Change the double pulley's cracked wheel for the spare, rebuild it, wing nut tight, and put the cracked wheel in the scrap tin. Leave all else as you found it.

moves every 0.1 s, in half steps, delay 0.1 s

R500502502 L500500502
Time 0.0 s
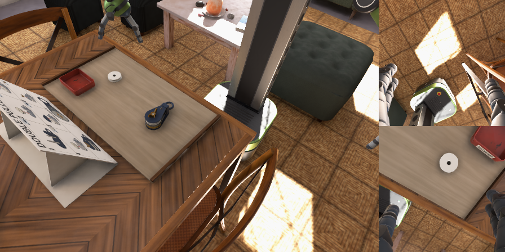C553 R440641462495600495400495505126t500425646i512574647m488574647e496569512 L654641351501600497405500468126t500575645i512426647m488426647e645580441

B503500499
B512498497
L500502500 B523497494
B534495492
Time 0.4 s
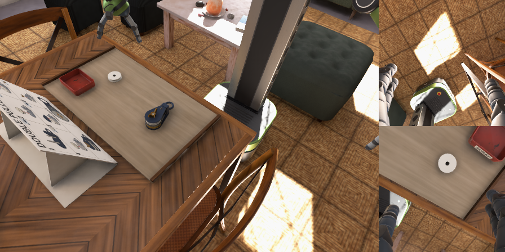C553 R438641461494600495400494505126t500425646i512574647m488574647e495569511 L652641350500600497405499468126t500575645i512426647m488426647e643580440

B543494489
B549493488
B551493487
B549494488
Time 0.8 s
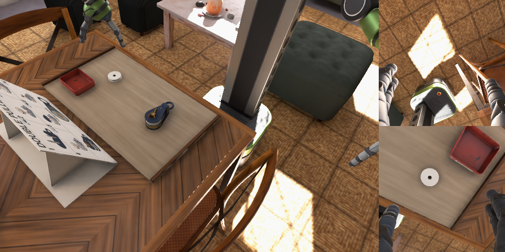C553 R422642452494600495400495508126t500425646i512574647m488574647e482569502 L632641334501600497404500471126t500575645i512426647m488426647e629579426

B544494489
B536495491
B527496493
B516498496
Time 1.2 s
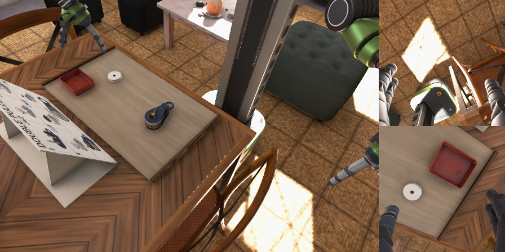C553 R408642445495600496401495511126t500425646i512574647m488574647e469569493 L614641320501600497403500474126t500575645i512426647m488426647e613580412

hold
hold
hold
hold
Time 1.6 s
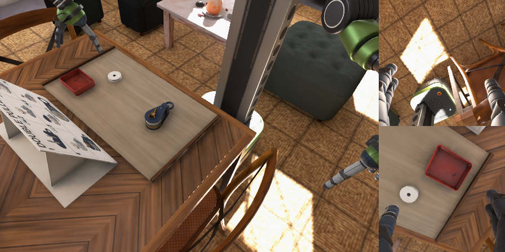C553 R406641445494600495401495512126t500425646i512574647m488574647e466569491 L612641319500600497403500475126t500575645i512426647m488426647e609580409

hold
R496504497
hold
hold
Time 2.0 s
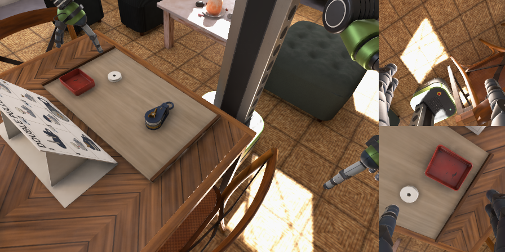C553 R406642444494600496401495512126t500425646i512574647m488574647e466569491 L612641319500600497403500475126t500575645i512426647m488426647e609580409

hold
R516498493498500502500t500503500i500497500m500497500 L490498512498502502500t500497500i500504500m500504500
R530498479495500503500t500512500i500489500m500489500 L472494523494506501500t500488500i500512500m500512500
R556496457493500505500i500488500m500488500 L442490543489512502500t500488500i500512500m500512500
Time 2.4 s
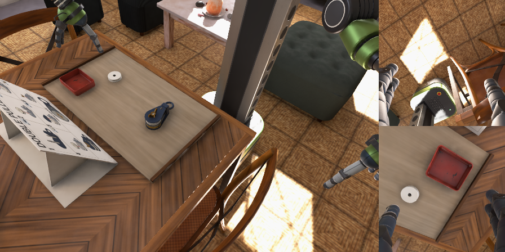C553 R407641444494600495401495512126t500427646i512571647m488571647e466569491 L611641319500600496403499475126t500573646i512429647m488429647e609580409

R577494441491498506500t500511499i500489499m500489499 L418484561485516503500t500489500i500511500m500511500
R596492428489498506500t500511499i500490499m500490499 L399480576481520505500t500489500i500511500m500511500
R608490419488498508500t500511500i500489500m500489500 L392478583479522504500t500489500i500511500m500511500
R614490417489498506500t500512500i500488500m500488500 L387478586479524504500t500489500i500511500m500511500
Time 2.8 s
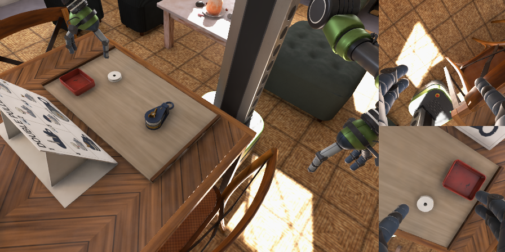C553 R420640433490599490401492512096t500443645i512556646m488556646e476575491 L597638329498599488401496484096t500557646i512444647m488444647e604585422

R615488413491498505500t500513500i500487500m500487500 L385478587479524504500t500489500i500511500m500511500
R615490413t500512500i500488500m500488500 L383478587479524506500t500489500i500511500m500511500
R613490410t500512500i500488500m500488500 L383478587477524506500t500489500i500511500m500511500
R613490412503500494500t500512500i500488500m500488500 L383478587477524506500t500489500i500512500m500512500
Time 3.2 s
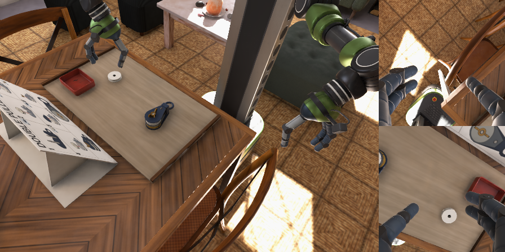C553 R439638419488598486401489511066t500458645i512541647m488541647e487579491 L578634342494597476400493499069t500544646i512458647m488458647e600588440

R613488410505498493500t500512500i500488500m500488500 L385480587479524506500t500489500i500511500m500511500
R613488410510498490500t500512500i500488500m500488500 L385484587479524506500t500494499i500505499m500505499
R611488410512498488500t500511500i500488500m500488500 L385492587479524506500i500503500m500503500
R609488414515498486500t500506498i500495499m500495499 L385500587479524506500t500494498i500505499m500505499
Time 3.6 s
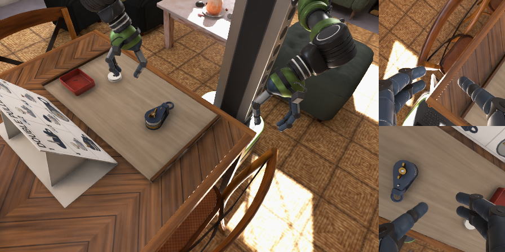C553 R458636404491599490401492510038t500472646i512527647m488527647e492579485 L558630356487593465401492513048t500533645i512468646m488468646e601588456

R599488420515500486500t500503500i500498500m500498500 L383506587479526506500t500487497i500510498m500510498
R582492435512500488500t500505499i500497499m500497499 L383514587479526506500t500498500i500502500m500502500
R559494454508500491500t500512497i500491498m500491498 L383520587477526506500t500504502i500498501m500498501
R535498476t500501500i500498500m500498500 L385524587476524508500
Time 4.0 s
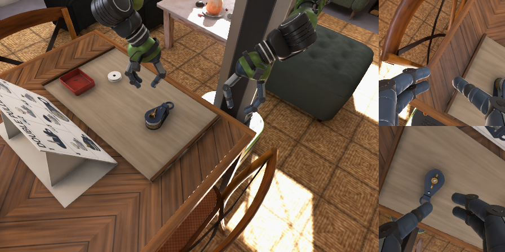C553 R474634391498600499400498509026t500479645i512522646m488522646e493573473 L538631370480587456404492528035t500526644i512474646m488474646e608586464

R516498491t500505498i500495499m500495499 L385528587476524508500t500503501
Rt500494502i500503501m500503501 L385530587479524506500
R500500502500500500500 L383530587479524506500i500499500m500499500
R500502502 L383530585479526506500
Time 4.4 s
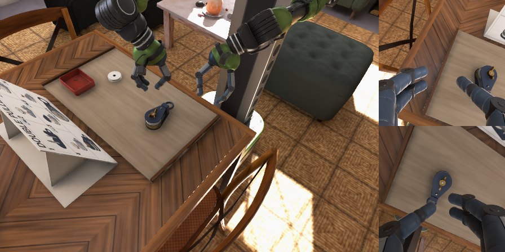C553 R477634389500600499400500509020t500481644i512519646m488519646e494571470 L519635383471580448409494542043t500531646i512471647m488471647e616586463

L383530585479526506500
L388530582481524507500
L395528577481522505500
L416522562485518503500
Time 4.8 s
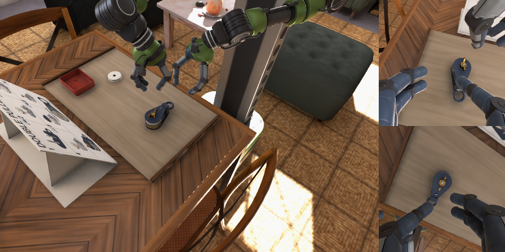C553 R477634389500600500400500509025t500478645i512521646m488521646e494571469 L500639397461573443416498554043t500531646i512470647m488470647e615587455

L437516546489514504500
L465510528493508503500
hold
hold
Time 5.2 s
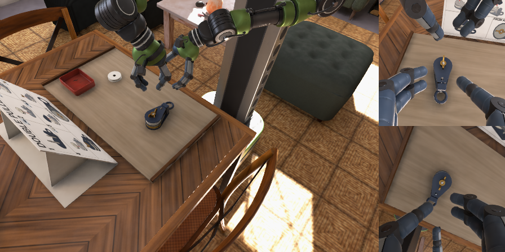C553 R477634389500600500400500509025t500478645i512521646m488521646e494571470 L489642404456568441420500560043t500531646i512470647m488470647e610588450

hold
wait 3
L502504502
hold
R502502502
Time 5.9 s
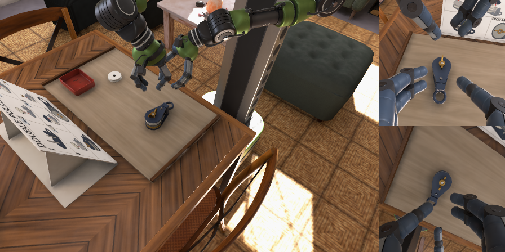C553 R477634389500600500400500509025t500478645i512521646m488521646e494571470 L489642404456568442420500560043t500531646i512470647m488470647e609588450

hold
hold
R500506502 L500506502
R500518502e498514498 L500518502e498516500
R500534502e498532498 L500534502e498534500
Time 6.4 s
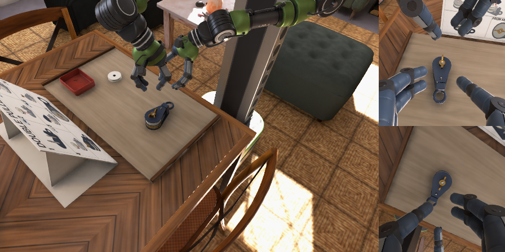C553 R477634389500600500400500509025t500478645i512521646m488521646e494571470 L489642404456568442420500560043t500531646i512470647m488470647e609588450

R502552502e498548498 L500554502e498550500
R502566502e499552496 L500566500e498554500
R502564500e499552496 L502562500e498554500
R500560500e499550496 L502558500e498554500
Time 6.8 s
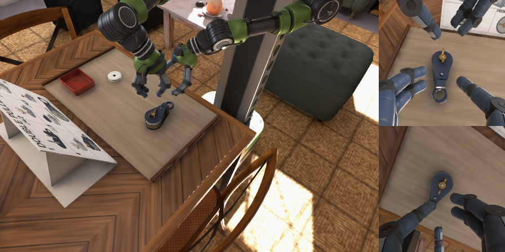C553 R477643389500600500400500509025t500478645i512521646m488521646e494578470 L489651404456568442420500560043t500531646i512470647m488470647e609594450

R500552500e498552498 L502554502e500554500
R502550502e498552498 L502552502e500554500
R502540502e498552500 L500542502e502554500
R502526502e498536500 L500526502e502538500
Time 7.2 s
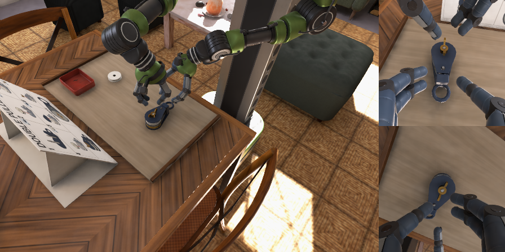C553 R477652389500600500400500509025t500478645i512521646m488521646e494587469 L489660404456568442420500560043t500531646i512470647m488470647e609603450

hold
hold
hold
R500518502500498500500 L500512500
R497532504500496500500 L496522497
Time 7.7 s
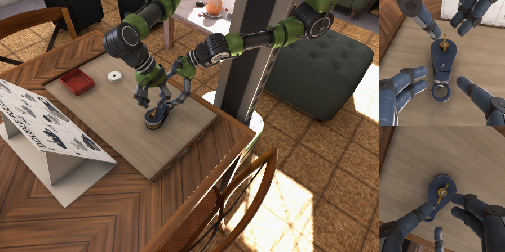C553 R477654389500600500400500509025t500478645i512521646m488521646e494591470 L489662404456568441420500560043t500531646i512470647m488470647e609608450

R495544503 L493534495500498498500
R498546502500496500500 L491538492
R498542500 L493538495
R500538502 L495536495500498500500
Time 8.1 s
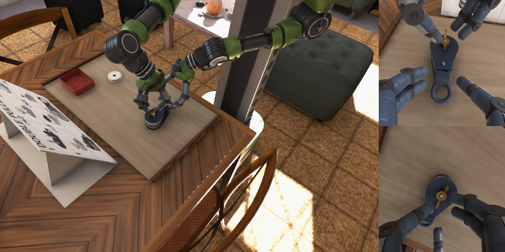C553 R476660389500600500400500507025t500478645i512521646m488521646e493590468 L488666403456568441420500560043t500531646i512470647m488470647e607608450

R502526502 L496524497
hold
hold
Rt500504500i500497500m500497500 Lt500495500i500504500m500504500
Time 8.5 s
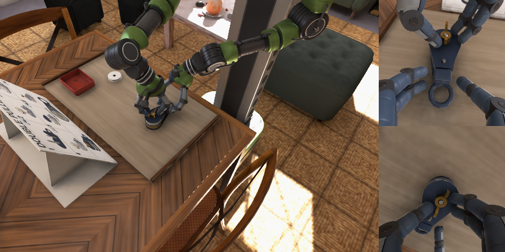C553 R476664389500600500400500507025t500478645i512521646m488521646e493589467 L487671402457568441419500559043t500531646i512470647m488470647e605608449

Ri500491500m500491500 Lt500488500i500512500m500512500
Rt500504500 Lt500488500i500512500m500512500
Rt500504500i500496500m500496500 Lt500487500i500513500m500513500
Rt500504500i500501500m500497500 Lt500497499i500502499m500504499
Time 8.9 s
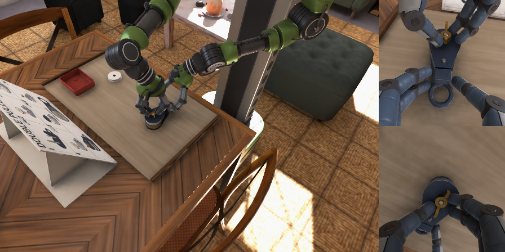C553 R476664389500600500400500507016t500482645i512515646m488514646e493589467 L487671403457568441419500559027t500522646i512479647m488477647e605608449

Rt500504500 Lt500488495i500507497m500511496
Rt500505498i500494498m500496499 Lt500480490i500513494m500518493
Rt500508496i500491497m500494497 Lt500480490
Ri500492498m500496498 L502502502t500479490i500514494m500519492
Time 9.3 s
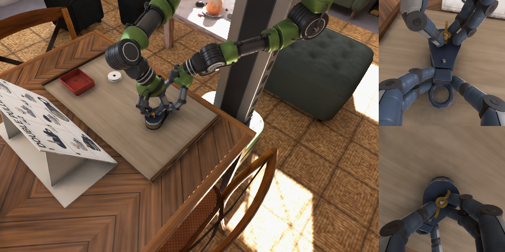C553 R476664389500600500400500507011t500485645i512515646m488511646e493589467 L487671402457568441419500559023t500519645i512482646m488478647e605608449

Rm500497499 L502506502
R500500502500498500500t500509497i500491498m500497500 L500510500
R500500502500484500500t500511496i500490497m500496499 L500514500
R498500502500468500500i500489496 L500516498
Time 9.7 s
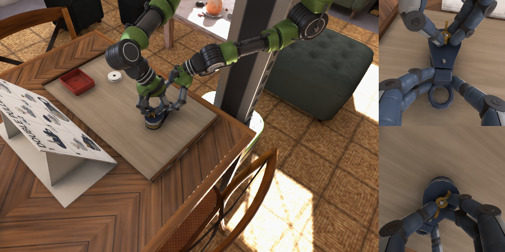C553 R476664389500600500400500506007t500486644i512514647m488506644e493589467 L487671402457568441419500559022t500519644i512482645m488478646e604608449

R496500501500454500500t500512495i500488495m500497498
R496502501500450498500i500487495 L502516498502500498500
R496502501500448498500m500498499
R496502501500448500500m500499500
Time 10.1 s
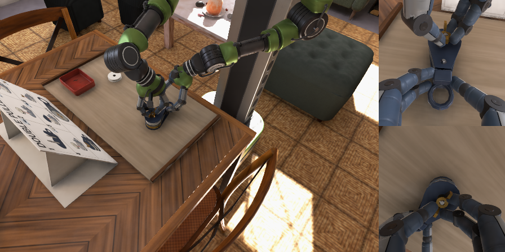C553 R476664389500600500402500483006t500486645i512515647m488503642e491586463 L487671402456568441419500559022t500519644i512482645m488478646e604608449

R496500501502446500500
R496500499502446500500 L502514500
R496500499502446500500t500510496m500501500
R496500499500450500500t500507497i500491496
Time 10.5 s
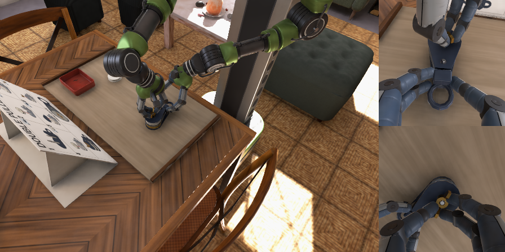C553 R475664389500600500411500455004t500487644i512514647m488502642e490580457 L487671402456568441420500559022t500519644i512482645m488478646e604608449

R498500500500464500500t500502499i500497499m500501500
Rt500499500i500501500
Rt500498500i500502500m500502500
Rt500497500i500503500m500503500
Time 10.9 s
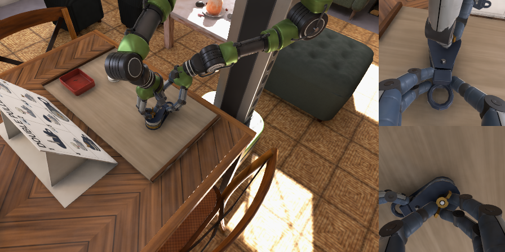C553 R475664389500600500421500438007t500485644i512516647m488503642e490575452 L487671402456568441420500559022t500518644i512481645m488478646e604608449

Rt500496500i500504500m500505501
Rt500486501i500511500m500518503
Rt500486501i500512500m500522504
Rm500519503
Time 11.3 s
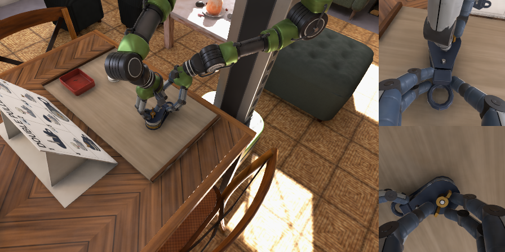C553 R475664389500600500421500438025t500476645i512523647m488514644e490575452 L487671402456568441420500559022t500518644i512481645m488478646e604608449

Rt500496500
Rm500505500
Rm500503500 Lt500481493m500520493
hold
hold
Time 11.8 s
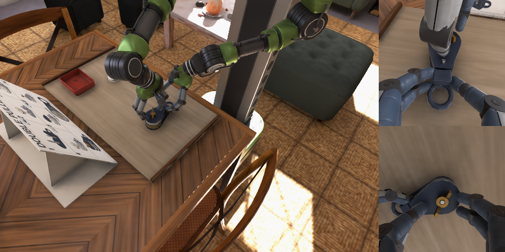C553 R475664389500600500421500438043t500469645i512530647m488529646e490575452 L487671402456568441420500559022t500519644i512481645m488478646e604608449

hold
hold
R498504498
hold
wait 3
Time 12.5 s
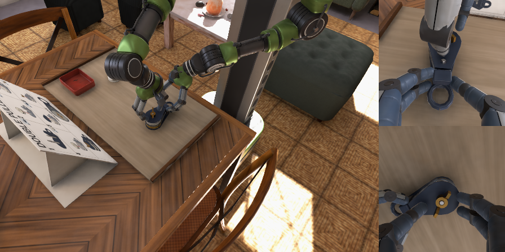C553 R475664389500600500421500438043t500469645i512530647m488530646e489574451 L487671402456568441420500559022t500519644i512481645m488478646e604608449

R490500496500516500500
R481498495500532500500
R465498504500546500500
R455500514500550500500
R447502511500550500500
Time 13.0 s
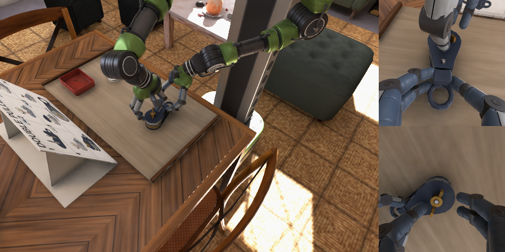C553 R473664388500600500414500450043t500469645i512530647m488530646e488574452 L487671402456568441420500559022t500519644i512481645m488478646e604608449

R447500499500550500500
R456500482500550500500
R471500470498550500500
R494502464498550500500t500503500
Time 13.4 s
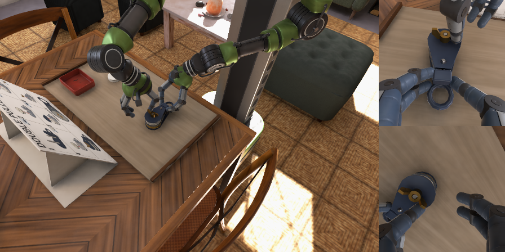C553 R465664389500600501403500476046t500467646i512530647m488530646e483575455 L487671402456568441420500559022t500519644i512481645m488478646e604608449

R513502464498550500500
R533502473500550500500t500503500 Li500514496m500521492
R547504488500550500500
R553504509500544500500t500499500
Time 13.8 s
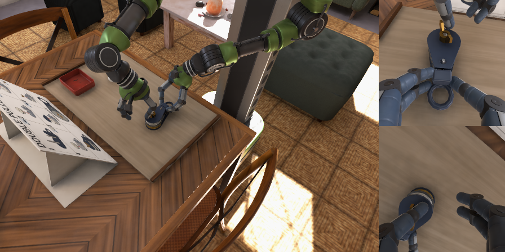C553 R465663383500600500400500505041t500471645i512530647m488530646e483575455 L487671402457568441419500559022t500519644i512481645m488478646e604608449

R552504529500534500500t500497500
R539502545500522500500t500496500
R521502552t500496500
R499502553t500496500
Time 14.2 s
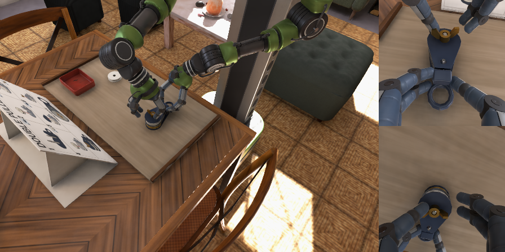C553 R473663386500600500404500527041t500471645i512530647m488530646e491589467 L487671402456568441420500559022t500519644i512481645m488478646e604608449

R480504547
R464504534
R454502518
R450500495t500503500
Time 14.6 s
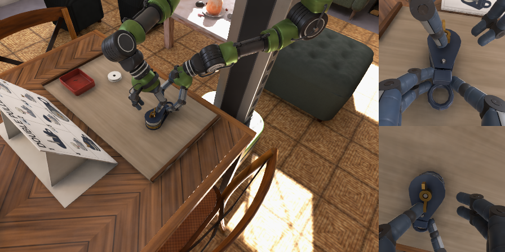C553 R471663394500600500404500528047t500466645i512530647m488530646e493594474 L487671402456568441420500559022t500519644i512481645m488478646e604608449

R456500476
R468500460t500505500
R485500449498500502500t500505500
R507500448t500504500
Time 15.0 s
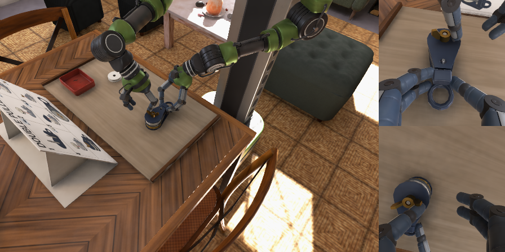C553 R464663392501600501404501528046t500467646i512530647m488530646e488589470 L487671402456568441419500559022t500519644i512481645m488478646e604608449

R526500456
R543502473
R551502489
R551502513t500497500
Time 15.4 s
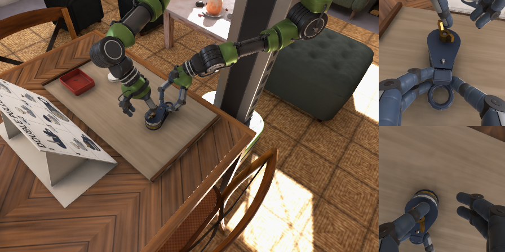C553 R466663385500600500404500528040t500473645i512530647m488530646e487585463 L487671402457568441419500559022t500519644i512481645m488478646e604608449

R541502530t500496501
R527502545t500495501
R507502550
R485502548t500497500
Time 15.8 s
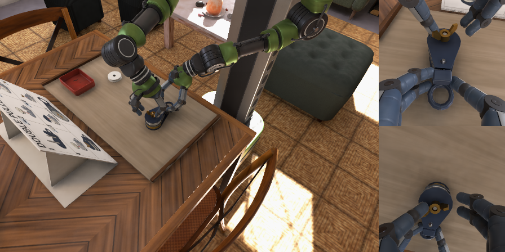C553 R473663388500600500404500528042t500470646i512530647m488530646e492591469 L487671402456568441419500559022t500519644i512481645m488478646e604608449

R467504539
R455502523
R449502503
R452500483t500503499
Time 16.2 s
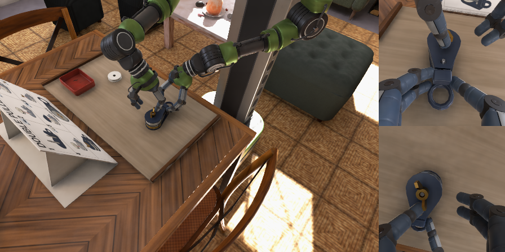C553 R470663394500600499404500528047t500465646i512530647m488530646e492594475 L487671402456568441419500559022t500519644i512481645m488478646e604608449

R463500467t500505499
R480500454
R499500447t500505499
R521500451t500503500
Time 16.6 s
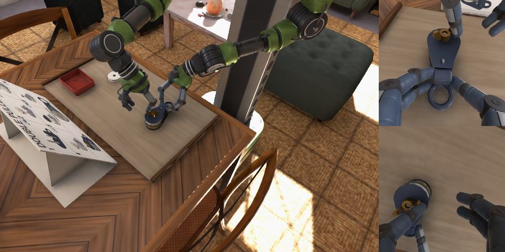C553 R463663391501600500404500528045t500468645i512530647m488530646e487589469 L487671402456568441419500559022t500519644i512481645m488478646e604608449

R537500464
R549502484
R552502503t500497501
R544502524t500496501
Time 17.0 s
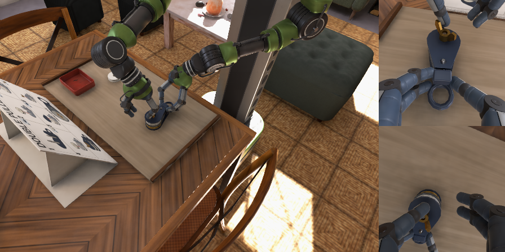C553 R468662384500600500404500528039t500473645i512530647m488530646e488585464 L487671402457568441419500559022t500519644i512481645m488478646e604608449

R534502538t500495501
R512502549t500495501
R495502552
R474502544
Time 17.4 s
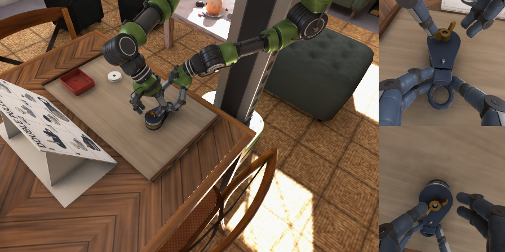C553 R474662389500600500404500528044t500469646i512530647m488530646e493592471 L487671402456568441419500559022t500519644i512481645m488478646e604608449

R460502532
R452502510
R449502489t500503499
R459502470t500504499
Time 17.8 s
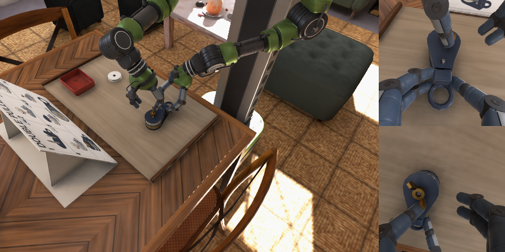C553 R469662395500600500404500528048t500465646i512530647m488530646e492594475 L487671402456568441419500559022t500519644i512481645m488478646e604608449

R473500459t500505499
R493500450t500505499
R513500449
R532500459t500501500
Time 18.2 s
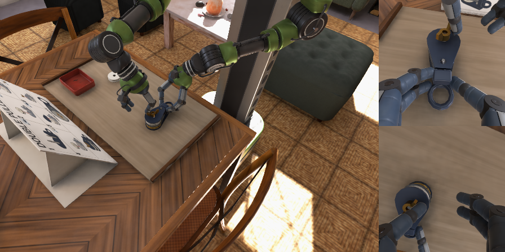C553 R463662389500600500404500528043t500469645i512530647m488530646e487588467 L487671402457568441419500559022t500519644i512481645m488478646e604608449

R545500473
R552502495t500497501
R548502517t500496501
R538502535t500495501
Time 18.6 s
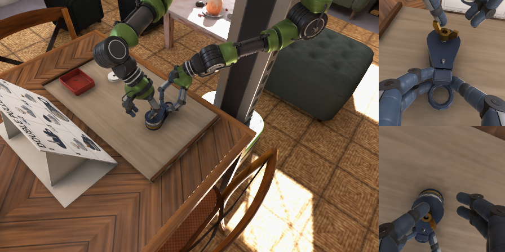C553 R469662384500600500404500528040t500473645i512530647m488530646e489586464 L487671402457568441419500559022t500519644i512481645m488478646e604608449

R522502547
R500502549t500496501
R484504542
R492504521
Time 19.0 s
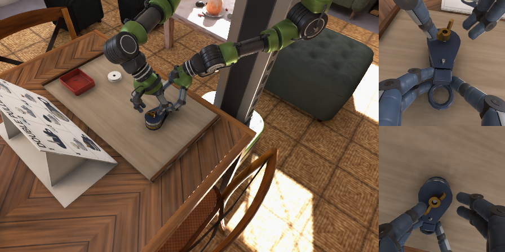C553 R474662390500600499404500528045t500467646i512530647m488530646e493593472 L487671402456568441419500559022t500519644i512481645m488478646e604608449

R511506494
R526506470t500502499 Lt500482493m500522491
R528506458t500502499
R520506467
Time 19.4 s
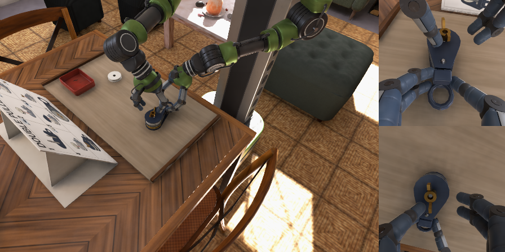C553 R474663391500600500404500528046t500467646i512530647m488530646e494593473 L487671402457568441419500559022t500519644i512481645m488478646e604608449

Rt500501500
R503502494
hold
hold
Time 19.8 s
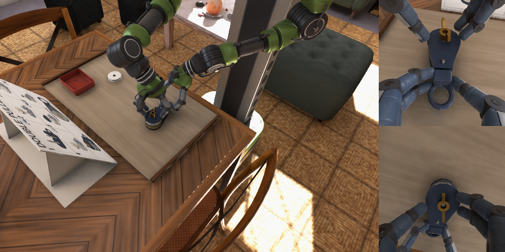C553 R477663387500600500404500528044t500469646i512530647m488530646e494591469 L487671402456568441419500559022t500519644i512481645m488478646e604608449

hold
Rt500504500i500495500m500496500
Rt500505500i500494500m500495500
Rt500505500i500494500
Rt500505500i500494500m500495500
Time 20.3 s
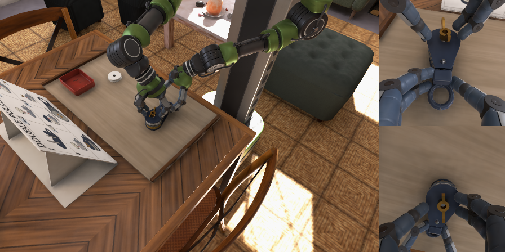C553 R476663387500600500404500528036t500473646i512526647m488526646e494591469 L487671402456568441419500559022t500519644i512482645m488478646e604608449

Rt500505500i500494500m500496500
Rt500505500i500494500m500496500
Rt500505500i500494499m500496500
Rt500505500i500494499m500496500
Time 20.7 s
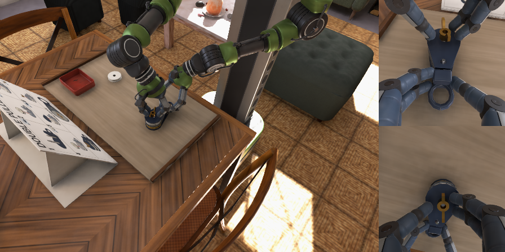C553 R476663387500600500404500528025t500478646i512519647m488522646e494591469 L487671402456568441419500559022t500519644i512481645m488478646e604608449

Rt500505500i500494500m500496500
Rt500505500m500496500
Rt500505500i500495500m500496500
Rt500505500m500496500
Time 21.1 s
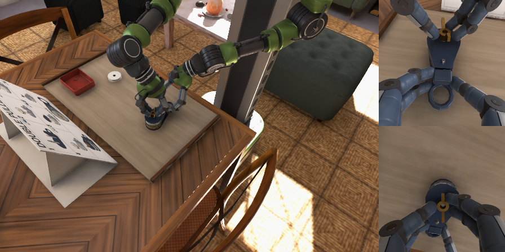C553 R476663387500600500404500528013t500484646i512513647m488517646e494591469 L487671402456568441419500559022t500519644i512481645m488478646e604608449

Rt500500499i500499500m500496500
Rt500499499m500496500
Rt500502499i500498499m500500499
Rt500508498i500495498m500498499
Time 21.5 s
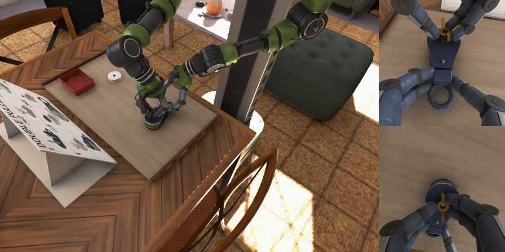C553 R476663387500600500404500528011t500484645i512512647m488513647e494591469 L487671402456568441419500559022t500519644i512481645m488478646e604608449

Rt500513496i500491497m500495498
Rt500510496i500492497
Rt500509497
R500494502
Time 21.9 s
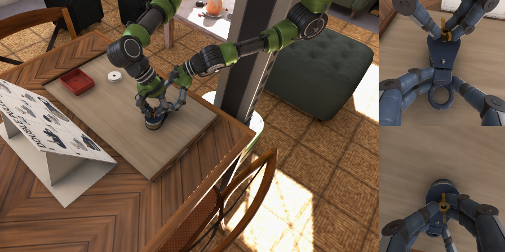C553 R477663387500600500404500528008t500487645i512512647m488513646e494591469 L487671402456568441419500559022t500519644i512482645m488478646e604608449

R500486502
R500476502
R500472500
R500480500
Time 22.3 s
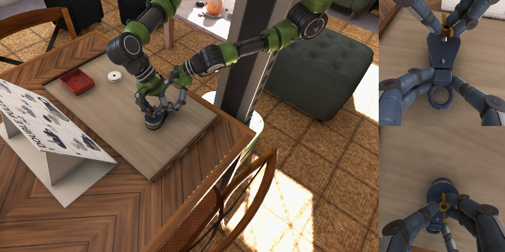C553 R476660387500600500404500528008t500488645i512512647m488513646e494592470 L487671402456568441419500559022t500519644i512481645m488478646e604608449

hold
hold
R500500500
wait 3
R492500513500504500500 L504510501
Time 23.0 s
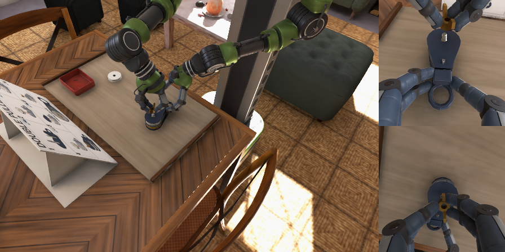C553 R476658387500600500404500528008t500488645i512512647m488513646e494592470 L487671402456568441419500559022t500519644i512482645m488478646e604608449

R479500527500508500500 L504506503t500486495i500510497m500517494
R460500552502514502500 L506504503t500495498i500504499m500506498
R442498573502520502500 Lt500501500i500499500m500499500
R429502593502526502500 Lt500502500i500498500m500498500
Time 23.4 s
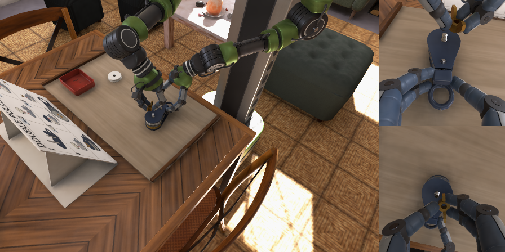C553 R474658390500600500405500531008t500488645i512512647m488513646e494594474 L487671402457568441420500559023t500520644i512481645m488478646e604608449

R421508604502530502500 Lt500502500i500497500m500497500
R418520607503530505500i500490496m500493497 Lt500503500i500496500m500496500
R420532608503530505500t500510496i500489496m500492497 L500502500t500514500i500487500m500488500
R426548597503528505500t500509496i500490496m500493497 L495502493507502495500t500522501i500479501m500481500
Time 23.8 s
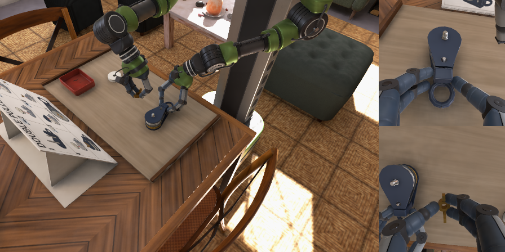C553 R461659406499600501411498546008t500488645i512512647m488513646e494599486 L487672402457569441419500559029t500523644i512478646m488475646e604608449

R436560584502524502500t500508497i500491497m500494498 L490502486514504488500t500520501i500479501m500482500
R458570556502516502500 L483502479522506479500
R478570531i500491496 L480502474529508473500
R494558511 L481502470532510469500t500502500
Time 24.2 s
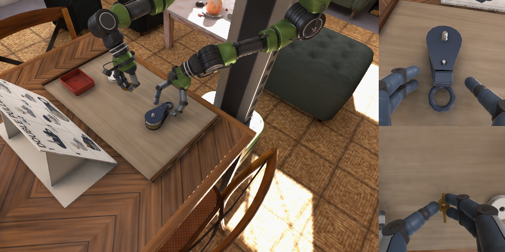C553 R449667421498600502419497558008t500488645i512512647m488513646e493602494 L486672401460574447421501561071t500545646i512457647m488456646e601608448

R500542502t500510496i500490495m500493497 L479500470534510469500
R502524500t500508497i500491497 L481500470534510469500t500501500i500499500
R502512500t500506498i500494498m500496499 L479502470534510469500
Rt500502499i500498499m500499499 L479502470534510469500
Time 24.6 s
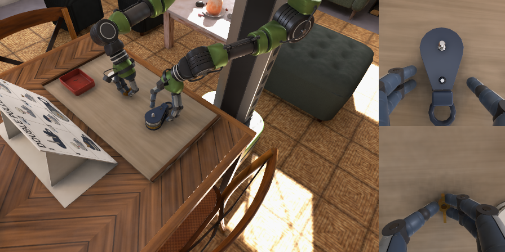C553 R448675422497600503419496559007t500487645i512511646m488513646e493602493 L483672396471589464424502565075t500546646i512455647m488454646e588607442

Rt500499500i500501500m500501500 L479502470534510469500
Rt500498500i500502500m500502500 L479502470534510469500
R502500500t500497500i500503500m500503500 L479502470534510469500
R502484500t500496500i500504500m500504500 L481500472529510473500
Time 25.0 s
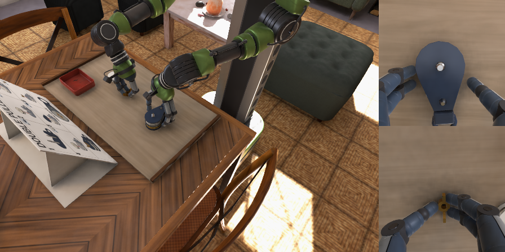C553 R448676422497600503419496559011t500486645i512513647m488515646e493602493 L479673392486598483429502570075t500547646i512454647m488454646e573603432

R502464500t500495500i500505499m500504500 L484500477524508478500
R502438500t500488500i500512499m500512500 L490500486517504485500
R502420502t500481500i500518500m500519500
R502420502t500478500i500523500m500523500
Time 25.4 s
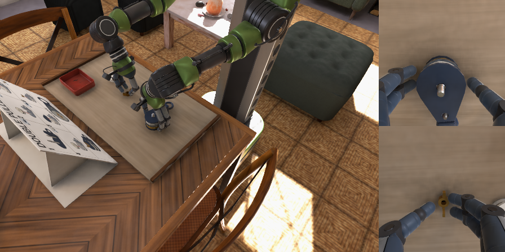C553 R448671422497600503419496559023t500479645i512519646m488520646e493602494 L476673388499600499432500574075t500547646i512454647m488454646e559595421

R502434502t500484500m500515500
R502460500
hold
Ri500501500
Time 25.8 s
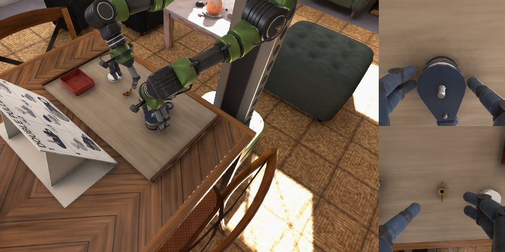C553 R448659422497600502419496559065t500458646i512541646m488541646e494603495 L476673388501600501432500573075t500547646i512454647m488454646e558594420

R502500500
hold
hold
hold
hold
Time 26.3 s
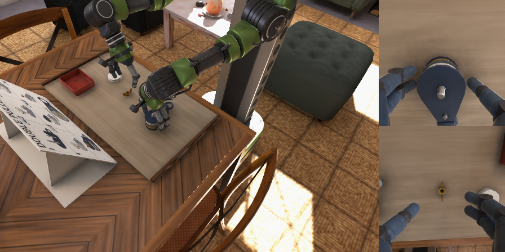C553 R448658422497600503419496559067t500457646i512542646m488541646e494603495 L476673388501600500432500573075t500547646i512454647m488454646e558594420

R504500503
hold
L502500500
hold
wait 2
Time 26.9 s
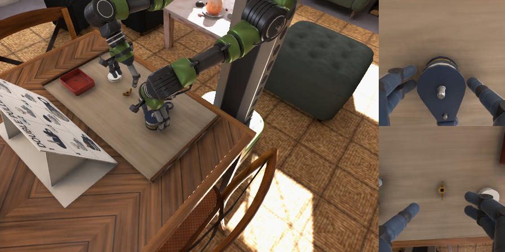C553 R449658422497600503419496559067t500457646i512542646m488541646e494603495 L476673388501600500432500573075t500547646i512454647m488454646e558594420

Lt500492500i500508500m500509500
Lt500488500i500512500m500512500
Lt500488500i500512500m500512500
Lt500499500i500501500m500501500
Lt500493499i500505499m500505500
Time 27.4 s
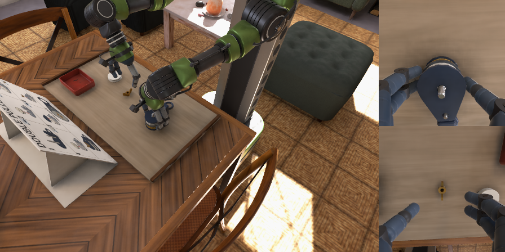C553 R449658422497600503419496559067t500457646i512542646m488541646e494603495 L476673388501600500432500573056t500537646i512464647m488464646e558594420

Lt500485497i500512498m500511499
Lt500477494i500518497m500518497
Li500518496
L502496500t500478494i500520496m500517496
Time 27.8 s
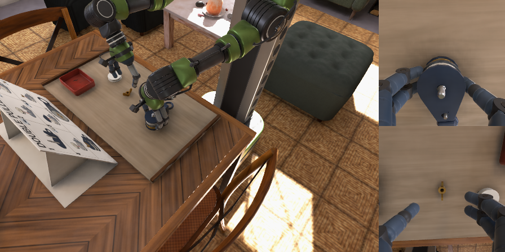C553 R449658422497600503419496559067t500457646i512542646m488541646e494603495 L476673388501600500432500573051t500534645i512465646m488467646e558594420

L502488500i500519496
L502480500m500516496
L502474500t500479494
L502470500
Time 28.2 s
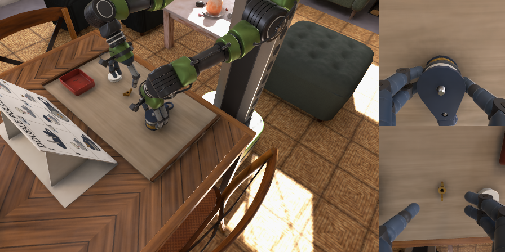C553 R448658422497600503419496559067t500457646i512542646m488541646e494603495 L476671388501600500432500573050t500534645i512465646m488468646e558594420

L502468500
L502468500
L502468500
L502470500
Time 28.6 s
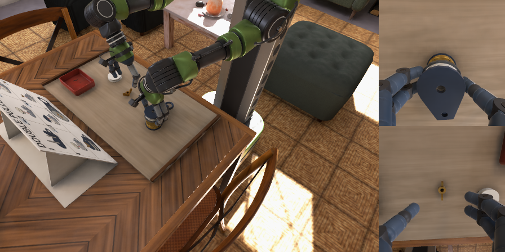C553 R449658422497600503419496559067t500457646i512542646m488541646e494603495 L476666388501600500432500573050t500534645i512465646m488468646e559595421

L502472500
L502476500
hold
hold
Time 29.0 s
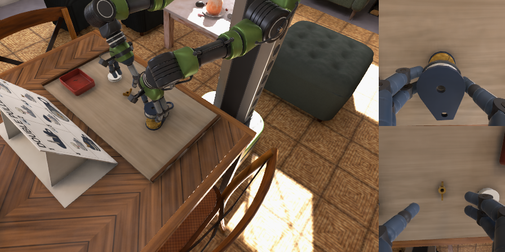C553 R449658422497600503419496559067t500457646i512542646m488541646e494603495 L477662387501600500432500573050t500534645i512465646m488468646e560596422

hold
hold
R510500490 L501498492500498500500
R520500477 L502498478500494500500
R538500456498498500500 L503498458500486500500t500480495i500518496
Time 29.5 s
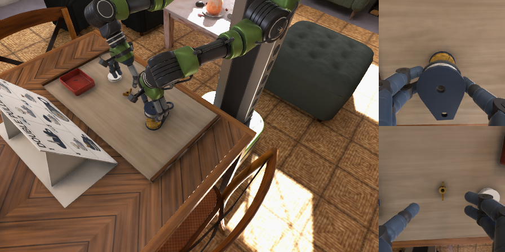C553 R449658421497600503419496559067t500457646i512542646m488541646e494603495 L477661387501600500432500573050t500534645i512465646m488468646e560596421

R552502438498498498500 L505498440500478500500
R565502420 L506496418500472502500
R573500409498498498500 L508496400500466502500
R578500404496496497500 L507494390498462502500
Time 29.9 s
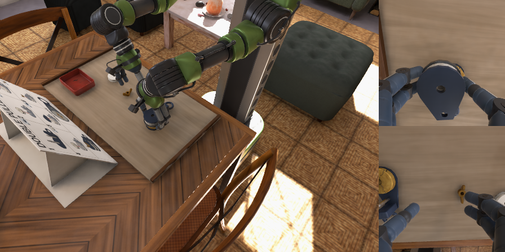C553 R457658411498600502419497558067t500457646i512542646m488541646e495602491 L477661376500600501423500564050t500534645i512465646m488468646e559594418

R578500404 L508494388498462500500
R575500410496496497500 L508494400498466500500
R567500418496498497500 L507494414500470500500
R554500436 L505494436500478500500
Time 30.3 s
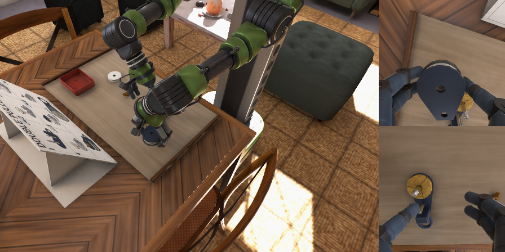C553 R470658395499600501418499557067t500457646i512542646m488541646e496599482 L478661358500600500412500547050t500534645i512465646m488468646e556588408

R539500454 L504494454498484500500
R523500474 L502496476498490500500
L502498490
hold
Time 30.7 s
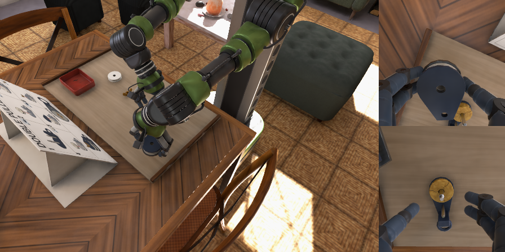C553 R476658387500600501417500556067t500457646i512542646m488541646e497596476 L479660350500600500408500538050t500534645i512465646m488468646e555584403

hold
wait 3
R499500504
hold
hold
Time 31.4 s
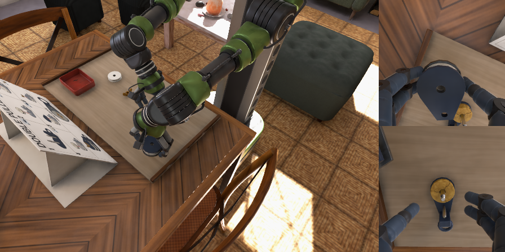C553 R476658387500600500417500556067t500457646i512542646m488541646e497596476 L479660350500600500407500538050t500534645i512465646m488468646e555584403

hold
hold
R502518502
R502538502
R502564502
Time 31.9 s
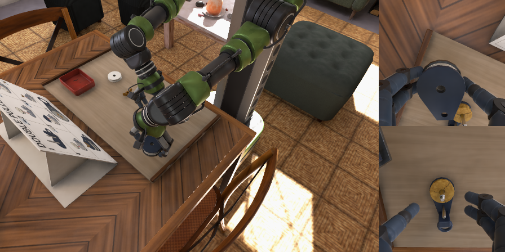C553 R476659387500600500417500556067t500457646i512542646m488541646e497596476 L479660350500600500407500538050t500534645i512465646m488468646e555584403

R502578502
R502574502
R502558502
R502534502
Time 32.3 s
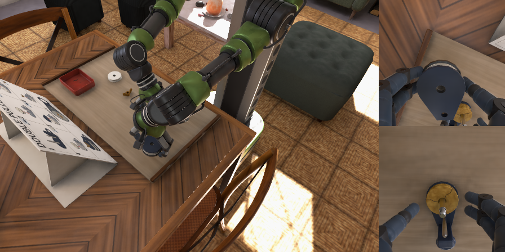C553 R476671387500600500417500556067t500457646i512542646m488541646e496595474 L479660350500600500407500538050t500534645i512465646m488468646e555584403

hold
hold
Rt500504500i500496500m500496500
Rt500512500i500488500m500488500
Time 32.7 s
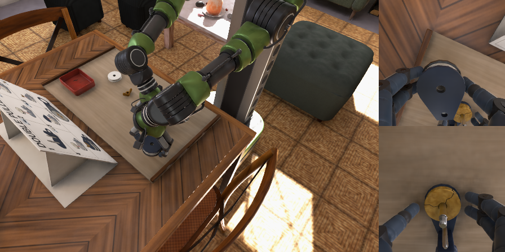C553 R477674387500600500417500556067t500457646i512542646m488541646e495594473 L479660350500600500407500538050t500534645i512465646m488468646e555584403

Rt500512500i500488500m500488500
Rt500501500i500499500m500499500
Rt500506499i500496500m500496500
Rt500511498i500492499m500492499
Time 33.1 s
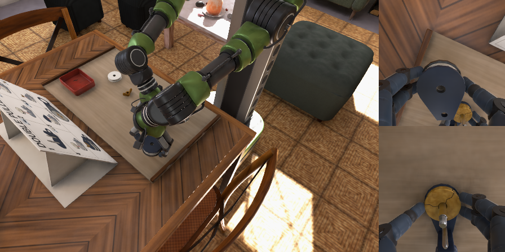C553 R476674387500600500417500556050t500466646i512534646m488533646e496594473 L479660350500600500407500538050t500534645i512465646m488468646e555584403

Rt500515496i500488498m500489498
R502488502t500512497m500490498
R502476502t500513497i500488498m500489498
R500462502
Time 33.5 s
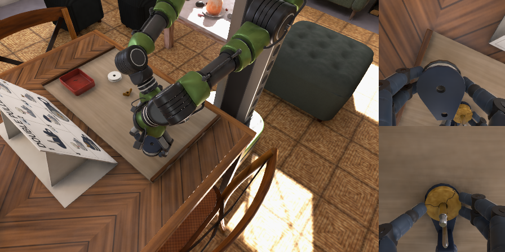C553 R477673387500600500417500556045t500470645i512532646m488531646e496594473 L479660350500600500407500538050t500534645i512465646m488468646e555584403

R500456502
R500452502
R502452502
R502450502
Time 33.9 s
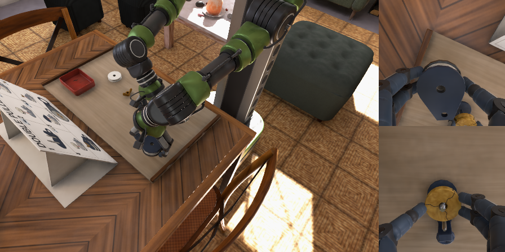C553 R476666387500600500417500556044t500469645i512532647m488531646e496595475 L479660350500600500407500538050t500534645i512465646m488468646e555584403

R497450504
R475456516500506500500
R448466531500512500500
R416482550500520500500
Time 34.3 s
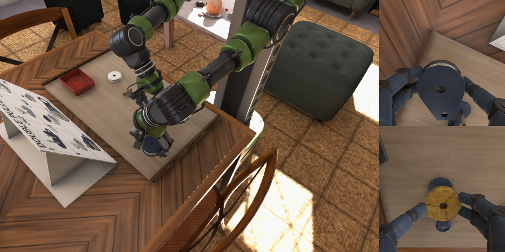C553 R474658388500600500418500558044t500469645i512532647m488531646e497596477 L479660350500600500407500538050t500534645i512465646m488468646e555584403

R396496561500526500500
R384506569500530500500
R382510571500532500500
R380512572500532500500
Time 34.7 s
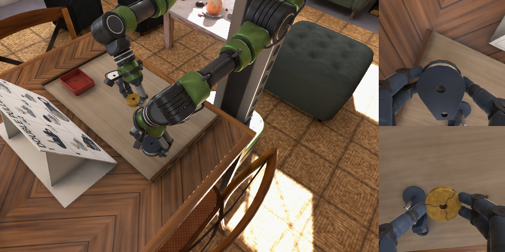C553 R457657398500600500428500569044t500469645i512532647m488531646e493598482 L479660350500600500407500538050t500534645i512465646m488468646e555584403

R380512570500530500500
R380512572500530500500
R382510571502530502500
R380510570502532502500
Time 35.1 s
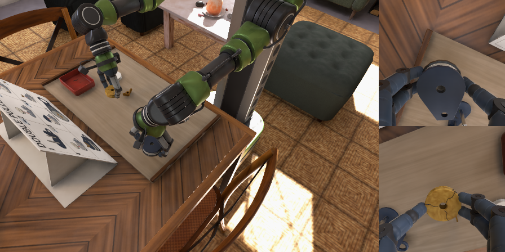C553 R437659409501600500441501581044t500469645i512532647m488531646e486598486 L479660350500600500407500538050t500534645i512465646m488468646e555584403

R380510570502530502500
R380510570500530500500
R382510571500530500500
R387508567500530502500
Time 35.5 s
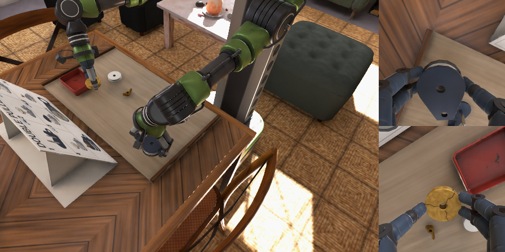C553 R417661420501600500456500590044t500469645i512532647m488531646e478595489 L479660350500600500407500538050t500534645i512465646m488468646e555584403

R396508563500528502500
R418506551500522502500
R441504536500516502500
R468502521
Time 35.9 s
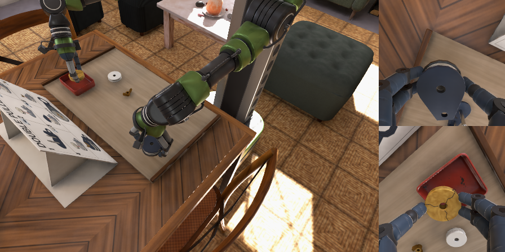C553 R400662430501600499470501595044t500469645i512532647m488531646e469591491 L479660350501600500407500538050t500534645i512465646m488468646e555584403

hold
hold
hold
hold
hold
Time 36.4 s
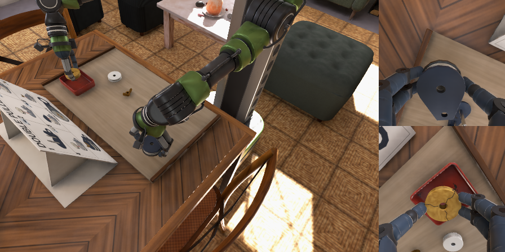C553 R397662432500600500473500596044t500469645i512532647m488531646e466589491 L479660350501600500407500538050t500534645i512465646m488468646e555584403

hold
R504500501
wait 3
R504516499
R506532499 Lt500481496
R506546499
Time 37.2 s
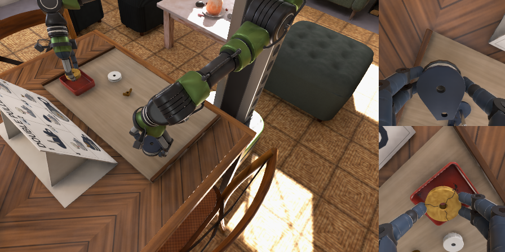C553 R397663432500600500473500596044t500469645i512532647m488531646e466589491 L479660350501600500407500538050t500534645i512465646m488468646e555584403

R504548499
R504548501500502500500
R504542501
R502528500
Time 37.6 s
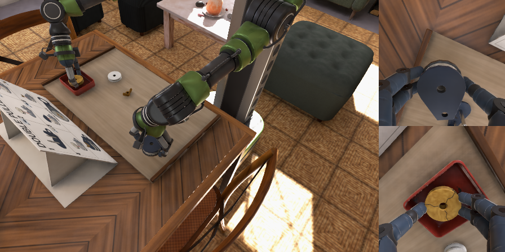C553 R398671431500600500473500596044t500469645i512532647m488531646e464587490 L479660350501600500407501538050t500534645i512465646m488468646e555584403

hold
R502506502
hold
hold
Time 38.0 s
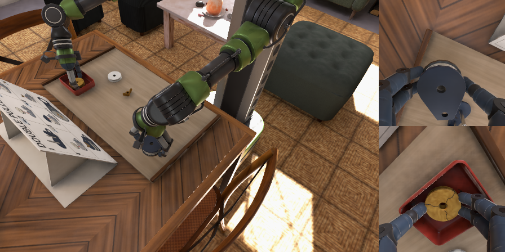C553 R398674431500600500473500596044t500469645i512532647m488531646e462586489 L479660350501600500407501538050t500534645i512465646m488468646e555584403

hold
Rt500506499i500494499m500494499
Rt500501500i500499500m500499500
Rt500499500i500502500m500502500
Rt500498500i500503500m500503500
Rt500497500i500504500m500504500
Rt500497500
Rt500497500i500501500
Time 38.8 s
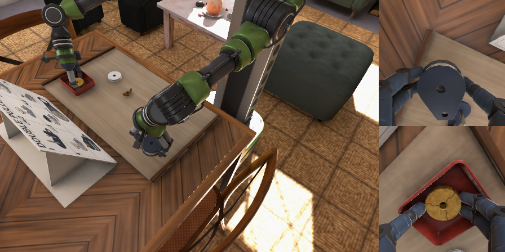C553 R397674432500600500473500596050t500467645i512535647m488534647e462586489 L479660350501600500407501538050t500534645i512465646m488468646e555584403

hold
R502492500t500498500
R502476500
R504454501500498502500
R508436503499496504500
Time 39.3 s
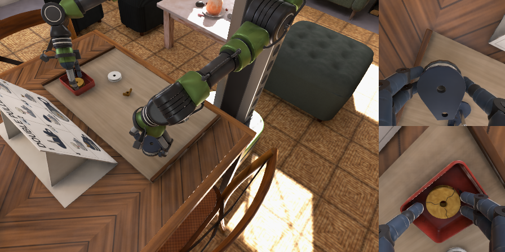C553 R397672431500600500473500596055t500463645i512536647m488535647e463586489 L479660350501600500407501538050t500534645i512465646m488468646e555584403

R517436507494490509500t500492500i500508500m500509500
R530452513489480516500
R541474519484472524500m500507500
R546488524481468527500
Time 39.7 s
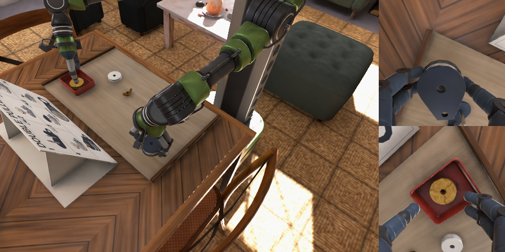C553 R400662433494600496467502594068t500457645i512542647m488542647e470593493 L479660350501600500407501538050t500534645i512465646m488468646e555584403

R548496525481466529500
R548498525481466529500
R549500523481466529500
R547500522481466529500
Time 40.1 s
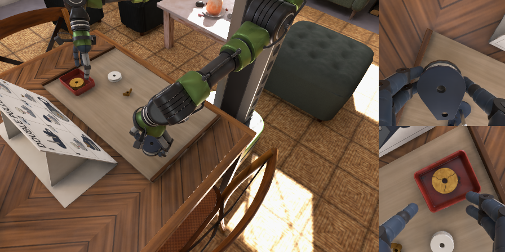C553 R407661436480596482449505586071t500455645i512544647m488544647e484601502 L479660351501600500407500538050t500534645i512465646m488468646e555584403

R547502522481466529500
R546504524479466529500
R546506524479466529500
R544506524481466529500
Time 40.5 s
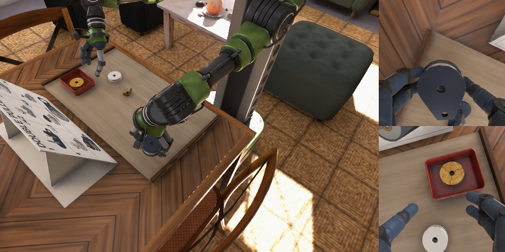C553 R414661440469589466432504573071t500455645i512544647m488544647e496606509 L479660350501600500407500538050t500534645i512465646m488468646e555584403

R545506522481466529500
R545508522481466529500
R546512524481466529500
R544512524481466529500
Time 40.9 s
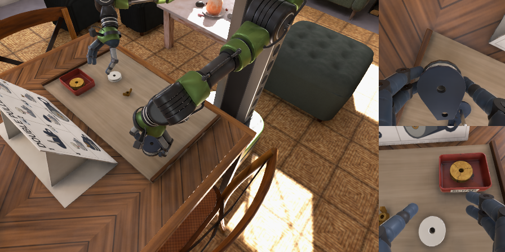C553 R422662443464579450419499558071t500455645i512544647m488544647e505608515 L479660350501600500407500538050t500534645i512465646m488468646e555584403

R544512524481466529500
R545512522479466529500
R543512522481468527500
R537512519484472524500
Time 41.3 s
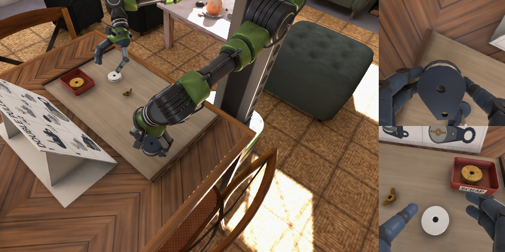C553 R429663446463566434410491542071t500455645i512544647m488544647e513608518 L479660350501600500407500538050t500534645i512465646m488468646e555584403

R526506515489480516500
R517504509492488509500
hold
hold
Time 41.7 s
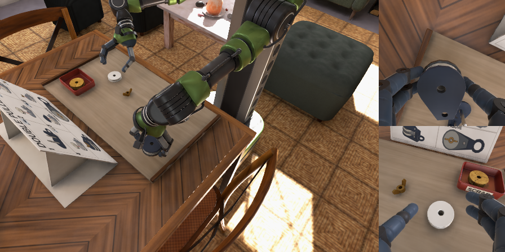C553 R433664448465557426407485532071t500455645i512544647m488544647e516608519 L479660350501600500407500538050t500534645i512465646m488468646e555584403

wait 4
R500502502
hold
hold
hold
R499514496
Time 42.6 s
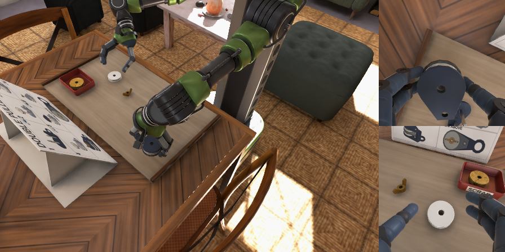C553 R433664448465557426406485532071t500455645i512544647m488544647e516608519 L479660350501600500407500538050t500534645i512465646m488468646e555584403

R495528491
R496542489 Li500517497m500517495
R496548489
R497546493
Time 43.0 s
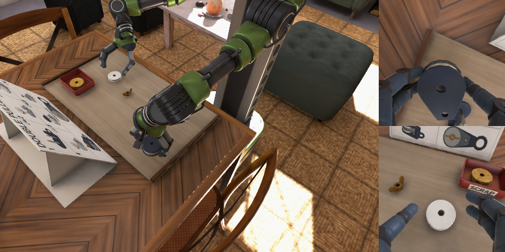C553 R432669447465557426406485532071t500455645i512544647m488544647e514608518 L479660350500600500407500538050t500534645i512466646m488468646e555584403

R498538498
R502526500
hold
hold
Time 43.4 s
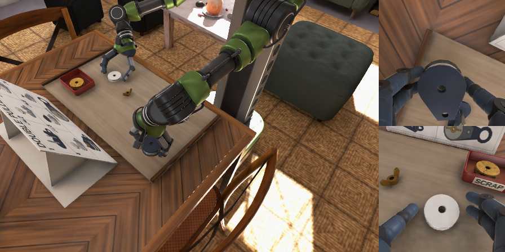C553 R431675446465557426406485532071t500455645i512544647m488544647e511608518 L479660350501600500407500538050t500534645i512466646m488468646e555584403

Rt500505500i500496500m500496500
Rt500512500i500488500m500488500
Rt500512500i500488500m500488500
Rt500511500i500488500m500488500
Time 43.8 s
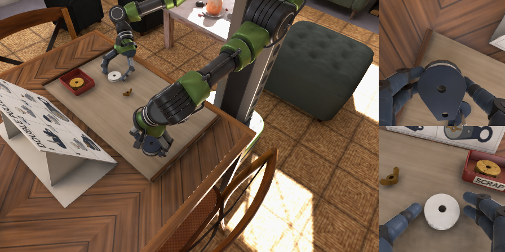C553 R432675446465557426406485532057t500463645i512537647m488537647e511608517 L479660350501600500407500538050t500534645i512466646m488468646e555584403

Rt500504500i500497500m500497500
Rt500509499i500494499m500494499
Rt500514496i500491497m500489497
Rt500514496i500491497m500487497
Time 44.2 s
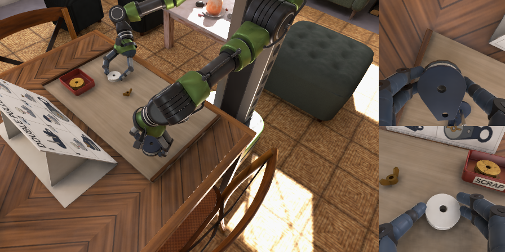C553 R432675446465557426406485532044t500470645i512529646m488533647e511608517 L479660350501600500407500538050t500534645i512466646m488468646e555584403

R502498500t500513496i500492498m500484496
R502482500t500510498i500496500m500483497
R505464497t500509499i500499501m500486498
R519440485500502500500t500507499i500501501m500487498
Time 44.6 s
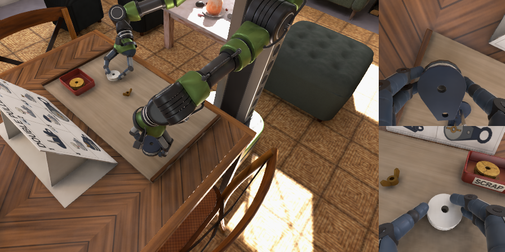C553 R432673446465557426406485532038t500472644i512520644m488534647e511608518 L479660350501600500407501538050t500534645i512466646m488468646e555584403

R540426467500504500500t500506499i500503501m500488498
R569432441500506500500t500504499i500503500m500489498
R591448421500508502500t500503500i500504501m500490499
R604464407500508502500t500502500m500491499
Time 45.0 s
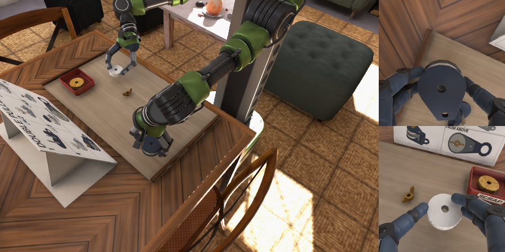C553 R438662440464558427407485534040t500472645i512523645m488534647e518608520 L479660351501600500407501538050t500534645i512466646m488468646e555584403

R608474403498508502500t500503499m500489498
R611480402498508500500t500505499
R611488400498508500500m500491498
R613494400498508500500t500507499m500491499
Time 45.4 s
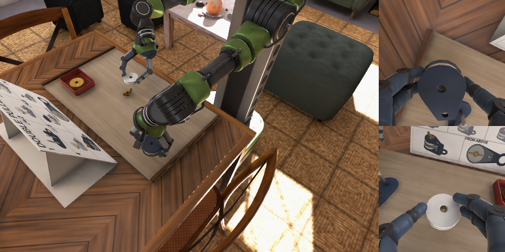C553 R456658424459558430409484539042t500470645i512525646m488533647e525607527 L479660350501600500407501538050t500534645i512466646m488468646e555584403

R611500400498508500500
R608504403498508500500
R601506408498508500500t500506499
R585506424
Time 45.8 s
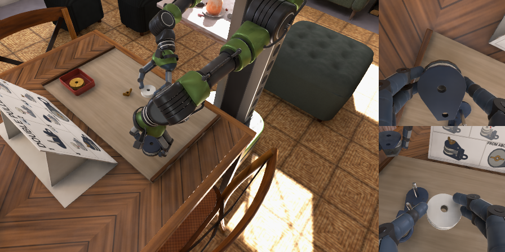C553 R474658408456558432412484544041t500471645i512525646m488534647e522607530 L479660350501600500407501538050t500534645i512466646m488468646e555584403

R565506444498504500500t500504499m500491498
R538504468i500501500m500492498
hold
Rm500491498
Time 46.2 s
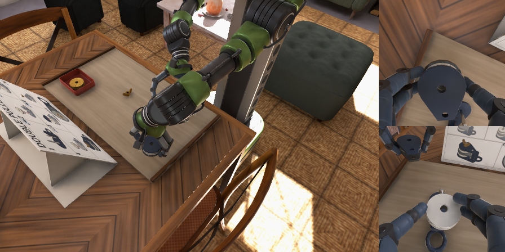C553 R484658398454558433413484547042t500470645i512525646m488533647e518608526 L479660350500600500407500538050t500534645i512466646m488468646e555584403

Rt500506499i500499500m500490499
Rt500507498m500489498
Ri500498499
R497500495
R489502484t500507499
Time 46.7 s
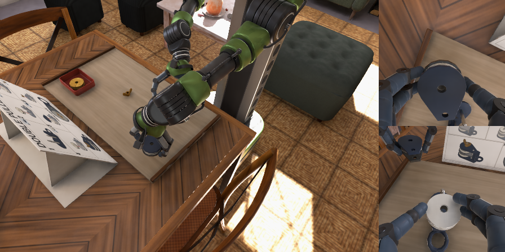C553 R484658398454558432413485546041t500471645i512524646m488533647e518608526 L479660350500600500407500538050t500534645i512466646m488468646e555584403

R481502470
R473502459
R471502456
R471504456
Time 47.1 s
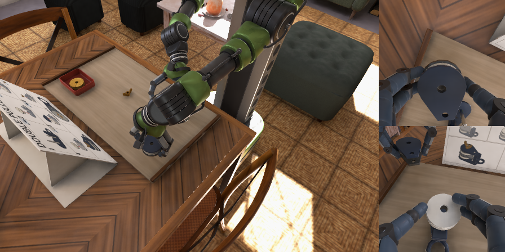C553 R481659394454558432413485546040t500470645i512523645m488533647e516608521 L479660350500600500407500538050t500534645i512466646m488468646e555584403

R479506468
R487510481m500490499
R495514493
R500516498t500506499i500501501
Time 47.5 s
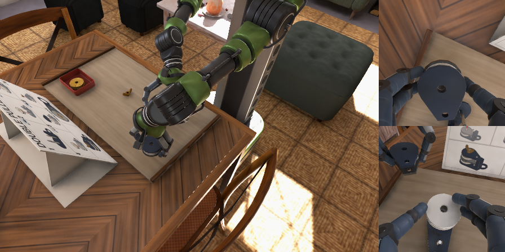C553 R477659388454558432413485546040t500471645i512523645m488533647e514608515 L479660350500600500407500538050t500534645i512466646m488468646e555584403

R502516500m500490498
R502516500t500505499m500491498
R500514502
Rt500504499i500501500
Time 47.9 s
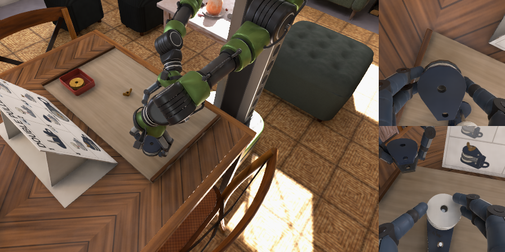C553 R477662387454558432413485546041t500471645i512524646m488534647e514608513 L479660350500600500407500538050t500534645i512466646m488468646e555584403

hold
R502502502
Rt500506499m500490498
Rt500507499i500499500m500489498
R502502502
R502510502i500498499
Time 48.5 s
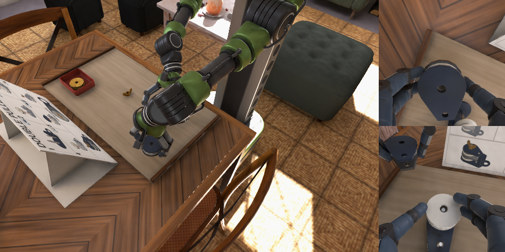C553 R477663387454558432413485546041t500470645i512525646m488533647e514608513 L479660350500600500407500538050t500534645i512466646m488468646e555584403

R502518502m500490499
R502526502
R502532502t500506499i500501501m500491499
R502534502t500505499
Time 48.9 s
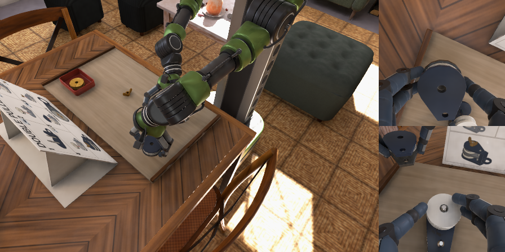C553 R477666388454558432413485546040t500471645i512523645m488533647e514608513 L479660350500600500407500538050t500534645i512466646m488468646e555584403

R502536502m500491498
R500534502t500504499i500501500m500492498
R500532502t500503500m500494499
R500522502t500501500m500498500
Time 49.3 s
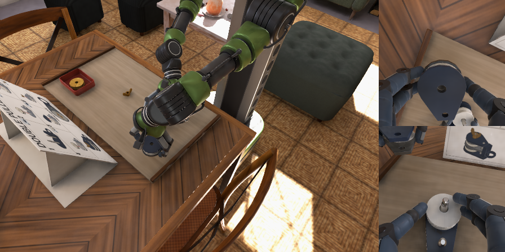C553 R477671388454558432413485546042t500470645i512525646m488533647e513608511 L479660350500600500407500538050t500534645i512466646m488468646e555584403

Rt500499500m500501500
Rt500498500i500502500m500502500
Rt500497500i500504500m500503500
Rt500496500i500505500m500504500
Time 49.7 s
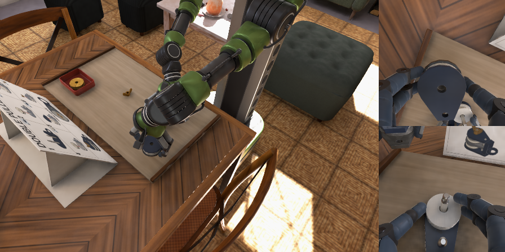C553 R477673388454558432413485546045t500468646i512526646m488535647e513608510 L479660350500600500407500538050t500534645i512466646m488468646e555584403

R502502500t500490500i500514501m500509500
Rm500506500
Rm500502499
hold
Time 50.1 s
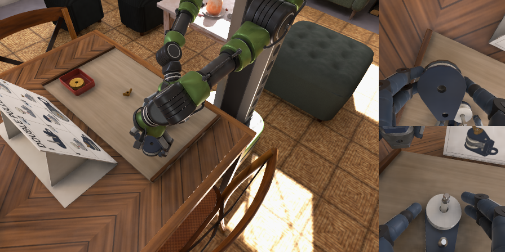C553 R477673387454558432413485546064t500459646i512538647m488542647e513608510 L479660350500600500407500538050t500534645i512466646m488468646e555584403

R502498502
R502488502
R503474505
R505452507
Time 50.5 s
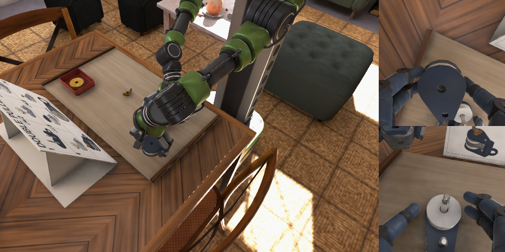C553 R477672388454558432413485546065t500458646i512540647m488541646e513608510 L479660350500600500407500538050t500534645i512466646m488468646e555584403

R505434509
R505434507
R505448507
R503468505
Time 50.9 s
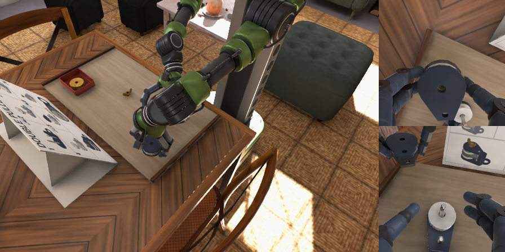C553 R478662389454558432413485546065t500458646i512540647m488541646e514608514 L479660350500600500407500538050t500534645i512466646m488468646e555584403

hold
hold
hold
hold
R492498511505502495500t500508500i500492500m500492501 L502498511500504500500
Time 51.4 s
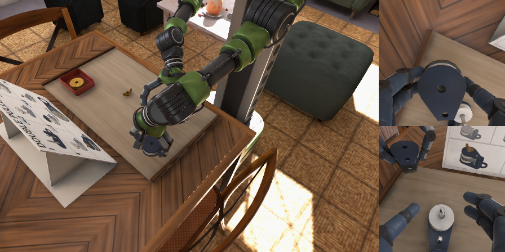C553 R478660389454558432413485546065t500458646i512540647m488541646e515608516 L479660350500600500407500538050t500534645i512466646m488468646e555584403

R482496521512504490500t500512500i500488500m500488501 L506498521500508500500
R467494535522508481500t500512500i500488500m500488500 L510498538502514500500
R459494546529510475500t500512500i500487500m500487500 L513498553502520500500
R452492552534512469500t500503499i500497499m500497499 L516498570502528500500
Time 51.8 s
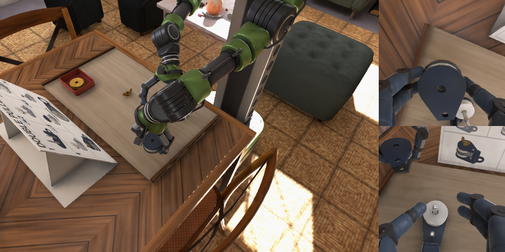C553 R475659392457565438413487547043t500470646i512529647m488530647e514608516 L480660354500600500410500543050t500534645i512466646m488468646e556586405

R449494556534512467500t500508498i500493498m500494498 L522498585502534498500
R448498556536514468500t500502500i500499500m500499500 L524498594502538498500
R446502555536514468500t500506499i500495499m500495499 L524498596502540498500
R446506555536514468500t500501501i500498501m500499501 L521500587502536498500
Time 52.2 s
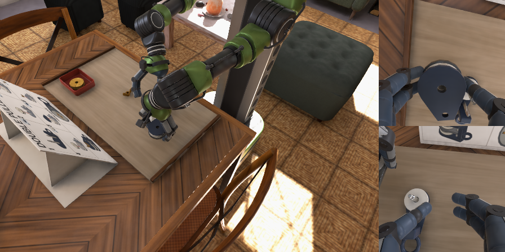C553 R467659402467583456414493551030t500476645i512523646m488524646e512608512 L483660368501600501419500559050t500534645i512466646m488468646e560592412

R446510555536512468500t500503500i500498500m500498500 L517500574502530498500
R448514554536512470500t500508498i500494499m500494499 L515500555502522498500
R448518554536512468500t500502500i500498500m500499500 L509498540502516498500
R448520554536512468500t500498501i500501501 L506498523
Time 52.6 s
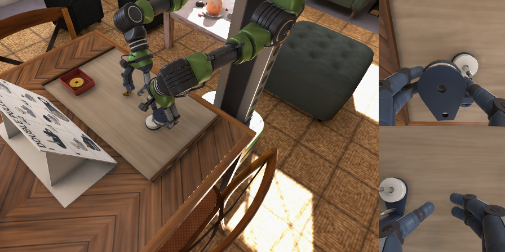C553 R458661411480595476417497556020t500482644i512519646m488520646e506607506 L485660379502600501430500572050t500534645i512466646m488468646e564597419

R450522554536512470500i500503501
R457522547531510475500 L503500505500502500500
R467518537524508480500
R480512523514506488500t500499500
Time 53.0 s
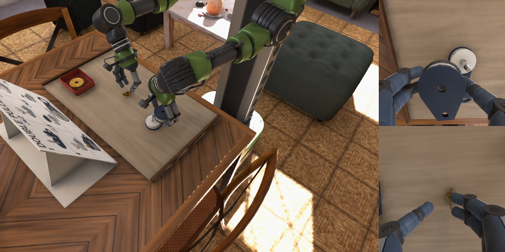C553 R450664420496600495421500561025t500479646i512521647m488521646e497604498 L486660381502600502433500574050t500534645i512466646m488468646e565597420

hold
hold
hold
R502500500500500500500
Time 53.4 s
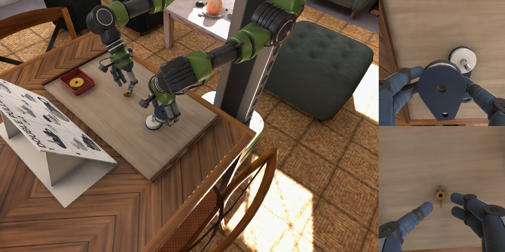C553 R448665422500600500422500563026t500478646i512521647m488521646e494603496 L486660381502600502433500574050t500534645i512466646m488468646e565597421

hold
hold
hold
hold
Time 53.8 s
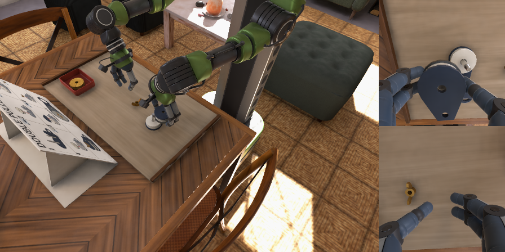C553 R448665422500600500422500563026t500478646i512521647m488521646e494603496 L486660381502600502433500574050t500534645i512466646m488468646e565597421

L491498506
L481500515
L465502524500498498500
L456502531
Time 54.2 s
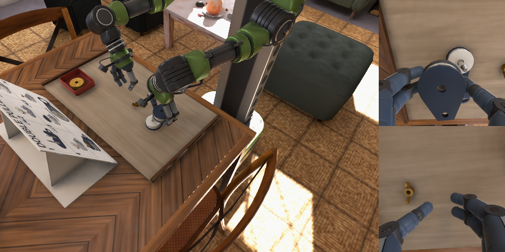C553 R448665422500600500422500563026t500478646i512521647m488521646e494603496 L484660383502600502433500574050t500534645i512466646m488468646e564597421

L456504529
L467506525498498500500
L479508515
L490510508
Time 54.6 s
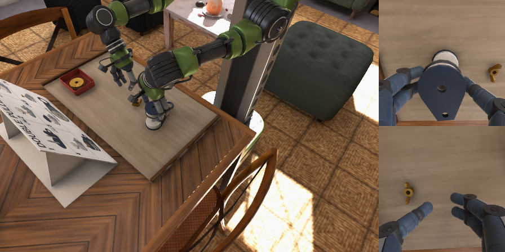C553 R448665422500600500422500563026t500478646i512521647m488521646e494603496 L477661387503600501432501573050t500534645i512466646m488468646e560595421

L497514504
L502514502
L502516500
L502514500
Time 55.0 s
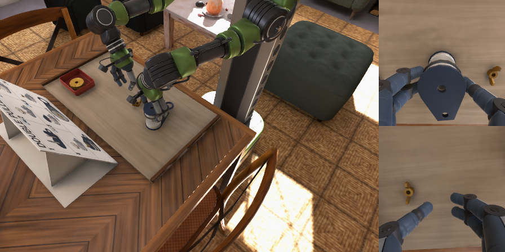C553 R448665422500600500422500563026t500478646i512521647m488521646e494603496 L476663388503600501432502573050t500534645i512466646m488468646e559595421

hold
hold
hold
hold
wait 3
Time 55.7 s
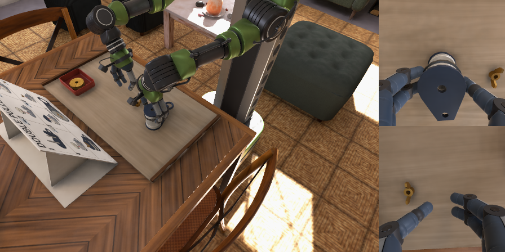C553 R448665422500600500422500563026t500478646i512521647m488521646e494603496 L476665388503600501432501573050t500534645i512466646m488468646e558594421

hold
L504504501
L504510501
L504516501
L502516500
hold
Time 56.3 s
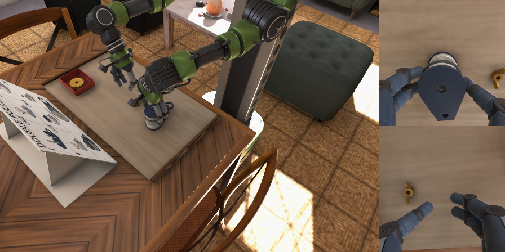C553 R448665422500600500422500563026t500478646i512521647m488521646e494603496 L477667388503600501432502573050t500534645i512466646m488468646e558594421

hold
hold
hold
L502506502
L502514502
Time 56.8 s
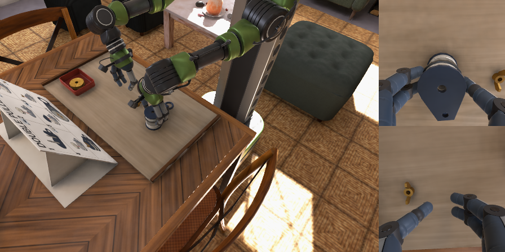C553 R448665422500600500422500563026t500478646i512521647m488521646e494603496 L477668388503600501432501573050t500535645i512466646m488468646e558594420

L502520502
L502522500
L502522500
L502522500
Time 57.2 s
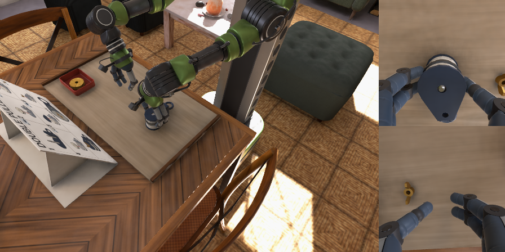C553 R448665422500600500422500563026t500478646i512521647m488521646e494603496 L477671388503600501432502573050t500535645i512466646m488468646e557594420

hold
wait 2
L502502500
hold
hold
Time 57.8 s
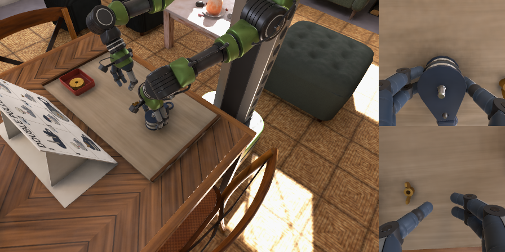C553 R448665422500600500422500563026t500478646i512521647m488521646e494603496 L477673388503600501432501573050t500534645i512466646m488468646e557593420

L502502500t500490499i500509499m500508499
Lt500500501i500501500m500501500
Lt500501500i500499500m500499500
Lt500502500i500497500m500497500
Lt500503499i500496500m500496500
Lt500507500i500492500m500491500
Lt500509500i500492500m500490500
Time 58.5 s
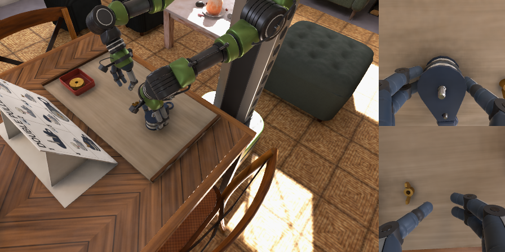C553 R448665422500600500422500563026t500478646i512521647m488521646e494603496 L477673388503600501432501573057t500538646i512463647m488465646e557593419

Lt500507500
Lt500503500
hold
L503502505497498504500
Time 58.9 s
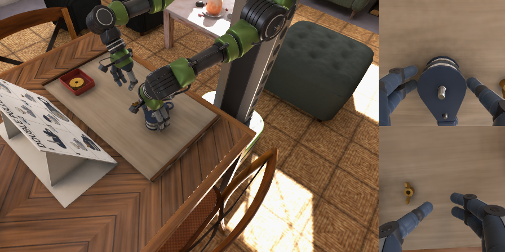C553 R448665422500600500422500563026t500478646i512521647m488521646e494603496 L477673388503600501432501573073t500546646i512456647m488456646e556593419

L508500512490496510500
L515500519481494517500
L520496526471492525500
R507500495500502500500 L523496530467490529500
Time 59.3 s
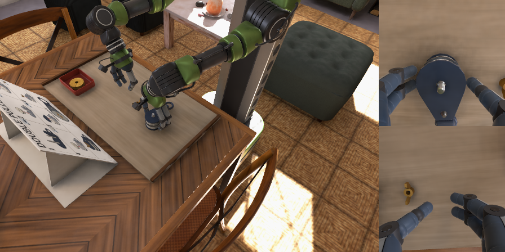C553 R448665422500600500422500563026t500478646i512521647m488521646e494603496 L478673389497600495430502571073t500546646i512455647m488456646e561597423

R515502486500508500500 L525494533466490531500
R528504468500516500500 L525496531466490533500
R543508451500524500500 L525496531466490533500
R551514440500528500500 L525498531464490532500t500492500i500508500m500509500
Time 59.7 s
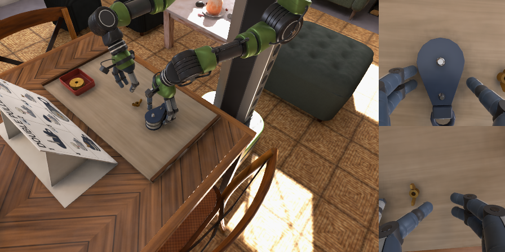C553 R451665419500600500426500567026t500478646i512521647m488521646e494603495 L481672394481595475425503567073t500546646i512455647m488456646e578605435

R551524440500530500500 L525496533464490532500t500488500i500512500m500512500
R541534452500524500500 L525498533464490532500t500488500i500512500m500512500
R525540472 L525498531466490533500t500497500i500502500m500502500
R512542490 L523498528468492531500t500493498i500506499m500506499
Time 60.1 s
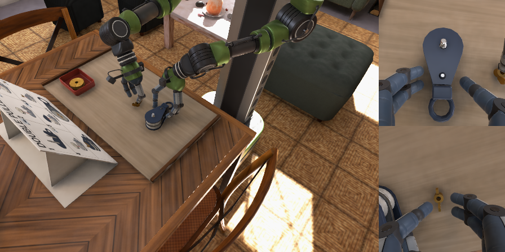C553 R458669410500600501437500578026t500478646i512521647m488521646e497603493 L484671398468583455421502561051t500535646i512466647m488467646e593608445

R504538499 L520498526471492527500t500498500i500502500m500501500
R502530500 L515498521476494520500t500493499i500506500m500505500
Lt500499500i500501500m500501500
Lt500501500
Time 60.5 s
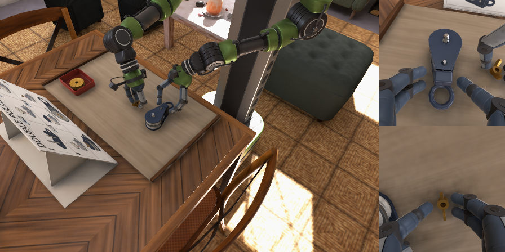C553 R459675409500600501438500578026t500478646i512521647m488521646e497602492 L487670402459570441418501558043t500530645i512470646m488470646e603608449

Li500499500m500499500
R500502502t500505500i500494500m500496501
hold
Rt500505500i500494500m500495500
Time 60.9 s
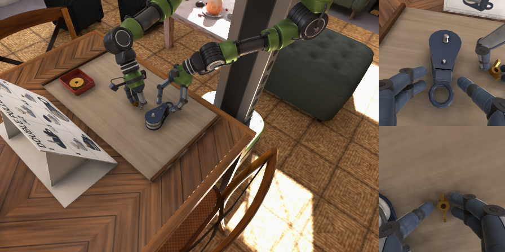C553 R459676409500600500438500578022t500480646i512519647m488520647e496602492 L487670402458568440418500557045t500532645i512469646m488469646e604608449

Rt500505500i500494500m500494500
Rt500505500i500494500m500494500
Rt500505500m500494500
Rt500502499i500498499m500498499
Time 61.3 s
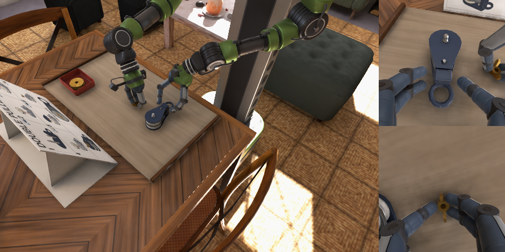C553 R459676409500600500438500578011t500485646i512513647m488514647e496602492 L487670402458568440418500557045t500532645i512469646m488469646e605608449

Rt500506497i500495497m500496498
Rt500507496i500494497m500495497
Rt500507497
Rt500507497i500494497
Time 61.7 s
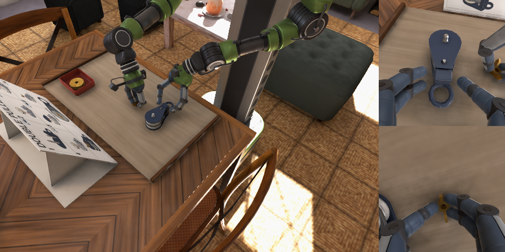C553 R459676409500600500438500578008t500487645i512512646m488513646e496602492 L487670402458568440418500557045t500532645i512469646m488469646e604608449

Ri500493498m500494498
Rt500508497
hold
Ri500492497m500493497
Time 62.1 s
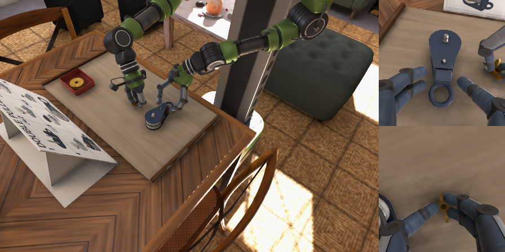C553 R459676409500600500438500578008t500487644i512512647m488513646e496602492 L487670402458568440418500557045t500532645i512469646m488469646e604608449

hold
Rt500510496i500491496m500491497 Lt500497500i500504500m500503500
Rt500512495i500489495m500490496 Lt500489500i500512500m500511500
Rt500513494m500489496
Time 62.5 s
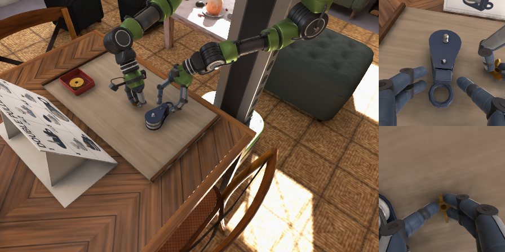C553 R459676409500600500438500578007t500487644i512511646m488513646e496602492 L487670402458568440418500557042t500530645i512471646m488471646e604608449

Ri500489495 Lt500489500i500512500m500511500
Rt500513494m500488495 Lt500489500i500511500m500504500
Rt500514494i500488495m500487495 Lt500497499i500501499m500503499
Lt500490496i500506497m500509497
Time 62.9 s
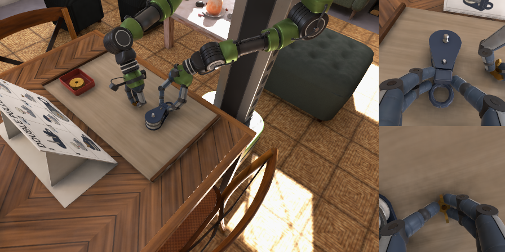C553 R459676409500600500438500578006t500488644i512510646m488513646e496602492 L487670402458568440418500557024t500521646i512482648m488477647e605608449

Rt500515494i500488495m500486494 Lt500484492i500512494m500515495
R502498500i500488495 Lt500487494i500510496m500512496
R502486500t500515493 L502506500t500485494i500512496m500514496
R502468500 L500512500t500483493i500513495m500516495
R502440500t500514494 L500516500t500481493i500515495m500517495
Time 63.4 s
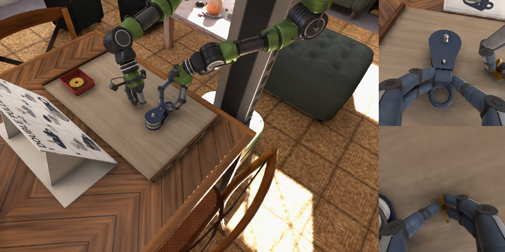C553 R459675409500600500438500578005t500489644i512510646m488513646e497602492 L487670402458568440418501557023t500520644i512482646m488478646e604608449

R505420495500498500500 L500518498t500480492m500518494
R518418481500486500500
R531432463500474500500
R542456446500462500500
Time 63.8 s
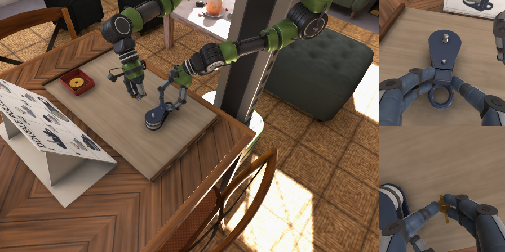C553 R460664408500600500436500577005t500489644i512510646m488513646e497603492 L487671402458568440418500557022t500520644i512482646m488478646e604608449

R550478436500458500500
R553494432500454500500t500513494i500490495
R554502434500456500500m500487494
R546506447500462498500i500490496
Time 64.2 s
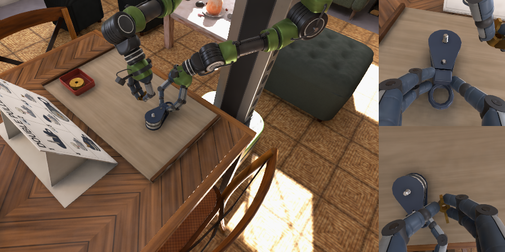C553 R468658399500600500421500561005t500489644i512510646m488513646e496599484 L487671402458568440418500557022t500519644i512482646m488478646e604608449

R536506460500472498500
R520504477i500489496m500486494
R510502488500492500500
hold
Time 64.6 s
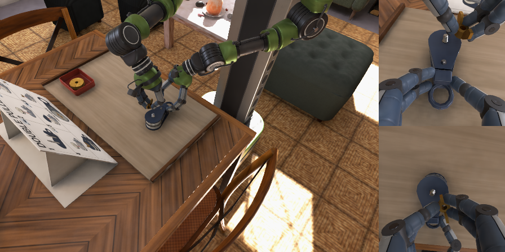C553 R474659391500600500411500545005t500489644i512510646m488513646e495596476 L487671402458568440418500557022t500519644i512482646m488478646e604608449

R500502500
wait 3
R498502500
hold
hold
R498504500
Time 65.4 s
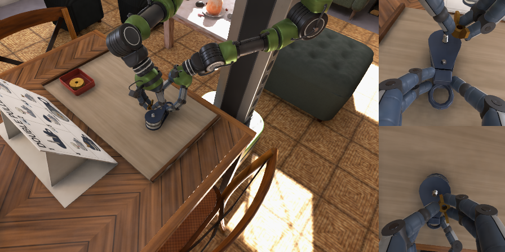C553 R474659391500600500410500544005t500488644i512510646m488513646e495595476 L487671402458568440418500557022t500519644i512482646m488478646e604608449

hold
hold
hold
R506504489501500504500
R512508480504500511500
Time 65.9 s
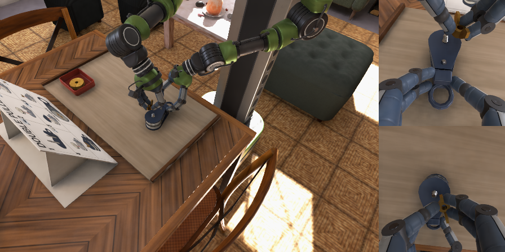C553 R474659391500600500410500544005t500488644i512510646m488513646e495595476 L487671402458568440418500557022t500519644i512482646m488478646e604608449

R516512476506500513500
R514516478506500511500
R509516485
R505516493501500504500
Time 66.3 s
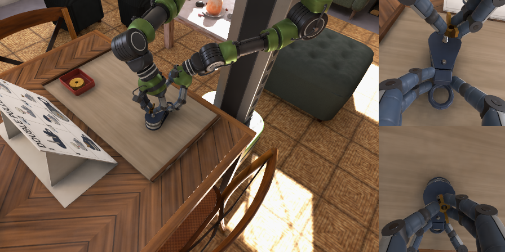C553 R476660387494600503411493544005t500488644i512510646m488513646e496594473 L487671402458568440418500557022t500519644i512482646m488478646e604608449

R502516498
R500516502
Lt500481493m500519493
hold
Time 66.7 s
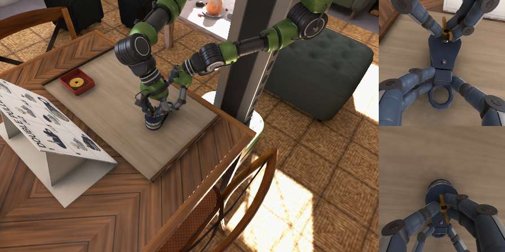C553 R477663387492600504411491544005t500488644i512510646m488513646e497593471 L487671402458568440418500557022t500519644i512482646m488478646e604608449

hold
hold
R500502500500516500500 Lt500480492i500516494m500520493
R498502500500530500500 Li500517494
R498502498500542500500 Lt500479492
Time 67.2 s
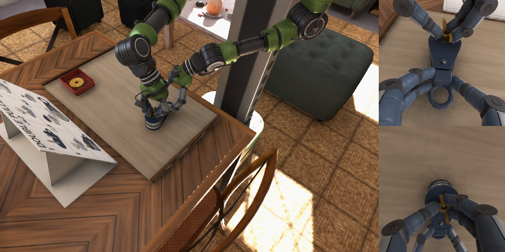C553 R477663387492600504411491546005t500488644i512510646m488513646e497593471 L487671402458568440418500558022t500519644i512482646m488479646e604608449

R498502498500546500500
R498502498500548500500
R500502500498546500500t500509496i500493497m500490496
R500502500498534500500t500503499i500497499m500496499
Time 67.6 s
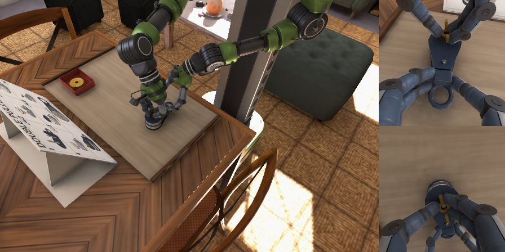C553 R476663386494600506425491566005t500488644i512509646m488513646e498595474 L487671402458568440418500558022t500519644i512482646m488479646e604608449

Rt500499500i500501500m500501500
Rt500498500i500502500m500502500
Rt500497500i500503500m500503500
Rt500496500i500504500m500504500
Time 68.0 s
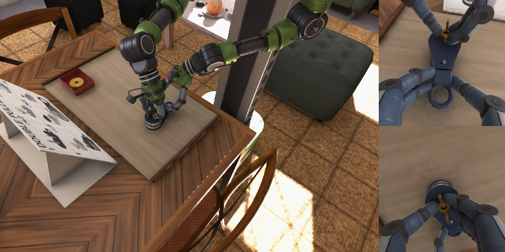C553 R476663386495600506436492577009t500486645i512511646m488515647e499596476 L487671402458568440418500558022t500519644i512482646m488479646e604608449

Rt500488501i500516500m500513500
R500502500t500485501i500520500m500515500
Ri500515500m500511500
Ri500506500m500505500
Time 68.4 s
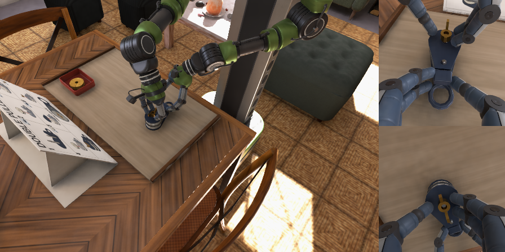C553 R476663386495600506436492577032t500476645i512524647m488525647e499596476 L487671402458568440418500558022t500519644i512482646m488479646e604608449

hold
Rt500499500
R498502502
R487498506493500495500
R474496512488498490500
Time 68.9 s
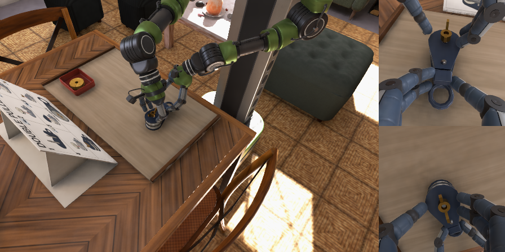C553 R476663386495600506436492576043t500469645i512530647m488530647e499596476 L487671402458568440418500558022t500519644i512482646m488479646e604608449

R458496509488484488500
R446496505493468493500
R442498506496456497500
R450500518500452498500
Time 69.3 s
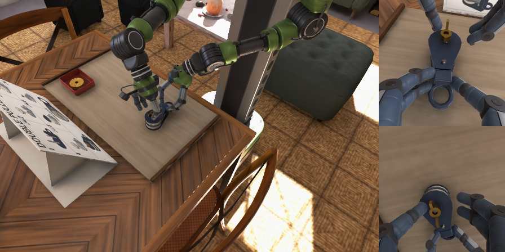C553 R471662387500600500430500572043t500469645i512530647m488530647e495596477 L487671402458568440418500558022t500519644i512482646m488479646e604608449

R466502531500450500500 L502516500t500480492m500521492
R483502540500450500500
R506504538500450500500
R523504530502452500500t500503499
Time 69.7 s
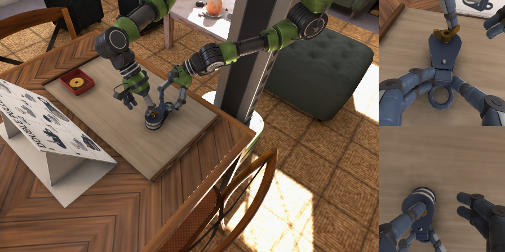C553 R464662391500600499413500550046t500467646i512530647m488530647e491593474 L487671402458568440418500558022t500519644i512482646m488479646e604608449

R540504515502460500500t500503499
R549504500502470500500t500501500
R546504480
R539504464t500497501
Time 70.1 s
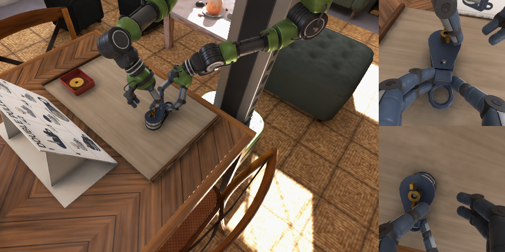C553 R469662394500600500404500528040t500472644i512530647m488530647e492594475 L487671402458568440418500558022t500519644i512482646m488479646e604608449

R520502453500496500500t500496501
R503502450t500496501
R478500453t500496501
R462502465
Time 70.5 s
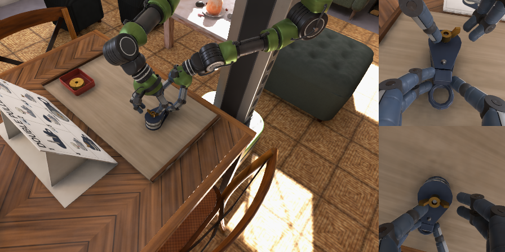C553 R474663388500600500403500524043t500470645i512530647m488530647e492590469 L487671402458567440418500558022t500519644i512482646m488479646e604608449

R450502483
R449502503
R455502523500502500500
R467502539t500503499
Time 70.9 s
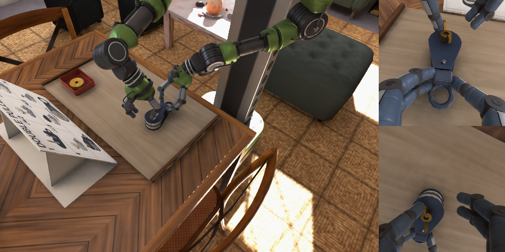C553 R467663384500600500403500523048t500465646i512530647m488530647e487584462 L487671402458568440418500558022t500519644i512482646m488479646e604608449

R487504549t500504499
R507504552t500505499
R527504545t500505499
R541504534
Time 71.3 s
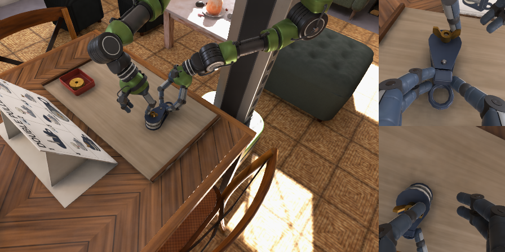C553 R464662390500600500403500524046t500467646i512530647m488530647e487588468 L487671402458568440418500558022t500519644i512482646m488479646e604608449

R551506513
R552506491
R542504469t500497501
R528504456t500496501
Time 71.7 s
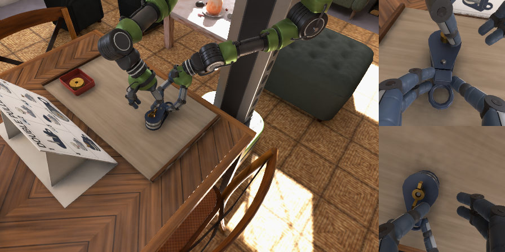C553 R470663394500600500403500524040t500473644i512530647m488530647e492593473 L487671402458567439418500558022t500519644i512482646m488479646e604608449

R507502450t500495501
R486502451
R466502462t500497501
R453502478t500498500
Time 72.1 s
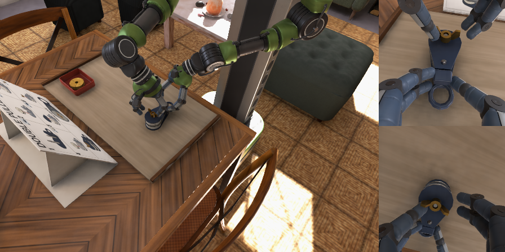C553 R473663387500600500403500524044t500469645i512530647m488530647e491588467 L487671402458567440418500558022t500519644i512482646m488479646e604608449

R449502499
R452502518t500501500
R465502537t500503500 L502516500
R480502547t500505499
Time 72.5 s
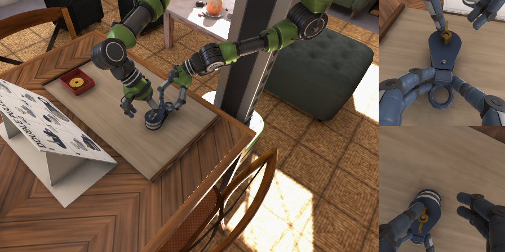C553 R466663385500600500403500524048t500464646i512530647m488530647e486583462 L487671402458568440418500558022t500519644i512482646m488479646e604608449

R501504551t500506499
R524506551t500505499 Lt500478491m500519494
R540504538
R551506521t500502500
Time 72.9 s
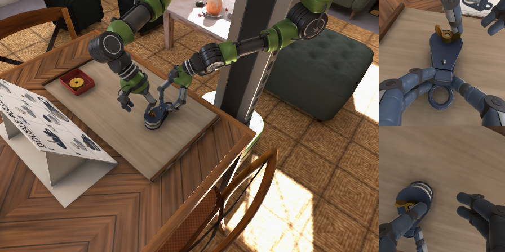C553 R464663391500600499403500525044t500469645i512530647m488530647e488590470 L487671402458568440418500558022t500519644i512483646m488478646e604608449

R551506497
R547506476t500497501
R532504459t500496501
R515502452t500495501
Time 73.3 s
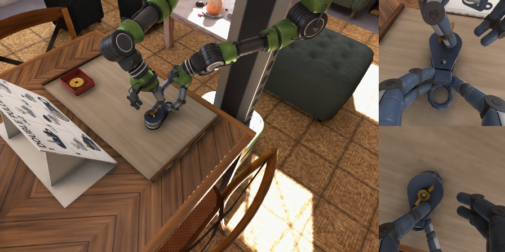C553 R472663393500600500403500524039t500473645i512530647m488530647e492593473 L487671402458567440418500558022t500519644i512482646m488478646e604608449

R491502450t500495501
R473502459
R458502474
R450502493t500499500
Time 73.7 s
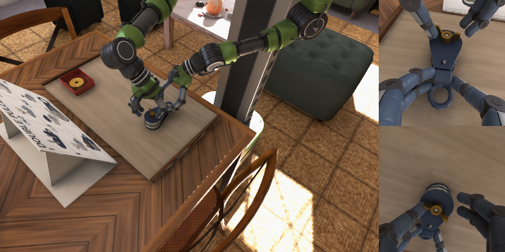C553 R472663385500600500403500524045t500468646i512530647m488530647e490587465 L487671402458568440418500558022t500519644i512482646m488478646e604608449

R451502514t500501499
R460502532
R476502544t500504499
R495502552t500505499
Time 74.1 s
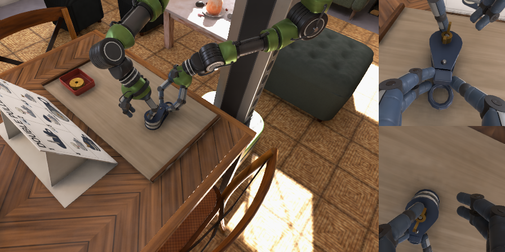C553 R465663386500600500403500524049t500464646i512530647m488530647e486584463 L487671402458568440418500558022t500519644i512482646m488478646e604608449

R518504550t500506499
R539506545
R550506525t500501500
R556508506t500499501
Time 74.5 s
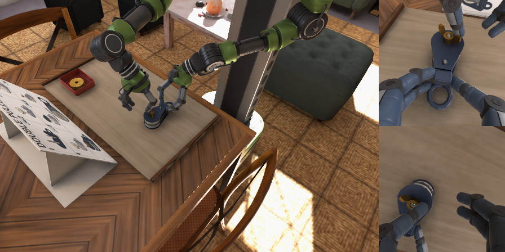C553 R465663393500600499403500525042t500471645i512530647m488530647e489591471 L487671402458568440419501558022t500519644i512483646m488477647e604608449

R550508482t500497501
R539506462t500495502
R518504454t500495501
R498502451t500495501
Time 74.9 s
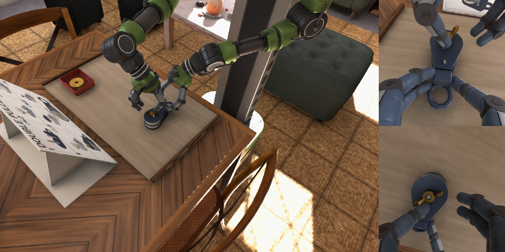C553 R473664392500600500403500524041t500472645i512530647m488530647e493592472 L487671402458568440418501558022t500519644i512482646m488477647e604608449

R490502466
hold
hold
hold
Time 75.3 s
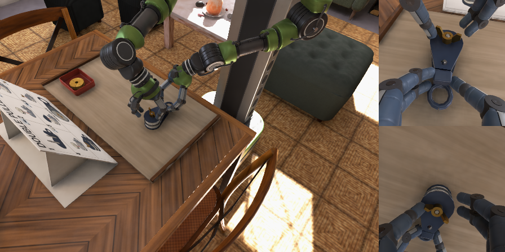C553 R472664385500600500403500524046t500466646i512530647m488530647e490587465 L487671402458568440418500558022t500519644i512482646m488477647e604608449

Rt500502499
R500502500
R502502500500494500500m500499500
R508504501500482500500t500508498i500495499m500495499
R511504504500472500500t500516496i500489497m500488497
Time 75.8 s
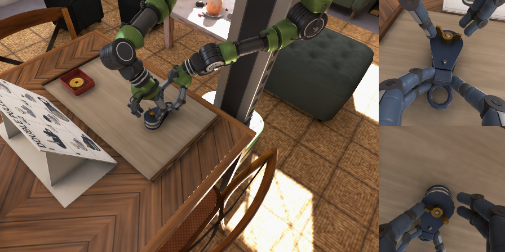C553 R472664385500600500403500523046t500467645i512530647m488529647e491587465 L487671402458568440418500558022t500519644i512482646m488477647e604608449

R515506505500466500500t500523493i500483496m500483496
R511506504500472500500m500487496
R508504501500482500500t500494503i500506502m500507502
Rt500486505
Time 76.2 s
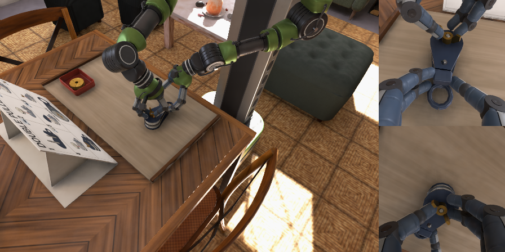C553 R475664386500600500400500506012t500485641i512515643m488514643e491586463 L487671402458568440418500558022t500519644i512482646m488477647e604608449

Rt500484505i500510503
Rt500506501i500492501m500492501
Rt500512500
Rt500513499i500488500m500489500
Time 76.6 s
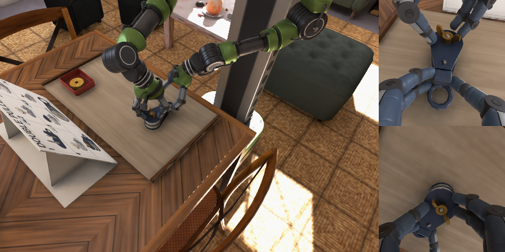C553 R475664386500600500400500504028t500476646i512521647m488521647e491585462 L487671402458568440418500558022t500519644i512482646m488477647e604608449

Rt500504499i500498500m500498500
Rt500510496i500493497m500493497
Rt500515493i500489495m500489495
R498502500500506500500t500509497i500494498m500493498
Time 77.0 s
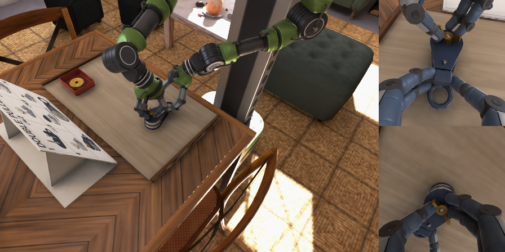C553 R475664386500600500400500504011t500485644i512512645m488514646e491585462 L487671402458568440418500558022t500519644i512482646m488477647e604608449

R498502502500520500500t500508497i500497499m500492497
R496502501500532500500t500510496i500498499m500490496
R496502501500540500500t500512495i500496499m500488496
R496502501500542500500t500514494i500495498m500487495
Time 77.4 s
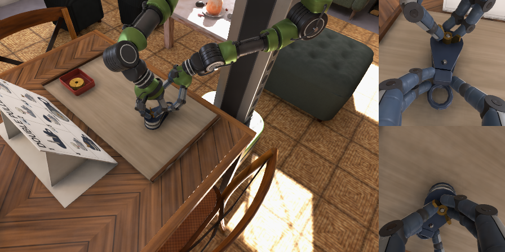C553 R475664386500600500401500515007t500486644i512506643m488514646e491587464 L487671402458568440418500558022t500519644i512482646m488477647e604608449

R496502501500542500500t500516493i500495498m500486494
R496502501498542500500t500517492i500496498m500485493
R496502501498542500500i500497499m500484494
R498502502498544500500t500515493i500498500
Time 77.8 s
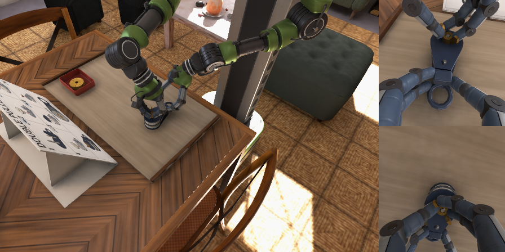C553 R475664386500600500407500538003t500487644i512501641m488514646e493590469 L487671402458568440418500558022t500519644i512482646m488477647e604608449

R496502501500544500500i500499500
R497502504500542500500t500514494m500484494
R497502504500542500500t500513494m500485494
R497502504500542500500t500513495i500500499
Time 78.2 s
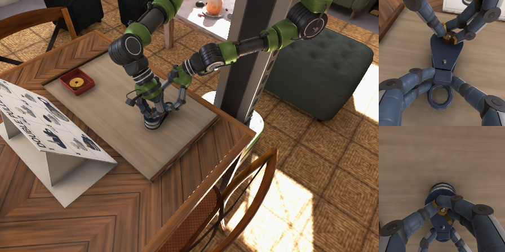C553 R474664386500600500419500559003t500487644i512501642m488514646e495594473 L487671402458568440418500558022t500519644i512482646m488477647e604608449

R496502501500542500500t500512495i500501500
R498502502500544500500m500486494
R498502502500544500500i500501501m500486495
R497502504498544502500
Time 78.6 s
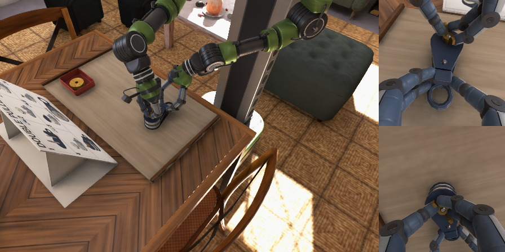C553 R474664387500600500435500576004t500487644i512502641m488514646e497596477 L487671402458568440418500558022t500519644i512482646m488477647e604608449

R497502504498542502500
R497502504500542500500
R498502502500544500500
R500502502500536500500
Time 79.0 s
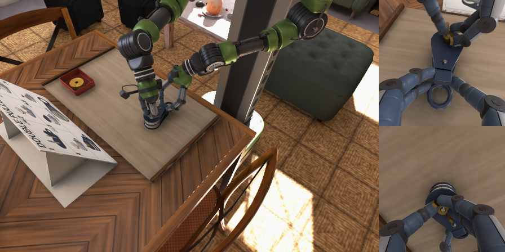C553 R474664387500600500455500589004t500487644i512502642m488515647e499599481 L487671402458567440418501558022t500519644i512483646m488477647e604608449

R500502502498524500500t500511496
hold
Rm500486494
Rt500511496i500501501
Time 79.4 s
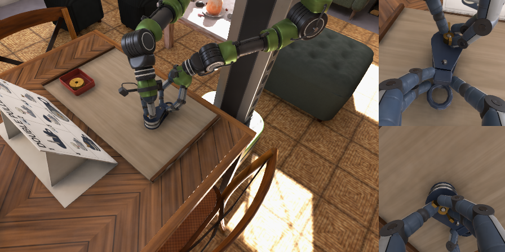C553 R473664387500600499466501594005t500487644i512502642m488515647e500600483 L487671402458567440419501558022t500519644i512482646m488477647e604608449

Rt500510496
R500502500500504500500m500487495
R500502500500512500500
R500502502500520500500t500509496
R500502502500526500500i500501500
R500502502500528500500t500509497
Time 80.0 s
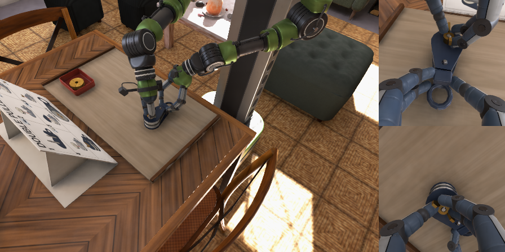C553 R473664387500600500470500595006t500487644i512503643m488516647e501600483 L487671402458567440419501558022t500519644i512482646m488477647e604608449

hold
R502504500500514500500t500511496i500499499m500484494
hold
Rm500483494
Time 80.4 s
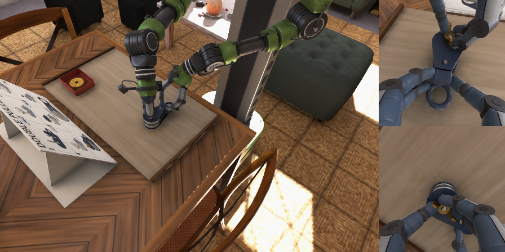C553 R473664387500600500480500598008t500486645i512504643m488518647e502601484 L487671402457567440419501558022t500518644i512482646m488476647e604608449

hold
hold
R502504500500492500500 L504508501
R502504498500480500500t500508497m500486495 L504502501t500485494i500513495m500517495
R502504498500480500500t500502499m500495499 L504502501t500495499i500505499m500506499
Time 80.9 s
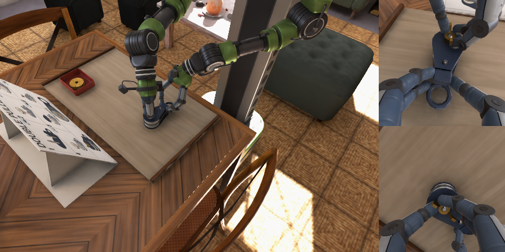C553 R473664387500600500477500597006t500487645i512503642m488518647e502601484 L487671402458568440419501558022t500519644i512482646m488476647e604608449

R502502500t500498500i500501500m500501500 L504502501t500501500i500499500m500499500
Rt500496500i500502500m500503500 Lt500502500i500498500m500498500
Rt500496500i500504500m500504500 Lt500502500i500497500m500497500
Rt500495500i500505500m500504500 Lt500503500i500496500m500496500
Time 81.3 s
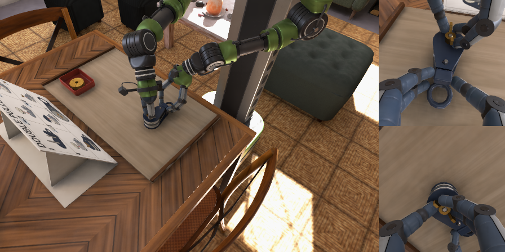C553 R473664387500600500470500595010t500485644i512504642m488520647e501600483 L487671402458568440418501558027t500522644i512481646m488474648e604608449

Rt500493501i500513503m500506500 Lt500510501i500489500m500493499
Rt500494501i500514504m500503500 Lt500512501m500496499
Ri500512504m500500499 Lt500507501
Rt500498500i500507502
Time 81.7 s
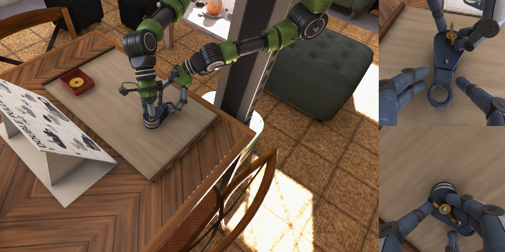C553 R473664387500600500471500596026t500478645i512517645m488525647e501600484 L487671402458568440418500557044t500532645i512471647m488469647e604608449

R500500502i500504501 L500498502
R500486502t500499500m500499500 L500484502
R499468504t500495500i500506500m500503500 L502466500
R494452511499500508500t500487500i500514500m500512500 L510450488500502502500
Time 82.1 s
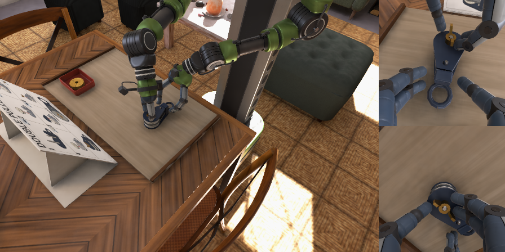C553 R473663387500600500471500596029t500476645i512522647m488524646e501600484 L487669402458568440418500557046t500532645i512469646m488469647e604608449

R486446524495502517500t500480500i500521500m500520500 L522440467500506502500t500504500i500495500m500496500
R477454539492504531500t500479500i500521500m500521500 L540438436498512502500t500513500i500487500m500487500
R467464549489504541500t500486500 L554440412498518502500t500516500i500484500m500484500
R462476556490504545500 L563442395495522503500
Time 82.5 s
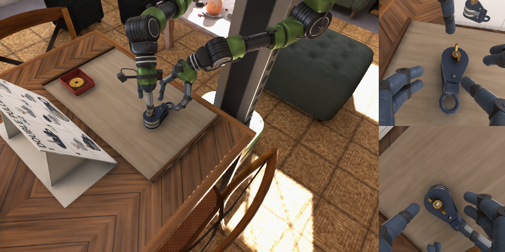C553 R470655391489599497472500596071t500455645i512543647m488543647e503602489 L491660396456568442421500561061t500540645i512462647m488462647e608608451

R459480558490504547500 L566442388495524505500i500493500
R459482558489504549500 L566444390495522505500
R459482558487504549500 L561448395495520503500t500501500
R459482560487504549500 L549458415496516501500
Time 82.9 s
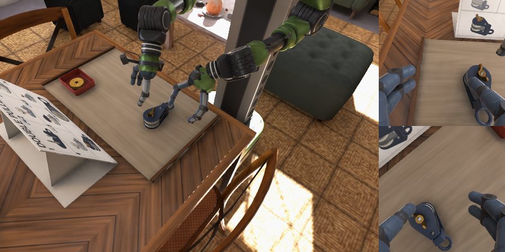C553 R463651400463592491474499597079t500451645i512547647m488548647e509606501 L502650378446566447429499571079t500548645i512452647m488453647e607608454

R459482560487504549500 L537470438496512501500
R459482560487504551500 L522484465
R459482558487504549500
R465486551490504543500
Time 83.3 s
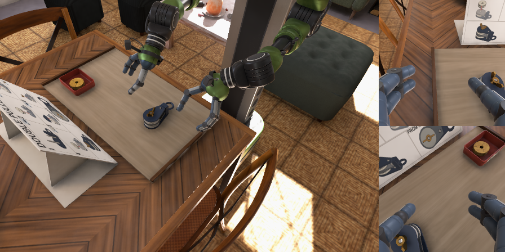C553 R455647410439578485477500597079t500451645i512547647m488548647e514608514 L508645368442564450434500576079t500549645i512452647m488453647e603608452

R473488540492502533500
R484494524496502522500
hold
hold
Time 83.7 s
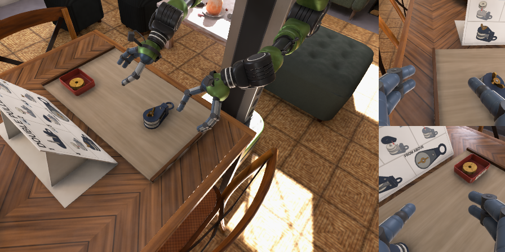C553 R450645415426565483478500598079t500451645i512547647m488548647e517608523 L508644367442564450434500575079t500549645i512452647m488453647e603608452

hold
R502502502
hold
hold
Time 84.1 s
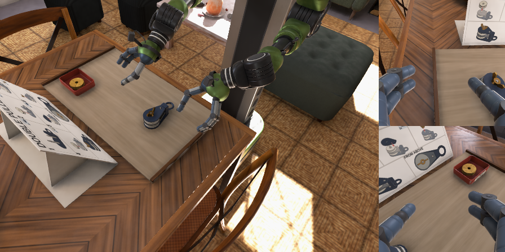C553 R450645416425564484478500598079t500451645i512547647m488548647e517608523 L508645367442564450434500575079t500549645i512452647m488453647e603608452

hold
R502502502
hold
hold
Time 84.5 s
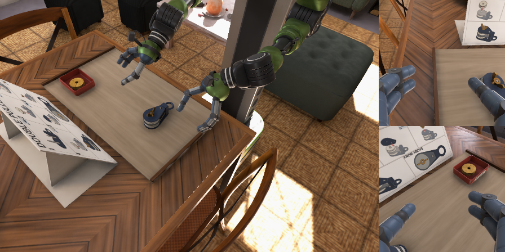C553 R450645416425564484478500598079t500451645i512547647m488548647e517608523 L508645367442564450434500575079t500549645i512452647m488453647e603608452

done
